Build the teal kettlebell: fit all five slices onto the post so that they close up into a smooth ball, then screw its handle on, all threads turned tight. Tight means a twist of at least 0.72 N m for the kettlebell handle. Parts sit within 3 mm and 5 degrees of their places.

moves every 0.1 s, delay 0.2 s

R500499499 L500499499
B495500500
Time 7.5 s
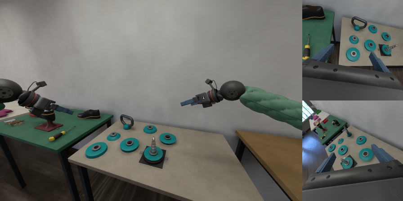C516 R550548391433548557572520567110e683564290 L383554378538565566589494455110e310595257

B483500500
B471500500
B467500500
B475500500
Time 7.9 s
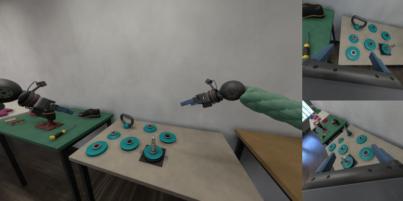C516 R550548390433548557572521567110e683563288 L383555377538565566589493455110e310595255

hold
hold
hold
hold
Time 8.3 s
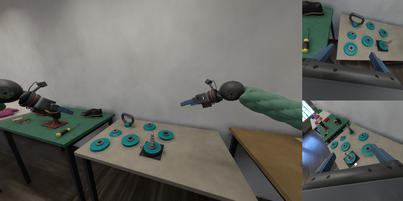C516 R550548393433548557572521566110e682564292 L383555379538565566589494455110e310596259

hold
hold
hold
L500500501
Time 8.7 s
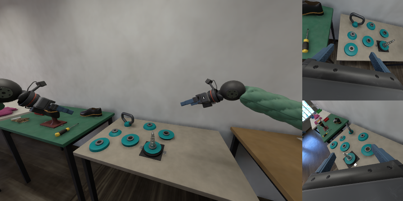C516 R550548391433548557572520567110e683564290 L383554378538565566589494455110e310595257

hold
hold
hold
hold
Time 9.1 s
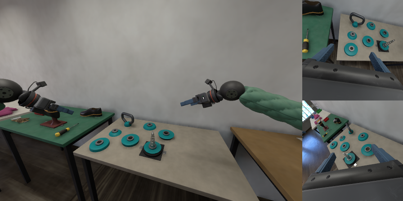C516 R550548391433548557572521567110e683564290 L383554378538565566589494455110e310595257

R500499501
R501498503501501501500
R501497505501503502500
R501496506502504502500
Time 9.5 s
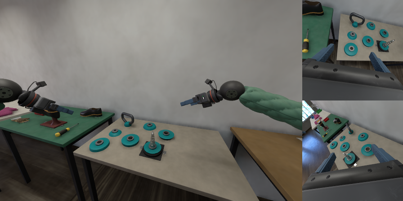C516 R550548392433547558572520566110e683564290 L383554378538565566589494455110e310595257

R501496508503504502500
R501495509503504503500
R501495511503504504500
R501493512504505504500
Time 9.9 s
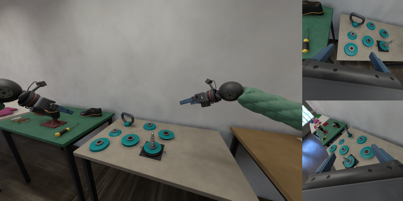C516 R550547396435543563575521563110e682564291 L383554378538565566589494455110e310595257

R501492513504506505500
R501491514505506505500e497500506
R501490514506505506500e497500507
R500488514506505507500e496501508
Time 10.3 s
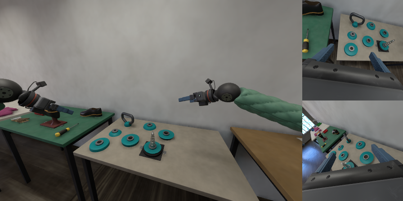C516 R550544402438535570578523558110e682564293 L383554378538565566589494455110e310595257

R499489514506505507500e496503510
R499488514507505507500e495503510
R498487513508504508500e496503510
R497486512509503509500e495502510
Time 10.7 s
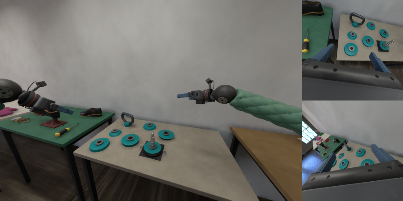C516 R550541407440524576580525555110e681565294 L383554378538565566589494455110e310595257

R495486510509501509500e496502510
R494486508509500508500e496503510
R492486506508499508500e495503511
R490488504508497508500e494504511
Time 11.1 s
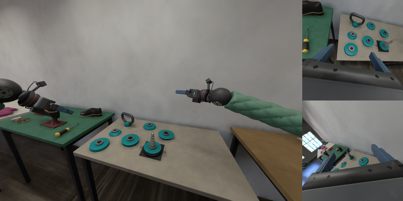C516 R548534413440505580578528556110e679565297 L383554378538565566589494455110e310595257

R488489501508495507500e494505511 Le503505506
R487491499508494507500e494505511 Le501501502
R485493497508493506500e495504510
R483496495507492505500e493504512
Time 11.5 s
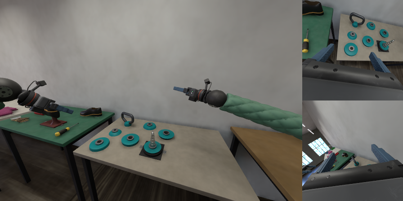C516 R543530414436490576571530564110e678566300 L383554378538565566589494455110e310595257

R482499494506491503500e493503512
R481503492505490501500e494505511
R479507490504489500500e494506511
R479510489503488499500e494505511
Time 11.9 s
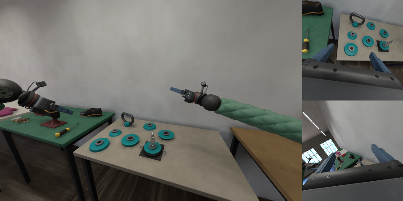C516 R535531412427480566560527575110e676567304 L383554378538565566589494455110e310595257

R479514488502488497500e492505512
R480520489500488495500
R480523490499489494500e493504511
R481528491498489492500e492505512 L501499499e502504506
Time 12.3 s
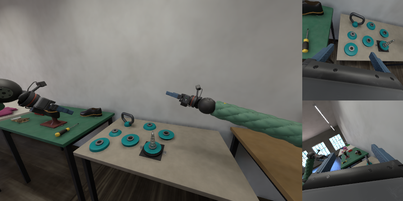C516 R526538408416482552548523585110e674569307 L383555378538565566589494455110e310595256

R483531492497491490500e492505512 Le502505506
R485534493496492489500e493505511
R488536494495493488500e492505511
R491538497494495487500e492505511
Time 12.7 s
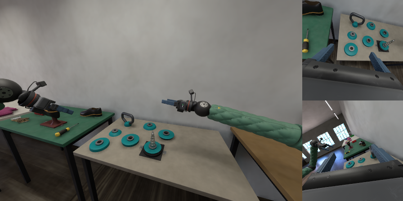C516 R518550405408496540538521590110e671569311 L383554378538565566589494455110e310595257

R493539499494497487500e493505510
R495541501494499486500e492506511
R498538503494500486500e492504511
R501539505494502486500e491505511
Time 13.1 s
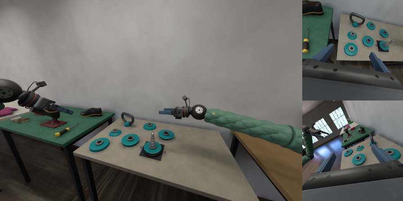C516 R515568404408516535538521590110e669571314 L383554378538565566589494455110e310595256

R503538507495504486500e491505511
R506535509496505487500e492503510
R508534510495506488500e493505509
R509530512496507488500e493505509
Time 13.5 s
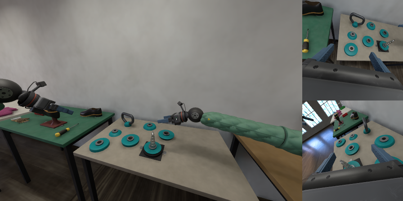C516 R516584408415537537546520587110e667572317 L383554378538565566589494455110e310595257

R511530512497508488500e494504508
R512527512498509489500e494502508
R512523513498509491500e492504509
R512519513498509492500
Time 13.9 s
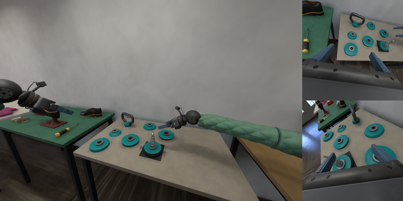C516 R520597413427552544558516580110e666573319 L383554378538565566589494455110e310595257

R512517512499509492500
R513515512500509493500
R513513512501509494500
R512510511501509495500
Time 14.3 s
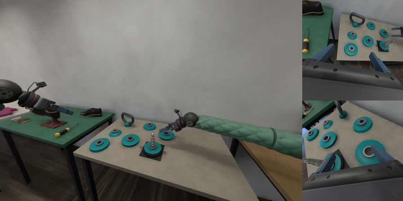C516 R525606419439560551570510571110e664575321 L383555378538565566589494455110e310595256

R510508510501508496500
R509506509501507496500
R509505507501506497500
R507504506501505498500
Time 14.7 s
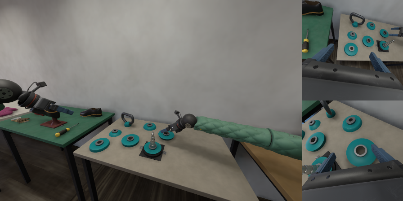C516 R529610424450563559578504563110e663576322 L383555378538565566589494455110e310595256

R506503505501504498500e496501505
R505502503501503498500e496499505
R504500502501503499500e498500503
hold
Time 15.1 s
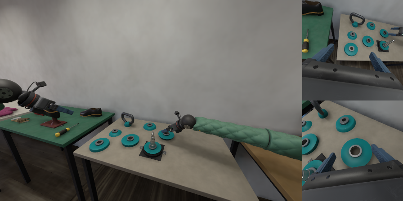C516 R532612426455564563582501558110e662575323 L383554378538565566589494455110e310595256

hold
hold
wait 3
R501497499
hold
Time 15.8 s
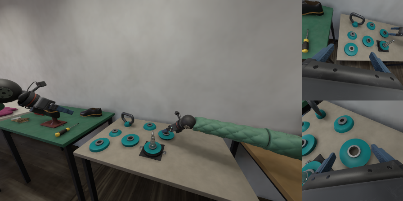C516 R532612426457564564583500556110e662575323 L383554378538565566589494455110e310595256

hold
hold
R498509503500500500465
R494519508
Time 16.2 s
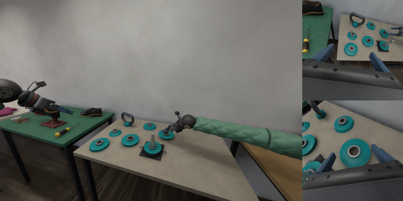C516 R532612426457564564583500556110e662575323 L383554378538565566589494455110e310595256

R493522510
R495518509
R496514506
R497512504
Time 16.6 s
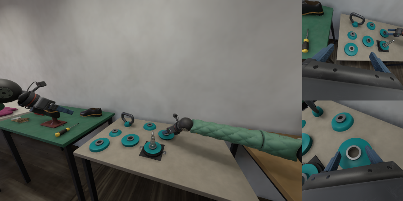C516 R530619430457564563583500556075e660578325 L383554378538565566589494455110e310595256

R499507503
hold
R500499499
Re498498503
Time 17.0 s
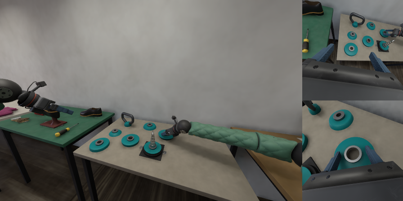C516 R529623432457564564583500556075e658581327 L383554378538565566589494455110e310595256

hold
hold
R501499499500500500475
hold
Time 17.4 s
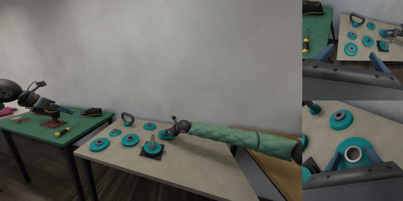C516 R528623432457564564583500556075e658580327 L383554378538565566589494455110e310595256

hold
hold
R500499500500500500496
hold
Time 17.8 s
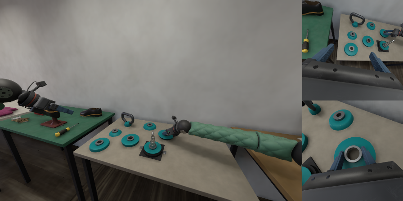C516 R528623432457564563583500556053e658580327 L383554378538565566589494455110e310595256

hold
R500499500500498500500
R501499500500496500500
R501499499501496500500
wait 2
R500499500500499500490 L512506503500500500465
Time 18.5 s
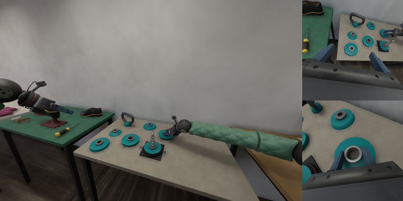C516 R528623432454564562580500559052e658580327 L383554378538565566589494455110e310595256

R500498500 L523516509500501501500
R501496499 L534525514501501501500
R501493499 L540529516501502501500
R501486499 L543531516
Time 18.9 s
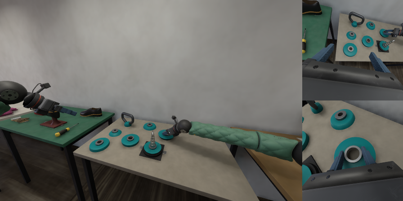C516 R528623432454564562580500560052e658580327 L389559381538565566589494455091e313599262

R500477499500499501500 L544531517501501501500
R498464496501498501500 L544531516501502501500
R495456491502497501500e500483502 L544531516501502501500
R489450480502497500500 L542531516
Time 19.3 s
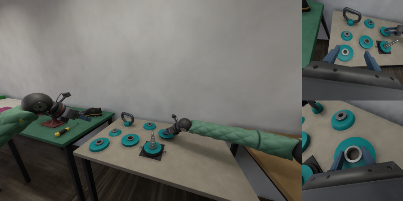C516 R528619431454565560580501561052e658577326 L407573388538565566588496453075e320609273

R482450471501496500500 L543532517501501501500
R477455466501496501500 L542532517501502501500
R475460466501496501500e494487507 L542532518501502501500
R474461464501496501500e492487508 L542532518501502501500
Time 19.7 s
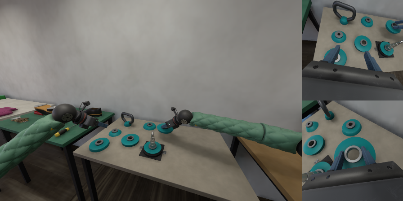C516 R522601422451565558576500565052e658570327 L425587396539565566587498451075e330619285

R474463464501496501500e491488509 L542531517
R474469463501497501500e490491510 L543531516501501500500
R474477463501497501500e490492510 L541531516501502500500
R475487465500497501500 L532524513501501501500
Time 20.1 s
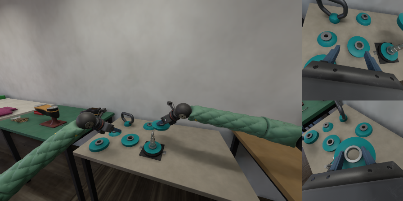C516 R512587408447564556573500569052e656564329 L443601403540565565586499448075e342629295

R477493468501497501500 L523517509501501501500
R482498474501497500500 L512509505
R488501482
R494499491
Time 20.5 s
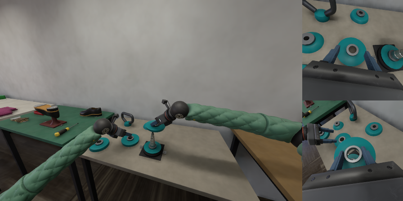C516 R502583394445564554570500571052e652562332 L456611409541564565585500447075e350634300

hold
L500498499
hold
R500496498501500501500
hold
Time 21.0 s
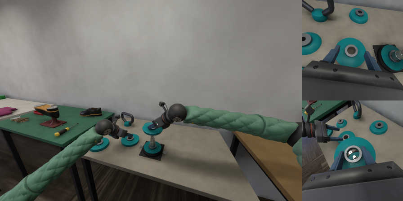C516 R499585391445564553569500572052e651563333 L456611409541564565585500447075e350634300

L499497498
hold
L499497498
hold
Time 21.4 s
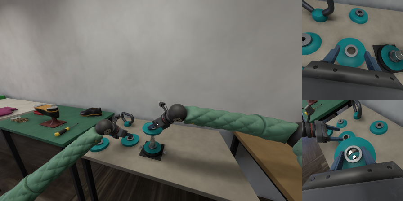C516 R499585391445564553569500572052e652563333 L456611409541564565585500447075e350634300

hold
hold
R500505498 L503509504
R500516497e499510501 L506519509
R501528498e500516499 L507522510
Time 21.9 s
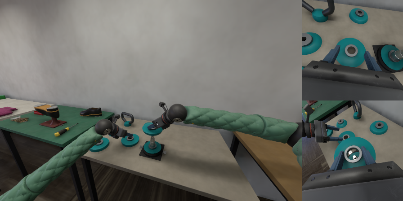C516 R499585391445564553569500572052e652564333 L456611409541564565585500447075e350634300

R501533498e500519499 L506518508
R501536497e499522499 L505514506
R500534497e500521499 L504512505
R500528497e500518499 L502507503
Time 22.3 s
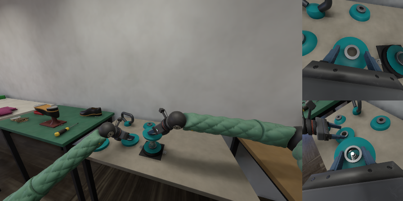C516 R499599391445564553569500572052e652571332 L459620413541564565585500447075e353638300

R500520498e499513500
R500511498
R501509498
R501506498
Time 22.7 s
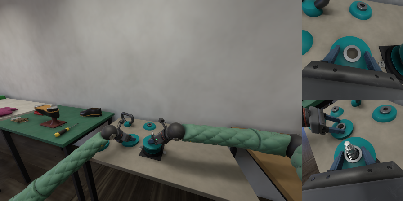C516 R499612391444564553569500572052e652577332 L460623415541564565585500447075e354639300

R501506498
R500502498
hold
hold
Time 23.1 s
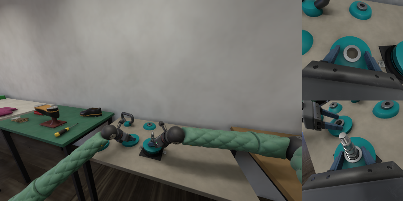C516 R499616391444564553569500572052e652579332 L460623415541564565585500447075e354639300

hold
R499499499500500500523 L500499499500500500475
hold
hold
hold
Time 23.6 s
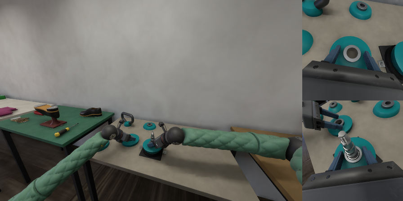C516 R499616391444564553569500572069e652579332 L460623415541564565585500447060e354639300

L500499499500500500496
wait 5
R499499499
hold
hold
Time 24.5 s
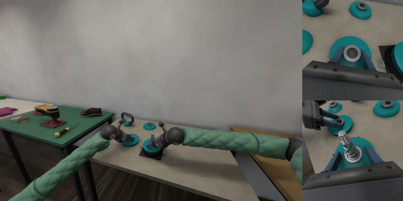C516 R499616391444564553569500572075e652579332 L460623415541564565584501447052e354639301

hold
L500499499500501500500
L500499499500503500500
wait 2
R507491492 L500498500500501500490
R514481485
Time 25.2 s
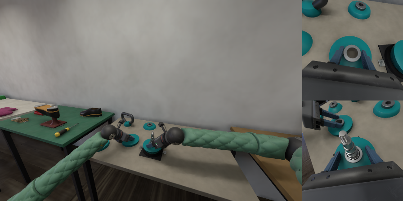C516 R499616391444564553569500572075e652579332 L460623415542564564583501444052e353639300

R520470482 L500496499500500500500
R520464484500501500500e515481485 L500492499
R517455490e513475488 L500485499
R513448496500502500500e508473493 L499476499
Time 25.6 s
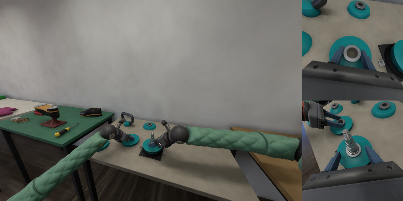C516 R505608386445564553569500572075e659574326 L460623415543564563583500444052e353638300

R511444501500503500500e503476498 L499462499
R511444505500503500500 L500449496502501499500
R514446508500503500500 L508443492502502499500
R517449510500503500500e503479495 L518446487501502499500
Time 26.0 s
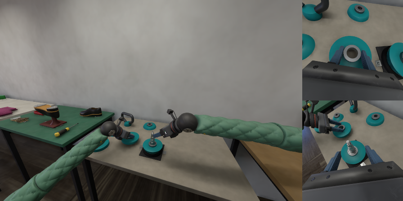C516 R511588385446564555572500569075e662563322 L460614414542565563583500444052e354633305

R523452514500503500500 L529453482501502499500
R528461517500503499500 L536458478
R531487519500504499500 L542463475501502500500
R530514519500505500500 L543468474
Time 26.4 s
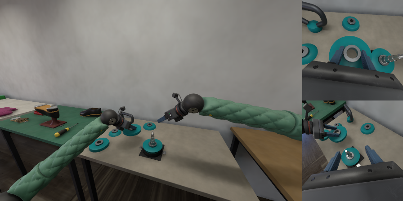C516 R520567391449564557575500566075e665555318 L469595409544565562581500442052e359626316

R522527514 L542475475501502499500
R511524506500502500500e504510495 L539482477
R503514501 L537488476
R500503499 L533493477501501499500
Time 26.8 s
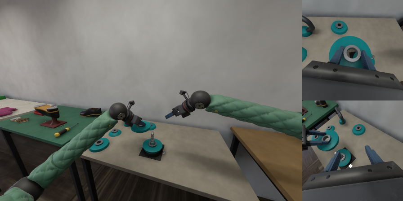C516 R530572398452564560578500562075e669559312 L486585399545565561580500440052e370622326

L526502481501502499500
L518509487
L509514493
L502513497
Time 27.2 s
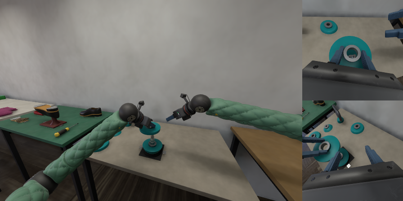C516 R531574398453564560579500562075e669559312 L499585392547565560579500439052e377624330

L498505498
L498499497
hold
hold
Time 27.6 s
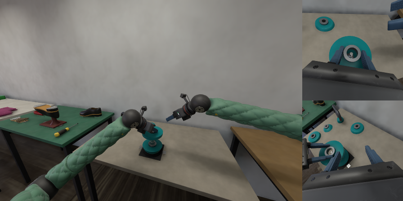C516 R531574398453565560579500562075e669559312 L501591391547565560579500439052e377627328

hold
hold
R498498499
hold
L499494498502500499500
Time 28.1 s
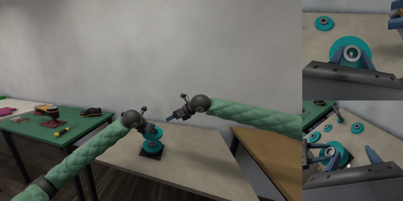C516 R531574398453564560579500562075e669559312 L501591391547565560579500439052e377627328

hold
L498495498501500499500
hold
L499500499
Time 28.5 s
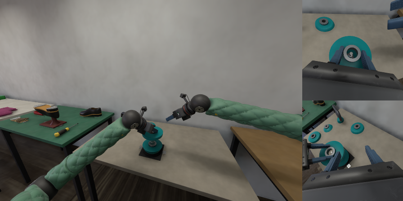C516 R531574398453564560579500562075e669559312 L501591391547564561579500439052e377627328

L499508500
L499519500
L498526499
L498526498
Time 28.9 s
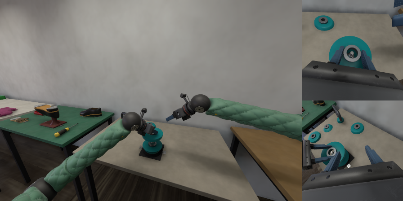C516 R531574398453564560579500562075e669559312 L501596391547564561579500439052e376630325

L498519498
L499512497
R499498498 L499509497
L499507498
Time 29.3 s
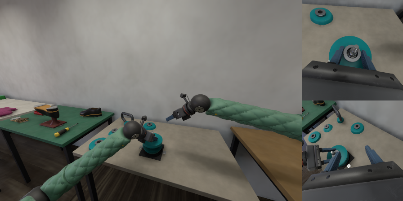C516 R531574398453564560579500562075e669559312 L501607391547564561579500439052e375636320

L498506498
L498502498
hold
hold
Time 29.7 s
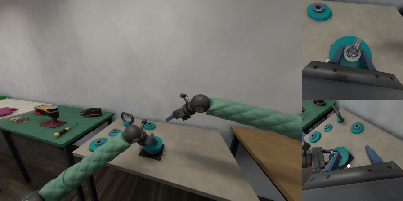C516 R531574398453564560579500562075e669559312 L501611391547564561579500439052e374639318

L499500499500500500523
hold
hold
hold
hold
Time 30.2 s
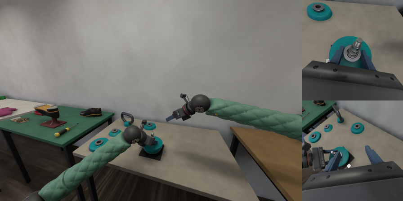C516 R531574398453564560579500562075e669559313 L501612392547564561579500439062e374639318

hold
L496495495
L491487488
L482480482
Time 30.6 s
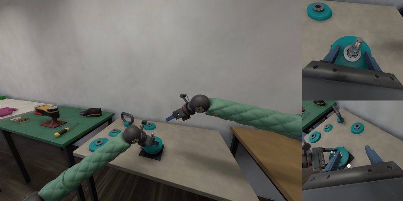C516 R531574398453564560579500562075e669559313 L501611391547564561579500439075e374639318

L472477480500499500500
L461482485500497500500
L453491495500495500500
L446499503500494500500
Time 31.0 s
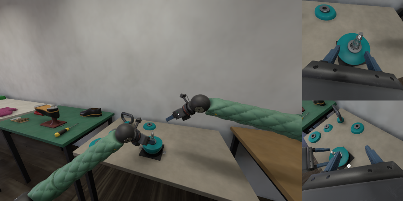C516 R531574398453564560579500562075e669559313 L490604384546564562580500440075e365635315

L444502507500493500500
L443503509500493500500
L444504509500493500500
L444505508500493500500
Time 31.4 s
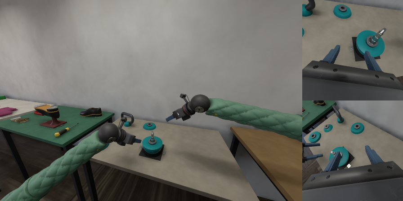C516 R531574398453564560579500562075e669559313 L467604387540564566585500448075e349633301

L444504508500493501500
L445503508500493501500
L445504508500493500500
L444504508500493500500
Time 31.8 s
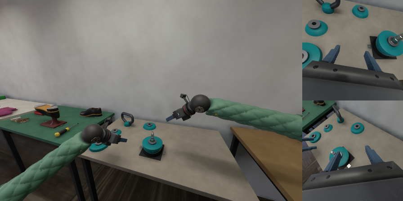C516 R531574399453564560579500562075e669559313 L444607391533564569590501457075e336629287

L444504508500493500500
L446504508500493500500
L447504508500493500500
L452503507500493500500
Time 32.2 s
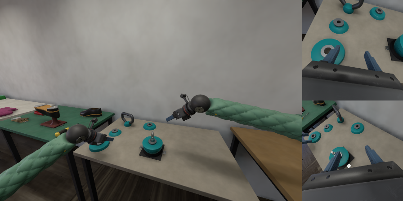C516 R531574399453564560579500562075e670559313 L421609395526565572594500466075e326624273

L464502505500495500500
L476501503
L491499501500499501500
L498498500
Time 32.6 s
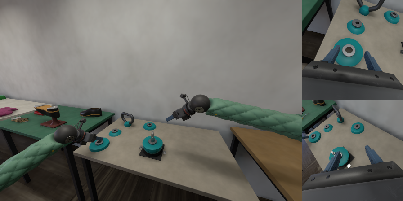C516 R531574399453564560579500562075e670559313 L405611397521565573596500472075e321620264

hold
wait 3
L501499499
hold
hold
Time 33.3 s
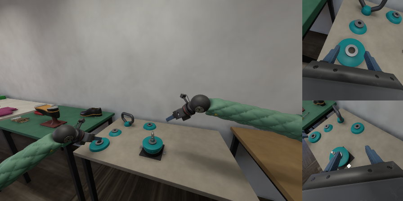C516 R531574399453565560579500562075e670559313 L404611397520565573596501473075e321620265

L501498499
hold
L501500500
L502509505
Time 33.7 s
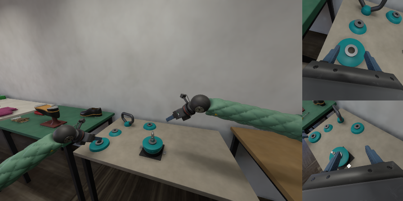C516 R531574399453564560579500562075e670559313 L405611397520565573596501473075e321620265

L503518510
L503520511
L503517509
L503515508
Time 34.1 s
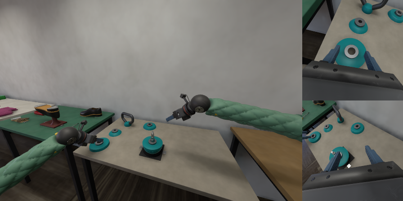C516 R531574399453565560579500562075e670559313 L406617401520565573596500473075e323623266

L502513506
L502507503
hold
hold
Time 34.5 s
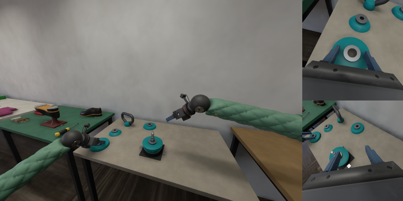C516 R531574399453565560579500562075e670559313 L407623404520565573596500473075e325627267

hold
L500498499500500500475
hold
hold
hold
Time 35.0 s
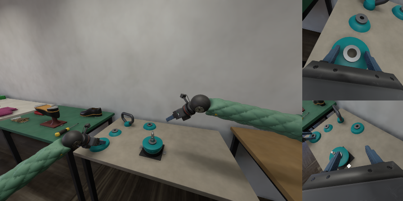C516 R531574399453564560579500562075e670559313 L407623404520565573596500473054e325626267

L500499499500500500494
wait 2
L501499499500508500500
L501499499500515500500
L501499499500519500500e492486497
L501499499500519500500
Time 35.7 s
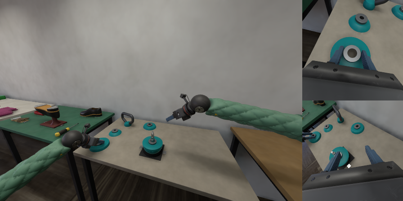C516 R531574399453564560579500562075e670559313 L407623404523565573595500470054e324626267

L501498499500513500500
L500498499
L500498499
hold
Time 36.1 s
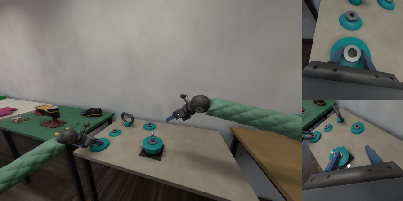C516 R531574399453565560579500562075e670559313 L407623404540565565585500448053e321621265

hold
L500498499500498500500
L500498499501496500500
hold
L500498499500498500500
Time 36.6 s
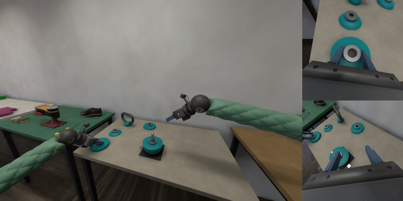C516 R531574399453565560579500562075e670559313 L407623404539565566586500449053e321621265

hold
hold
L500498499500501500500
L500498499500503500500
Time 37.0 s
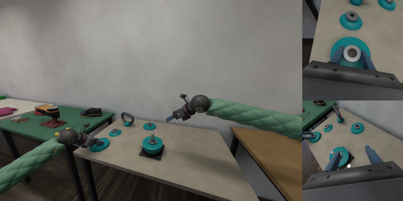C516 R531574399453565560579500562075e670559313 L407623404538565566586500450053e321621265

L500498499500503500500
hold
hold
L500498499501498500500
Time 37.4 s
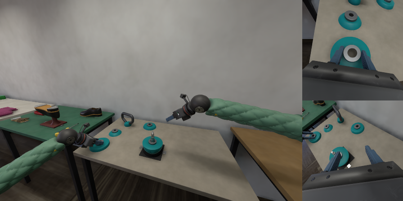C516 R531574399453564560579500562075e670559313 L407623404540565564585500447052e321621265

L500498500501496500500
L500498500500495500500
hold
L500498499
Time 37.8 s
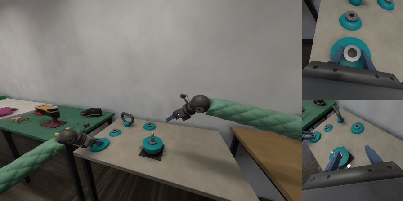C516 R531574399453565560579500562075e670559313 L407623404538565566586500450053e321621265

hold
L500498499500500500500
L500498499500502500500
L500498499500504500500
hold
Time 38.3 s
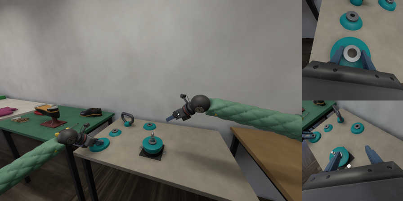C516 R531574399453565560579500562075e670559313 L407623404539565566586500449052e321621265

hold
hold
R495505509 L500498499501500500490
R489511521501499500500
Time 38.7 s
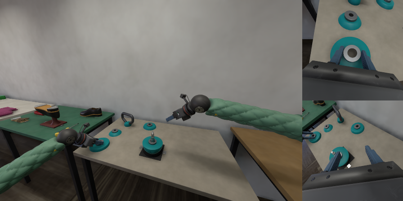C516 R531574399453564560579500562075e670559313 L407623404540565564585500447052e321621265

R483518531 L500495499
R479521538501499501500 L500492499
R478524540e474510531 L500484499
R479524541501499501500 L501475499500500500500
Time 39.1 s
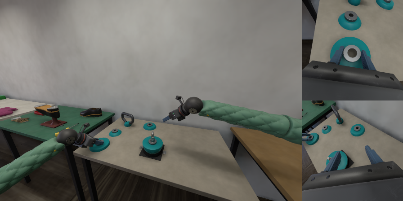C516 R524582411452564560578500563075e663563322 L407623403540565565585500447052e321621265

R479522540502499501500 L507462497501501500500
R479523540 L515453495
R479524541e469514529 L531456493502502500500
R480524541501499501500e469512527 L546467492
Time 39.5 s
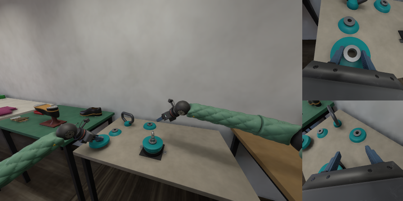C516 R515591428450563560577500564075e653567333 L410611403540566564584500446052e322617269

R479523541e467512527 L554475492501502499500
R479525541501499501500 L557476491
R479523540502499501500 L555475492501502499500
R481520537 L554474491
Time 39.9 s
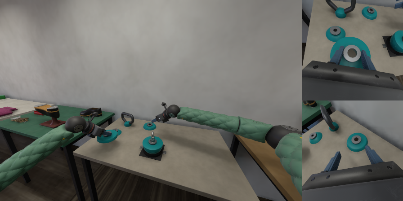C516 R506602446449562559576501565075e640571343 L431601400542566563583500445052e330619284

R484516530 L555476490501502499500
R488511521501500500500e476507514 L555475491501503499500
R494505511 L556476491
R499499503 L556475490502502499500
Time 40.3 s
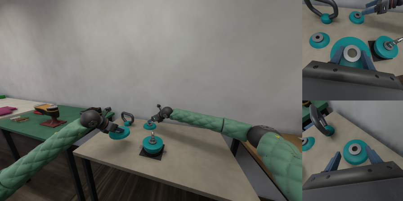C516 R499611459448561560575500566075e629576350 L453593397543566562582500442052e342621300

L556477490
L554477492501502499500
L550481492
L546485492501502499500
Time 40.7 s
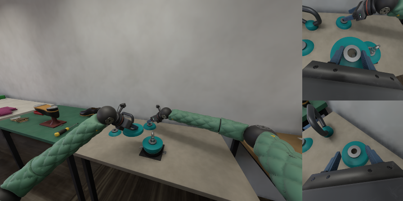C516 R498612460448561560575500566075e628576350 L476586394545565561581500441052e357620317

L544490492
L541494492
L533501493501501499500
L522509495
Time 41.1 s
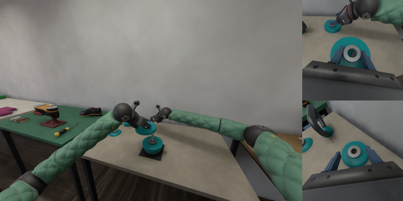C516 R498612460448561560575500566075e628576350 L496583391546565561580500439052e372619329

L509514496500501500500
L502513497
L498505498
hold
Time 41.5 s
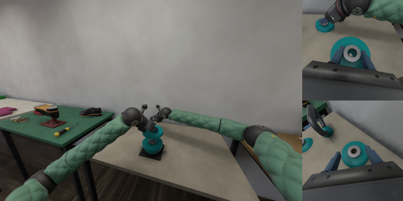C516 R498612460448561560575500566075e627576350 L502590390547565560579500438052e376622329

hold
L499495498501500499500
hold
R498500500 L498496498
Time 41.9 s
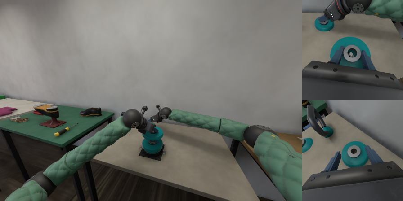C516 R498611460448561560575500566075e628576350 L502591390547565560579500438052e376623329

R495508503 L497503498
R492517507 L497511499
R490519508 L497518499
R492516507 L498518499
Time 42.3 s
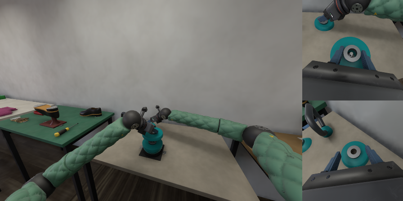C516 R496615462448561560575500566075e625578351 L502594391547565560579500438052e375625327

R494513505 L498515498
R494511504 L499509497
R496506502 L499506497
R498501500 L499506498
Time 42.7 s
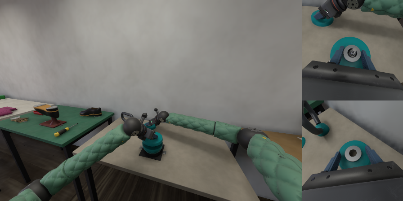C516 R494622465448561560575500566075e622582353 L501603391547565560579500438052e374630323

L499505498
L499503498
L499500498
hold
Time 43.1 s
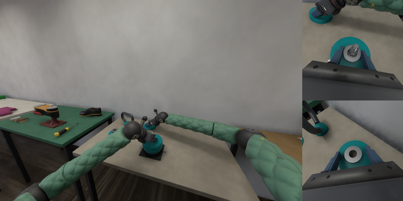C516 R493623465448561560575500566075e621582353 L502607391547565560579500438052e373632321

hold
R499499499500500500475 L499500499500500500523
hold
hold
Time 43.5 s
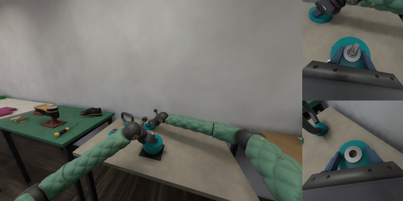C516 R493623465448561560575500566075e621582353 L502607391547565560579500438053e373633321

hold
hold
R499499499500500500494
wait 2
R500498499500504500500
R500498499500508500500
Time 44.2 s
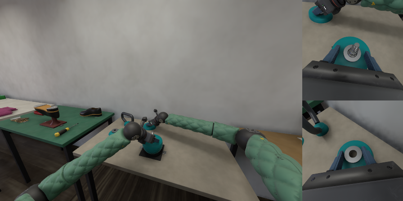C516 R493623466448560560575500566054e621583354 L501607391547565560579500438075e373633321

R500498499500510500500e491504504
R500498499500510500500
R499498499500507500500
hold
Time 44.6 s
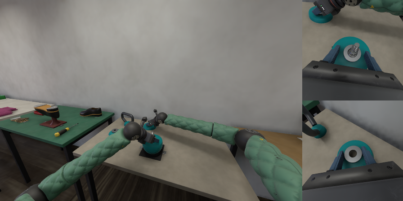C516 R494623466454560565582500558053e620584354 L501607391547565560579500438075e373633321

R499498499500501500507
R499498499500500500505
hold
hold
hold
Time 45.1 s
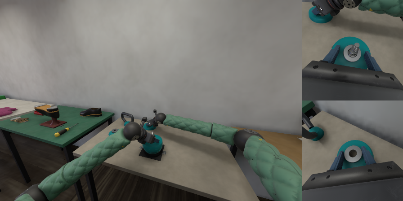C516 R494623466457561567584500554053e620584354 L501607391547565560579500438075e373633321

hold
R499499499500503500500
R499499500500506500500
R499499499500505500500
R499499499500502500507
R499499499500500500506
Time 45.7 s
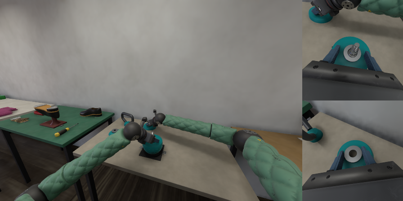C516 R494623466461561569587500549052e619585355 L501608391547565560579500438075e373633321

R499499499500500500500
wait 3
R499499499500500500490 L494491492
R499498499 L487483484
R499496499 L478476481500499500500
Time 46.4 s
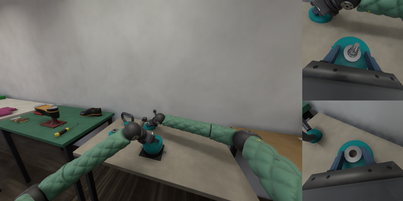C516 R494623466461560570587500549052e618585355 L501607391547565560579500438075e372632321

R499492499 L470475482500498500500
R499486499500499500500 L461476490500496500500
R499478498500498500500 L454481497500494500500
R500465495501496500500e501483502 L449484503501493500500
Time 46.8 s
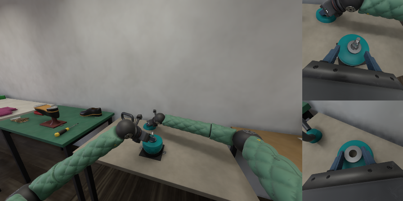C516 R494623465461561569587500549052e618584354 L491598384546565561580500440075e363628317

R500455488502494501500 L450487505501494500500
R502456474502493501500 L460490505500495500500
R504464461501493500500 L472493504500496500500
R505469453501493500500e524490487 L486496502
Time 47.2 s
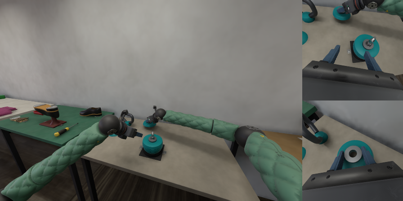C516 R494610462457561566584500555052e623577353 L471592385540564565585500448075e350623308

R504470450501492501500e524490486
R504472449501492501500e524492485
R504473450501492501500e521493486
R503473448501492500500e520493486
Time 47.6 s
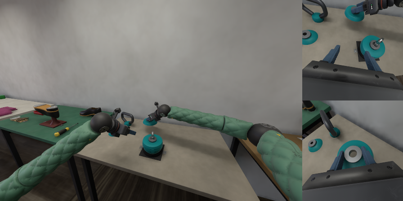C516 R495600443450561561577500563052e634572347 L465592386538564566586500450075e348622306

R503473450501493501500e519491486
R503473450501493501500e519490486
R504476449501492501500e518493486 Le500502502
R504480453501493500500e515497487
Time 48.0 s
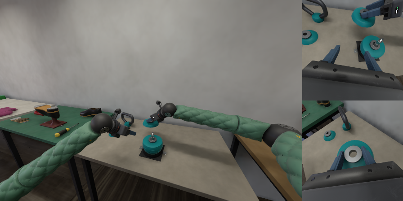C516 R497591422443561555570500571052e644568340 L465592387538564566586500450075e348623306

R503483456501494501500e514497488
R503491457500494501500e513500488
R503496460500494501500e512502489
R502504469501496500500e509507491
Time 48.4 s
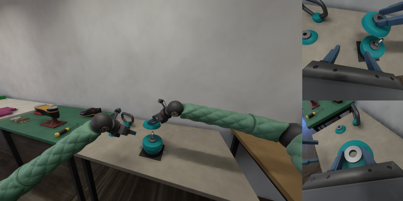C516 R498584403438561549562500578052e651565334 L465591387538564566586500450075e347622307

R501511478501497500500e507509494 L499499499
R500514489e503510497 Le501503500
R501514495e501510499 Le501503499
R500506498e500507500 Le501502499
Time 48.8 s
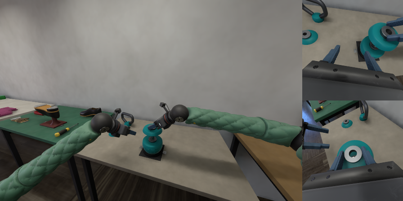C516 R499587391435561546558500582052e654567331 L465591387538564566586500450075e347622307

Re499503501
R500495498
hold
R500496498501500501500
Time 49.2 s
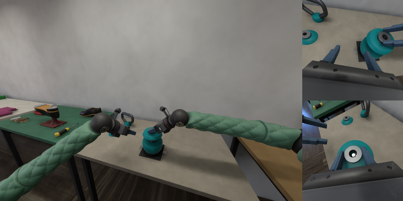C516 R499592391436561546558500582052e654568330 L465591387538564566587500450075e347622307

hold
hold
L499499499
hold
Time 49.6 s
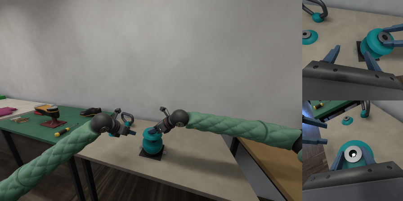C516 R499592391435561546558500582052e655569330 L465592387538564566587500450075e347622307

hold
hold
R501503499
R501511499
R501514498
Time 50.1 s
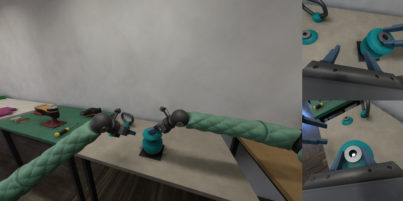C516 R499592391435561546558500582052e655569330 L465592387538564566587500450075e347622306

R501511498
R500508498e500505500
R500507498
R500506498
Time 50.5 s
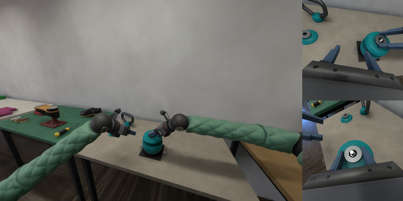C516 R499598391435561546558500582052e655572330 L465592387538564566587500450075e347622306

R500506498
hold
hold
R500497499
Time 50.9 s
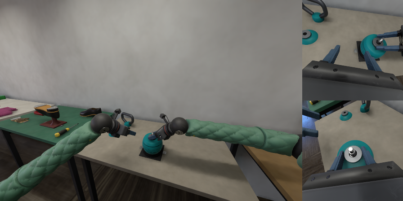C516 R499603391435561546558500582052e655575329 L465592387538564566587500450075e347622306

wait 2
L500499500
L500500503e499498502
L500502508e496492502
L500504513e494485503
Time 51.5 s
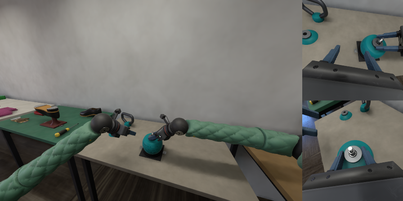C516 R499603391435561546558500582052e655575329 L465592387538564566586500450075e347622307

L499506517500501501500e491481502
L497509520e491479502
L493510524e489474501
L489512528499500500500e486471500
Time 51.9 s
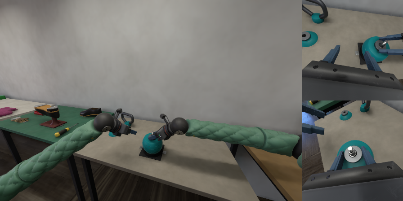C516 R499603391435561546558500582052e655575329 L465595394538565566586501449075e343613308

L484514530499499500500e486469499
L478515532e486468497
L472514533500498500500e485466495
L466513534500496500500e485466494
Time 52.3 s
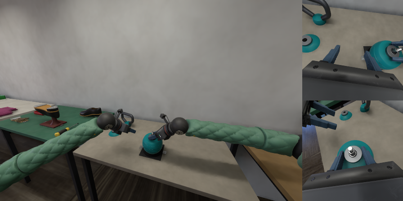C516 R499603391435561546558500582052e655574329 L460601406537566565587501450075e336600307

L461512532501495500500e487470493
L459511530501496499500e488472492
L455509528501495499500e488472491
L456506524502495499500e490477491
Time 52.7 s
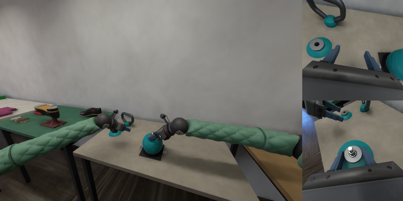C516 R499603391435561546558500582052e655575329 L448607419534566567589501454075e331589304

L459504520502495499500e492482492
L462503517502496499500e495484495
L469502513501497500500e496489496
L478500508501497500500e498492498
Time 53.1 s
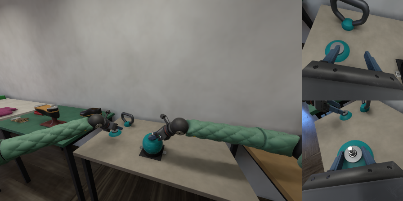C516 R499603391435561546558500582052e656575329 L427611431530563571592500461075e325576297

L487499504e501496502
L495499501e501500502
L499499500
hold
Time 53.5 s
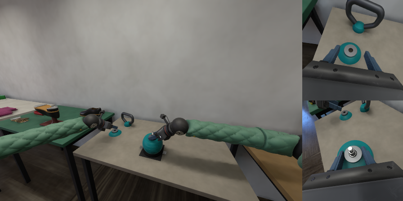C516 R499603391435561546558500582052e656574329 L419611434528562573593500464075e324573296

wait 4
L501498499
hold
hold
hold
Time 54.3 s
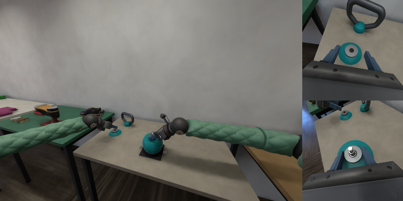C516 R499603391435561546558500582052e656574329 L419611434528562573593500464075e324573296

L503508504
L505517509
L506521511
L504516509
L504513507
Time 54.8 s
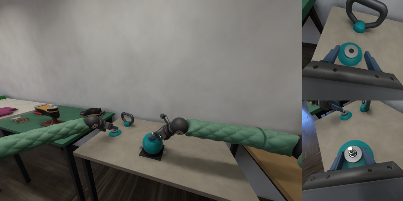C516 R499603391435561546558500582052e656574329 L421616437528563573593500464075e326576299

L504512506
L502507503e506503508
L500501501
hold
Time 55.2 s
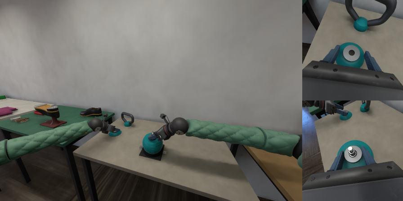C516 R499603391435561546558500582052e656574329 L422623440528563573593500464075e328579301

hold
R499499499500500500523 L500499499500500500475
hold
hold
L501498499
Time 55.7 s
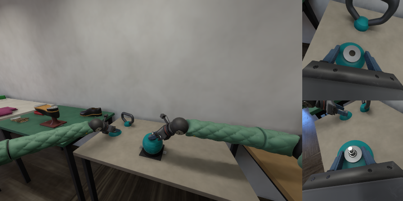C516 R499603391435561546558500582060e655574329 L422623441528562573593500464075e328578301

L501498499
L501498499500500500496
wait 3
R501499499
R502500499
R502500499
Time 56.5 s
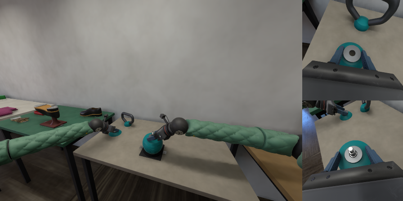C516 R499603391435561546558500582075e655575329 L422623441528563573593500464052e328578302

hold
hold
R508492494 L501498499500500500490
R517484488
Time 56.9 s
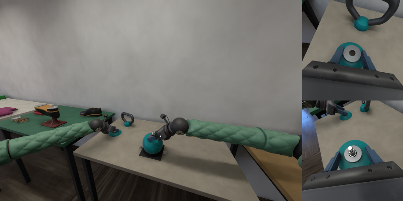C516 R500603391435561546558500582075e656575329 L422623441528563573593500464052e328578302

R524476485e518486481 L501495499
R527471487500501500500e519484479 L501492499
R530465494500503500500e518483479 L501484499501501500500
R533465502499504499500 L501478498
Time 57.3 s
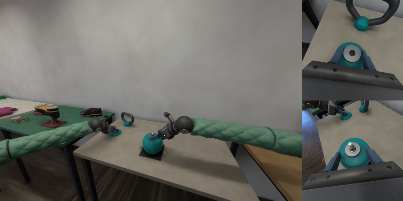C516 R507597387435561546558500582075e663570321 L422623440528563572593500464052e328578301

R538469510499505499500 L505467496501502499500
R543479515499506499500 L511460491500504499500
R547490518499507499500 L525462483500504500500
R547500518499507499500e515500475 L538470476501504500500e506492509
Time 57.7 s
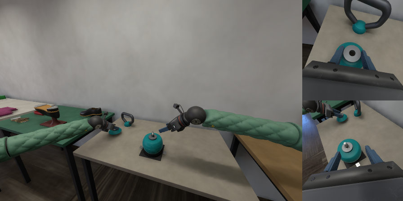C516 R522584389439562549563500577075e672565310 L424614440530562572592500462052e328574301

R545512517499506499500e515503478 L545476472501505500500e508492512
R540520516500506499500e511505482 L546478471501505500500e510493514
R529522511500505499500 L546479471500504500500e511495515
R518517507500504499500e502503497 L546480471500504499500e513497517
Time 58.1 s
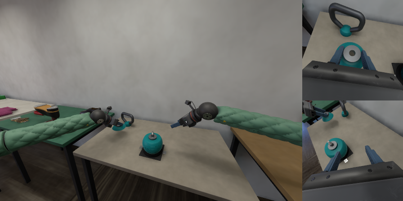C516 R541585397445563554570501571075e678565299 L439601430534563570590500456052e329569304

R508508503 L545479471501505499500e514496517
R502502500 L546479470501505499500e515495518
Re497504505 L545478470500504500500e516493520
L546478470500504500500e519494522
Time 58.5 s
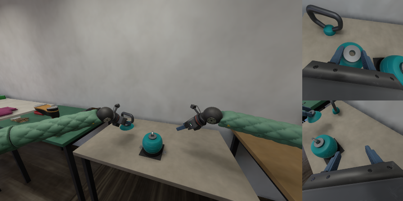C516 R548591400448564556573500568075e679565296 L456595420538563568587500451052e332567309

L545480471501505500500e521495522
L546480471501505499500e521493522
Re497503506 L542484472500504499500e523493522
L538487474500504500500e523495521
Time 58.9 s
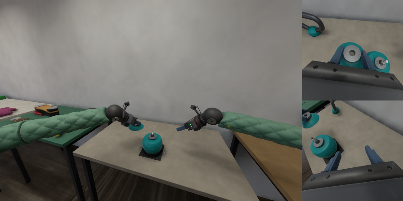C516 R548592400448564556573500568075e679566296 L475588408542563565584500445052e339564317

L537492475501504500500e522500520
R499497499 L535495477501503499500e522500519
L527505481500502499500
L517512487500502500500
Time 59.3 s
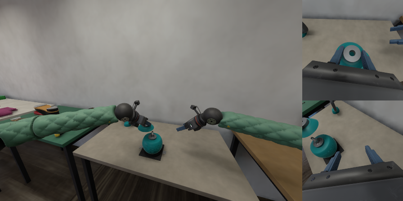C516 R548592400448564556573500568075e679566296 L495583396546562563580500440052e350561327

L508515493
L502514496
L499507498
hold
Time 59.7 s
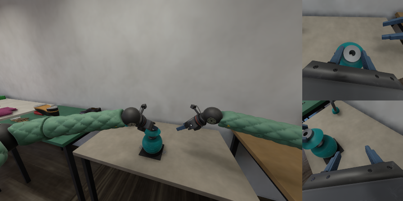C516 R548591400448564556573500568075e679566296 L502589392548563562579500439052e353564330

hold
L499497499501500499500
hold
hold
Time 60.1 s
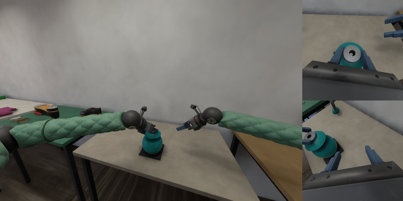C516 R548591400448564556573500568075e679566296 L502590392548563561579500439052e353565330

L499496498
hold
R498498499 L498496498
R498497499
hold
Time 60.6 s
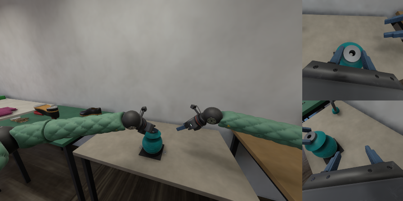C516 R547591400448564556573500568075e679566296 L502591392548562562579500439052e353565329

hold
hold
L499502498
L499507498
L498509499e500506500
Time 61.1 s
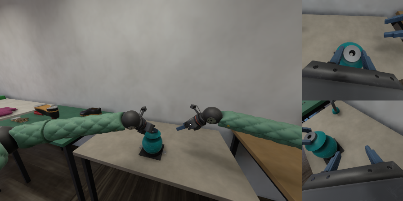C516 R547591400448564556573500568075e679566296 L501591392548562562579500439052e353566329

L498508499
L499508498
L500508498
hold
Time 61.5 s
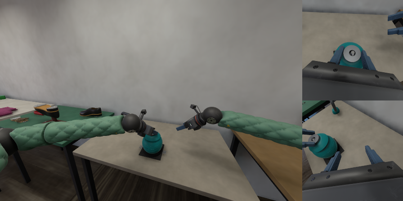C516 R547591400448564556573500568075e679566296 L501596392548562562579500439052e352568329

L499499499
hold
hold
L499500499500500500522
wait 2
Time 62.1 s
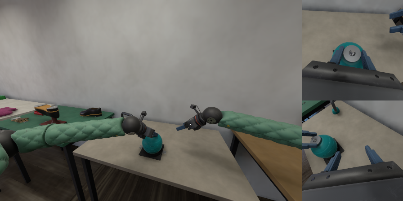C516 R547591400448564556573500568075e679566297 L501597392548562562579500439052e352570329

hold
L496494495
L490486487
L482480485498498500500
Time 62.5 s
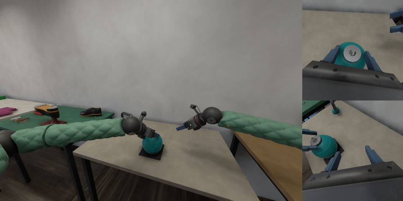C516 R547591400448564556573500568075e679566297 L501598392548562562579500439074e352569329

L474477490496494500500e485485488
Re498499505 L471482503493490499500e489485491
R499499499e498500505 L474489519491486498500e497490498
Re497503505 L477498529490485499500
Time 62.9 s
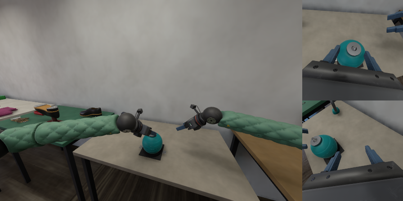C516 R547592400448564556573500568075e679566297 L493591388545564562582497443074e346564324

L479500533490484499500
L479500533490484498500
L479499531490484498500
L479500531490484499500e512496510
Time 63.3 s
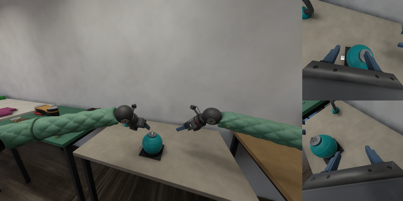C516 R547592400448564556573500568075e679566296 L484590400533573561593488464074e348562325

L479500532490484499500e512495510
L479500533490484499500e515496512
L480500531490484499500e515498512
L480499531490484498500
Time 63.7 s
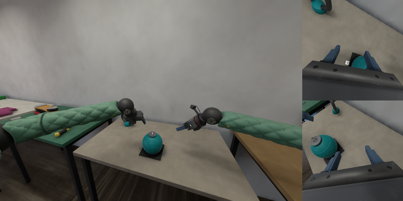C516 R547591400448564556573500568075e679566296 L475590414521581555598482488074e352560328

L479501531490484498500
L480499532490484499500
L480500531490484499500
L480500530491485499500
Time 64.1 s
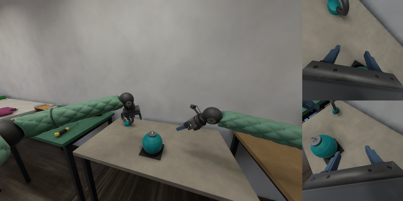C516 R547591400448564556573500568075e679566296 L467591428511588546597480514074e358558333

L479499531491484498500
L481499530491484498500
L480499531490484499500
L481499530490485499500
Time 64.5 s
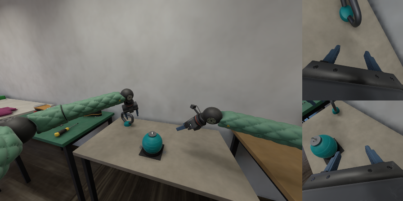C516 R547591400448564556573500568075e679566296 L458591441504594534590482539074e365558338

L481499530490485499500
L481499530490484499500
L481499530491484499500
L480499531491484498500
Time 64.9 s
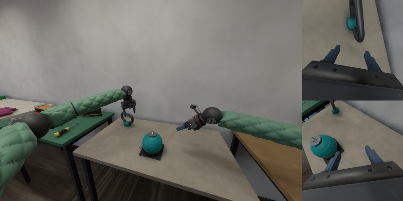C516 R547591399448564556573500568075e679566296 L451592454500598519579488560074e376556344

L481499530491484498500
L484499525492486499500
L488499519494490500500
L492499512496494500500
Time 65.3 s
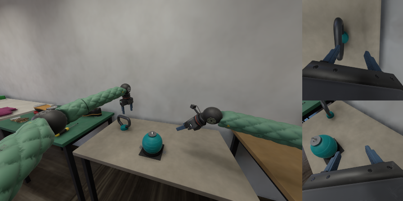C516 R547591399448564556573500568075e679566296 L443592467500600505562496578074e392554350

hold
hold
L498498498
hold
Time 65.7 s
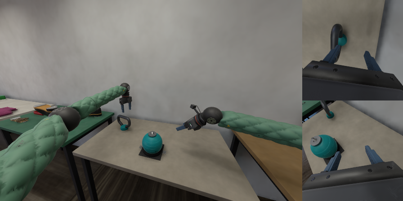C516 R547591399448564556573500568075e679566296 L440592472500600499556500583074e398553352

L498499494500499500486
L497499484
L493498474
L491498466500499500500
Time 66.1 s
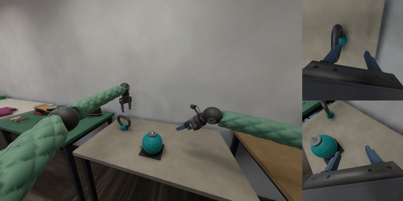C516 R547591399448564556573500568075e679566296 L440592470500600500556500583066e394554351

L492498465
L494499472500499499500
L497499483
hold
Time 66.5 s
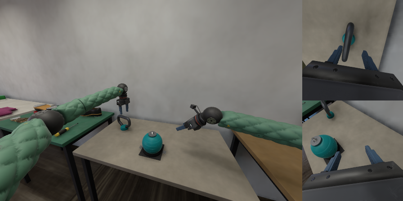C516 R547591399448564556573500568075e679566296 L437592458499600500555500584060e379556345

hold
hold
L499498498
L499504498
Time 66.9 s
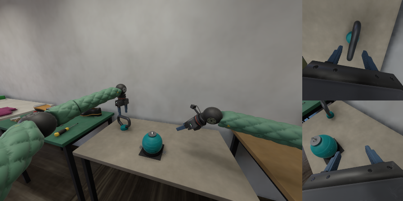C516 R547591399448564556573500568075e679566296 L437592455500600500554500584060e377556344

L499514499
L499523499e505511503
L499525499
L499524499
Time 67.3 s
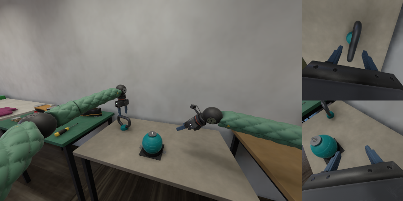C516 R547591399448564556573500568075e679566296 L436596455500600500554500584060e376559344

L499523498
L499515499
L500506499
hold
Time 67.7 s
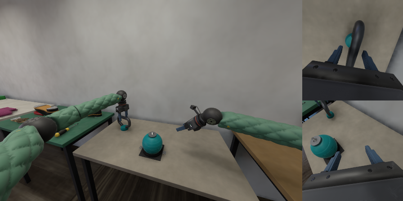C516 R547592399448564556573500568075e679566296 L436607455500600500554500584060e375563344

hold
hold
hold
hold
L499499499
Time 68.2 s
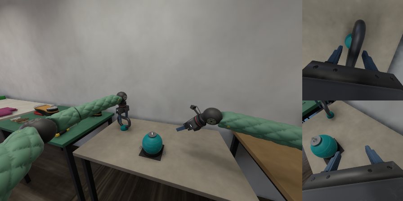C516 R547592399448564556573500568075e679566296 L436608455500600500554500584060e375564344

hold
L499499499
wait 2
L499498499500499500460
L499498499500500500460
L499498499500500500460
L499499499500500500460
L499499499500500500465
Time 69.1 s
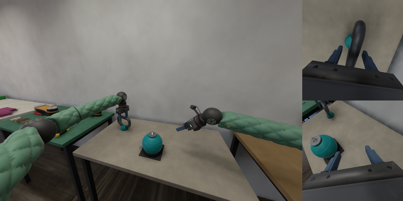C516 R547592399448564556573500568075e679566296 L436608455500600500554500584046e376564344

hold
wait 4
L499496498
L499492498
L499486498
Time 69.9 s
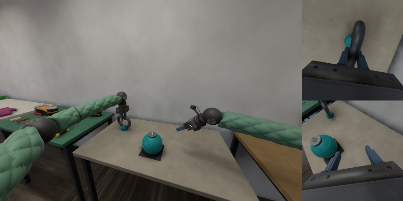C516 R547592399448564556573500568075e679566296 L436608455500600500554500584025e376564344

L500477498
L504463495
L509455490
L519454479
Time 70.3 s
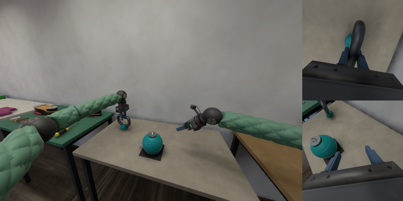C516 R547592399448564556573500568075e679566295 L437603454500600499554501584025e376560343

L530462468
L535471462
L537476461
L536477462
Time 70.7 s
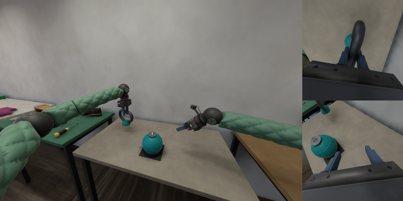C516 R547592399448564556573500568075e679566295 L446590445500600500554500584025e374556342

L537476460
L537475460
L537475460e508485502
L537475461e509476501
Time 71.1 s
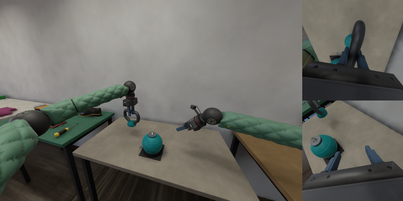C516 R547592399448564556573500568075e679566295 L463582427500600500554500584025e373553341

L536476461e512479503
L538475460e515485505
L537476461e518489507
L536477462e518491507
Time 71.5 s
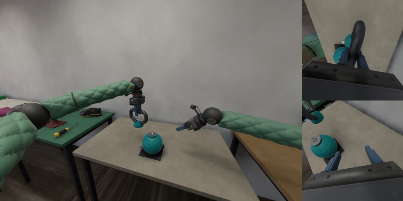C516 R547592399448564556573500568075e679566296 L479575411500600500554500584025e376544342

L535480463e518492507
L531484466e518493507
L528489470e517496507
L520495478e514499506
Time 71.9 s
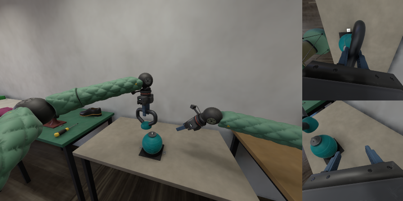C516 R547592399448564556573500568075e679566296 L493569396500600500554500584025e381539344

L513499486e510503505
L506499493e507504504
Le506502503
hold
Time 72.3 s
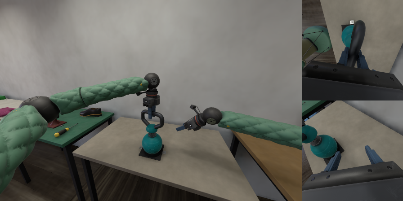C516 R547592399448564556573500568075e678566296 L500570390500600500554500584025e384539345

L499493498
hold
hold
L499501499
L499507498
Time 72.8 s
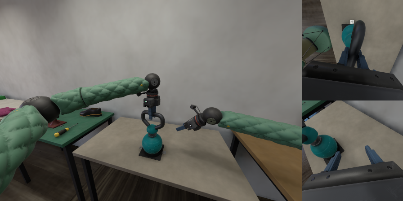C516 R547592399448564556573500568075e678566296 L500570390500600500554500584025e384539345

L499508498
L499504498
L500502498
L500502499500503500500
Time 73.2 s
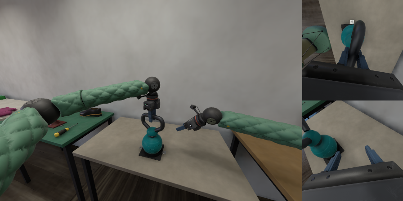C516 R547592399448564556573500568075e679566296 L500576390500600500554500584025e383542345

L499499499500522500500
L499496499500542500500
L499495498500553500500
L499495498500550499500
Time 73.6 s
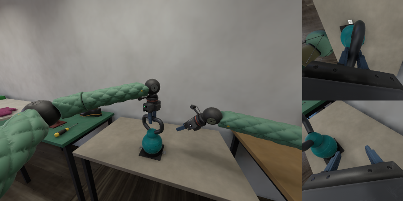C516 R547592399448564556573500568075e679566296 L500578390500600500577500563025e384545346

L499495498500531499500
L499495498500512499500
hold
hold
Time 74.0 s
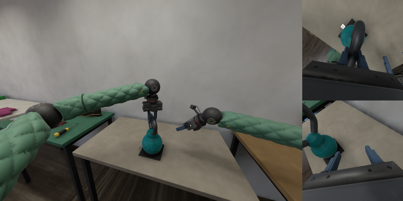C516 R547592399448564556573500568075e678566296 L500578390500600500598500521025e384547346

L499500498500500500516
hold
hold
hold
hold
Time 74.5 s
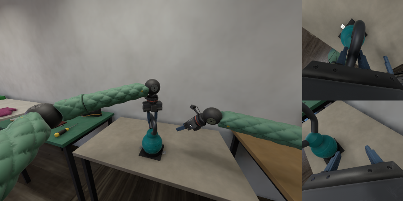C516 R547592399448564556573500568075e678566296 L500578390500600500598500520041e384547347

L500498500
L500492499e504495501
L499473498e503470496
L499458498e504461494
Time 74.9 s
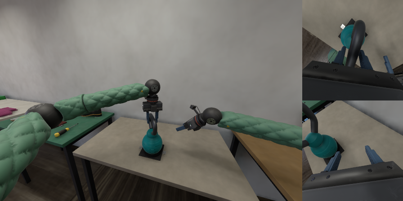C516 R547592400448564556573500568075e678566296 L500577390500600500598500520041e384546347

L499465498
L499487499
hold
hold
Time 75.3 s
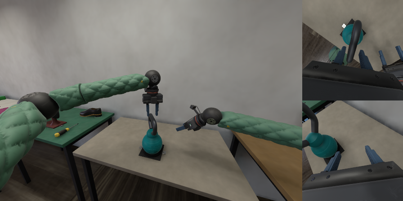C516 R547592400448564556573500568075e678566297 L500565390500600500598500520041e384535345

hold
hold
L500497497
hold
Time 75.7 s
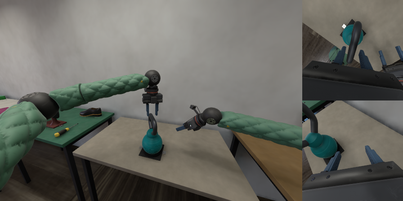C516 R547592400448564556573500568075e678566296 L500566390500600500598500520041e385535344

hold
hold
L478499495500497500460
L460502492500495500500
L465513499500493499500
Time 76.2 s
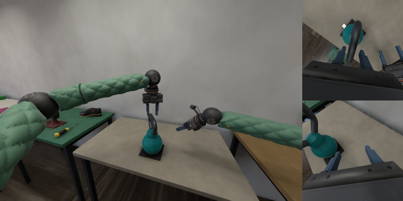C516 R547592400448564556573500568075e678566296 L499565390500600500598500521041e382535343

L484525510500493499500
L503524522500493500500
L514513528500493501500
L525504525500493501500
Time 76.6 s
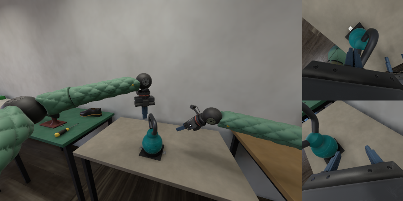C516 R547592400448564556573500568075e679566297 L489573392501600500595500530000e376540342

L534500517501493500500
L543499500501493499500
L545499483501493500500
L531498464501493500500
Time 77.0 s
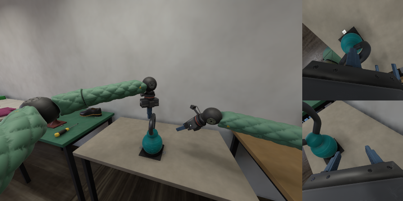C516 R547592400448564556573500568075e679566296 L500575401500600500592500540000e389539348

L513498452500493499500
L488498451500493499500
L468498461500493500500
L454498481500492500500
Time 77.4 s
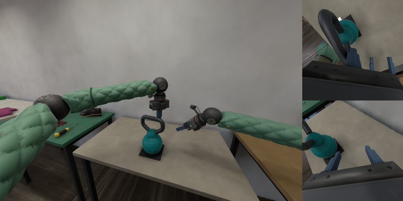C516 R547592399448564556573500568075e678566296 L510575386500600500587500549000e389538347

L450498502500492500500e462504483
L461499526499493500500e478504490
L476499541499493500500
L499499548500493500500
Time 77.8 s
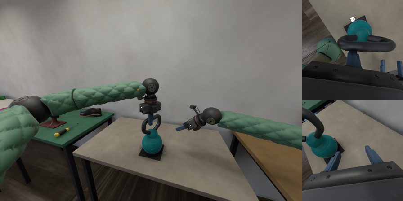C516 R547592400448564556573500568075e679566297 L493575382500600501581500558000e374538341

L520500542500493500500
L538500525501493500500
L547499507501493500500
L544498482501493500500
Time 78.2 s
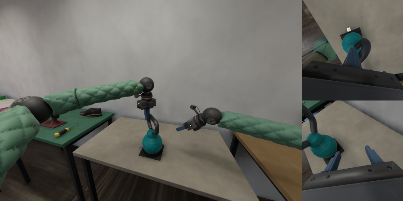C516 R547592400448564556573500568075e679566296 L495576400500600499575501566000e385538346

L533498463501493500500
L511498452501493500500
L488498452500493500500
L466499464499493499500
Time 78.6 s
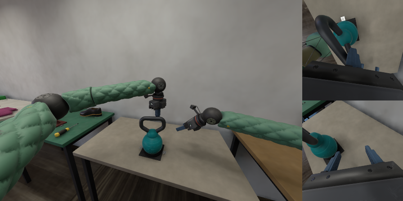C516 R547592399448564556573500568075e678566296 L510576393500600500569500573000e393536348

L453499480499493499500
L452499506500493500500
L459499526500493501500
L477500542499492500500
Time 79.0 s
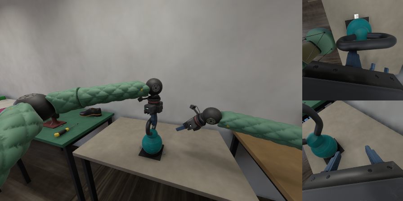C516 R547592400448564556573500568075e678566297 L497576379501600500560499580000e376537341

L498500547499492500500
L522500540500493500500
L539499527501493500500
L547498503501493500500
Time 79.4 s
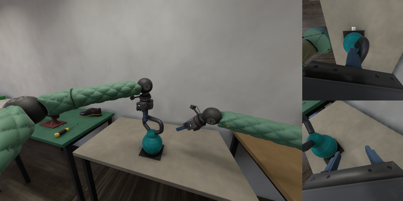C516 R547592400448564556573500568075e679566297 L490576394500600499552500586000e377538342

L545498481501493500500
L531498462501493500500e518494505
L512499451501493500500
L486499454500493500500
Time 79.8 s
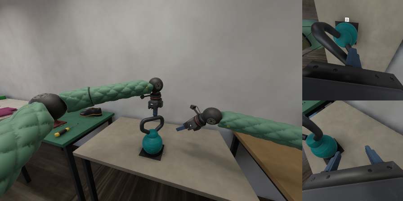C516 R547592399448564556573500568075e678566296 L509576396500600500542500591000e393535348

L467499461499493500500
L453498484500493499500
L451498503500493499500
L461499515499493500500
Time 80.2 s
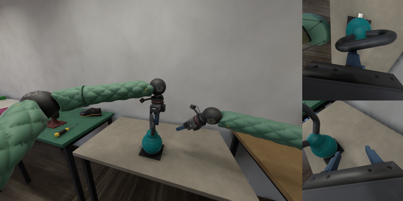C516 R547591400448564556573500568075e678566297 L502576379500600500532500595000e379534342

L478496517499493501500
L493479509500493501500
L500462499500493500500
L501468494
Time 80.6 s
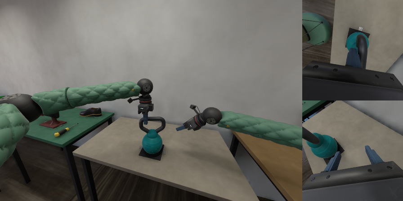C516 R547592400448564556573500568075e679566296 L489575385500600499522501598000e373534338

L499487496500498500500
hold
hold
hold
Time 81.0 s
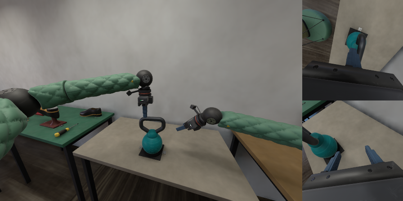C516 R547592400448564556573500568075e678566297 L489566384500600500517500599000e373530338

hold
hold
L500498499
hold
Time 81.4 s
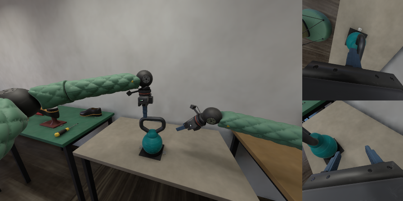C516 R547592400448564556573500568075e679566296 L490566384500600499517500599000e374530338

hold
L499499499
hold
L505499502501499500540
L516499508501496500540
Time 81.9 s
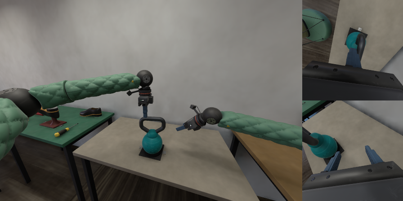C516 R547592400448564556573500568075e679566296 L490566384500600499517500599000e374530338

L523499512500494500540
L525499513500494500540
L517498509500496500522
L507498503
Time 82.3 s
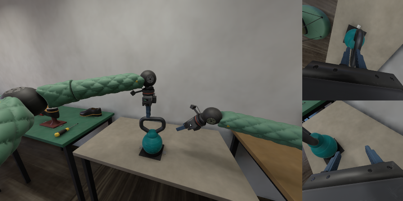C516 R547592400448564556573500568075e679566296 L496566388500600500512500599027e380529341

hold
hold
hold
L500507499
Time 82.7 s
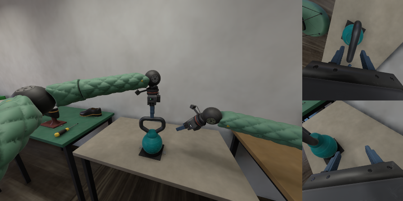C516 R547592400448564556573500568075e678566297 L500566390500600500509500600049e384528343

L499515499
L498521499
L499523499
L499521498
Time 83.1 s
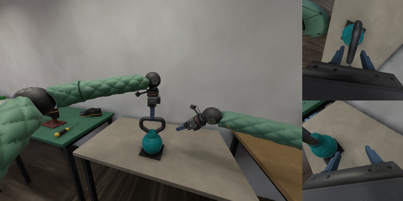C516 R547592400448564556573500568075e678566297 L500570390500600500509500600049e383531343

L499515498
L499506499
L500501499
hold
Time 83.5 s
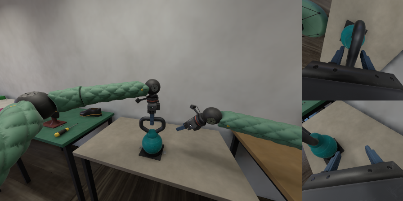C516 R547592400448564556573500568075e678566296 L500579390500600500509500600049e383535344

hold
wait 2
L498499500
hold
hold
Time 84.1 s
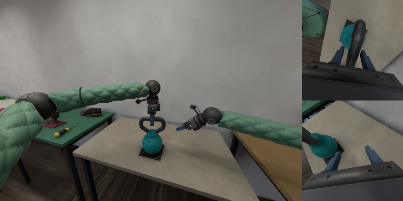C516 R547592400448564556573500568075e678566296 L500579390500600500509500600049e383535344

L499498499
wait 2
L499499499500500500460
L499499499500500500460
L499498499500500500460
L499498499500500500469
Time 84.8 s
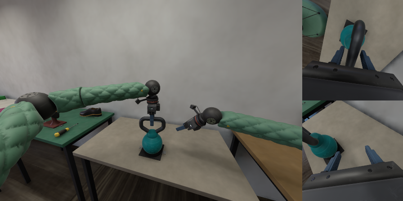C516 R547592400448564556573500568075e678566296 L500579390500600500509500600041e383535344

hold
L499498499
L499498499500511500500
L499498499500532500500
L499498499500548500500
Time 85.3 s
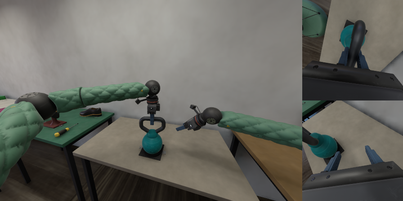C516 R547592400448564556573500568075e678566296 L500579390500600500510500599025e383535344

L499498499500553499500e504513505
L499498499500553499500
L499498499500552499500
L499498499500544500500
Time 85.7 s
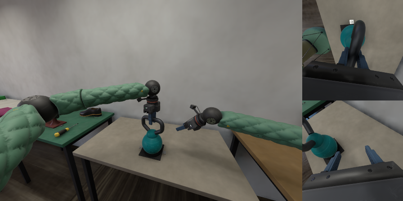C516 R547592400448564556573500568075e678566296 L500579390500600500570500571025e383539345

L500498499500525500500
L500498498
hold
hold
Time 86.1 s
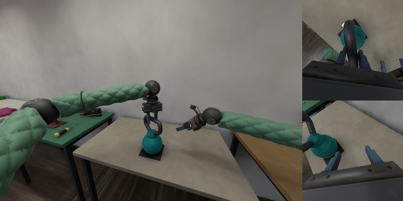C516 R547592400448564556573500568075e678566296 L500579390500600500594500534034e383542345

L500498498500504500540
L500498498500504500540
L500498498500504500540
L499499499500502500535
hold
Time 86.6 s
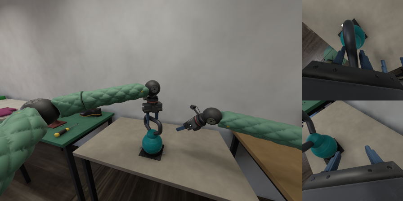C516 R547592400448564556573500568075e679566296 L500579390500600500595500532063e383542346

hold
L499498499
hold
L499492499
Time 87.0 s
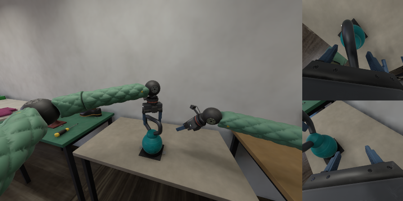C516 R547592400448564556573500568075e678566296 L500579390500600500595501531087e383542346

L499481499
L499468497
L497459493
L494460483
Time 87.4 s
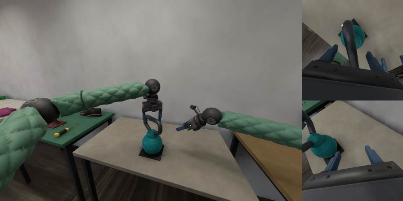C516 R547592400448564556573500568075e678566296 L500574390500600500595500531087e384538345

L489465471e488473487
L487474467e485468483
L488479473e487477486
L493488483
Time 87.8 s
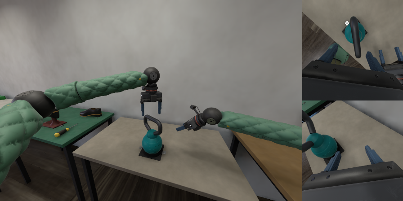C516 R547592400448564556573500568075e678566296 L497559382500600500595500530087e379526339

L497495493
hold
hold
hold
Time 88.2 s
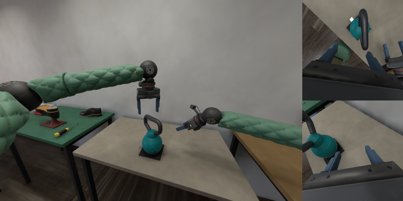C516 R547592400448564556573500568075e678566297 L495555376500600500595500531087e377523338

hold
hold
L499499498
hold
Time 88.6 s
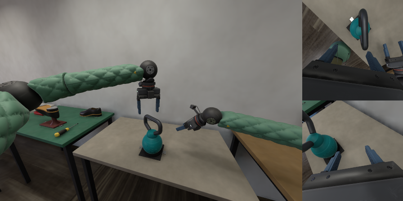C516 R547592400448564556573500568075e678566297 L495555376500600500595501531087e377523338

hold
hold
hold
hold
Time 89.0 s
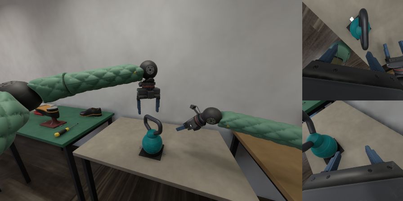C516 R547592400448564556573500568075e678566297 L495555376500600500595501531087e377523337

hold
hold
hold
hold
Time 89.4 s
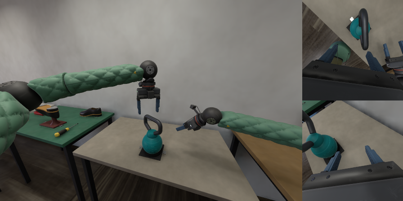C516 R547592400448564556573500568075e678566297 L495555376500600500595501531087e377523337

done
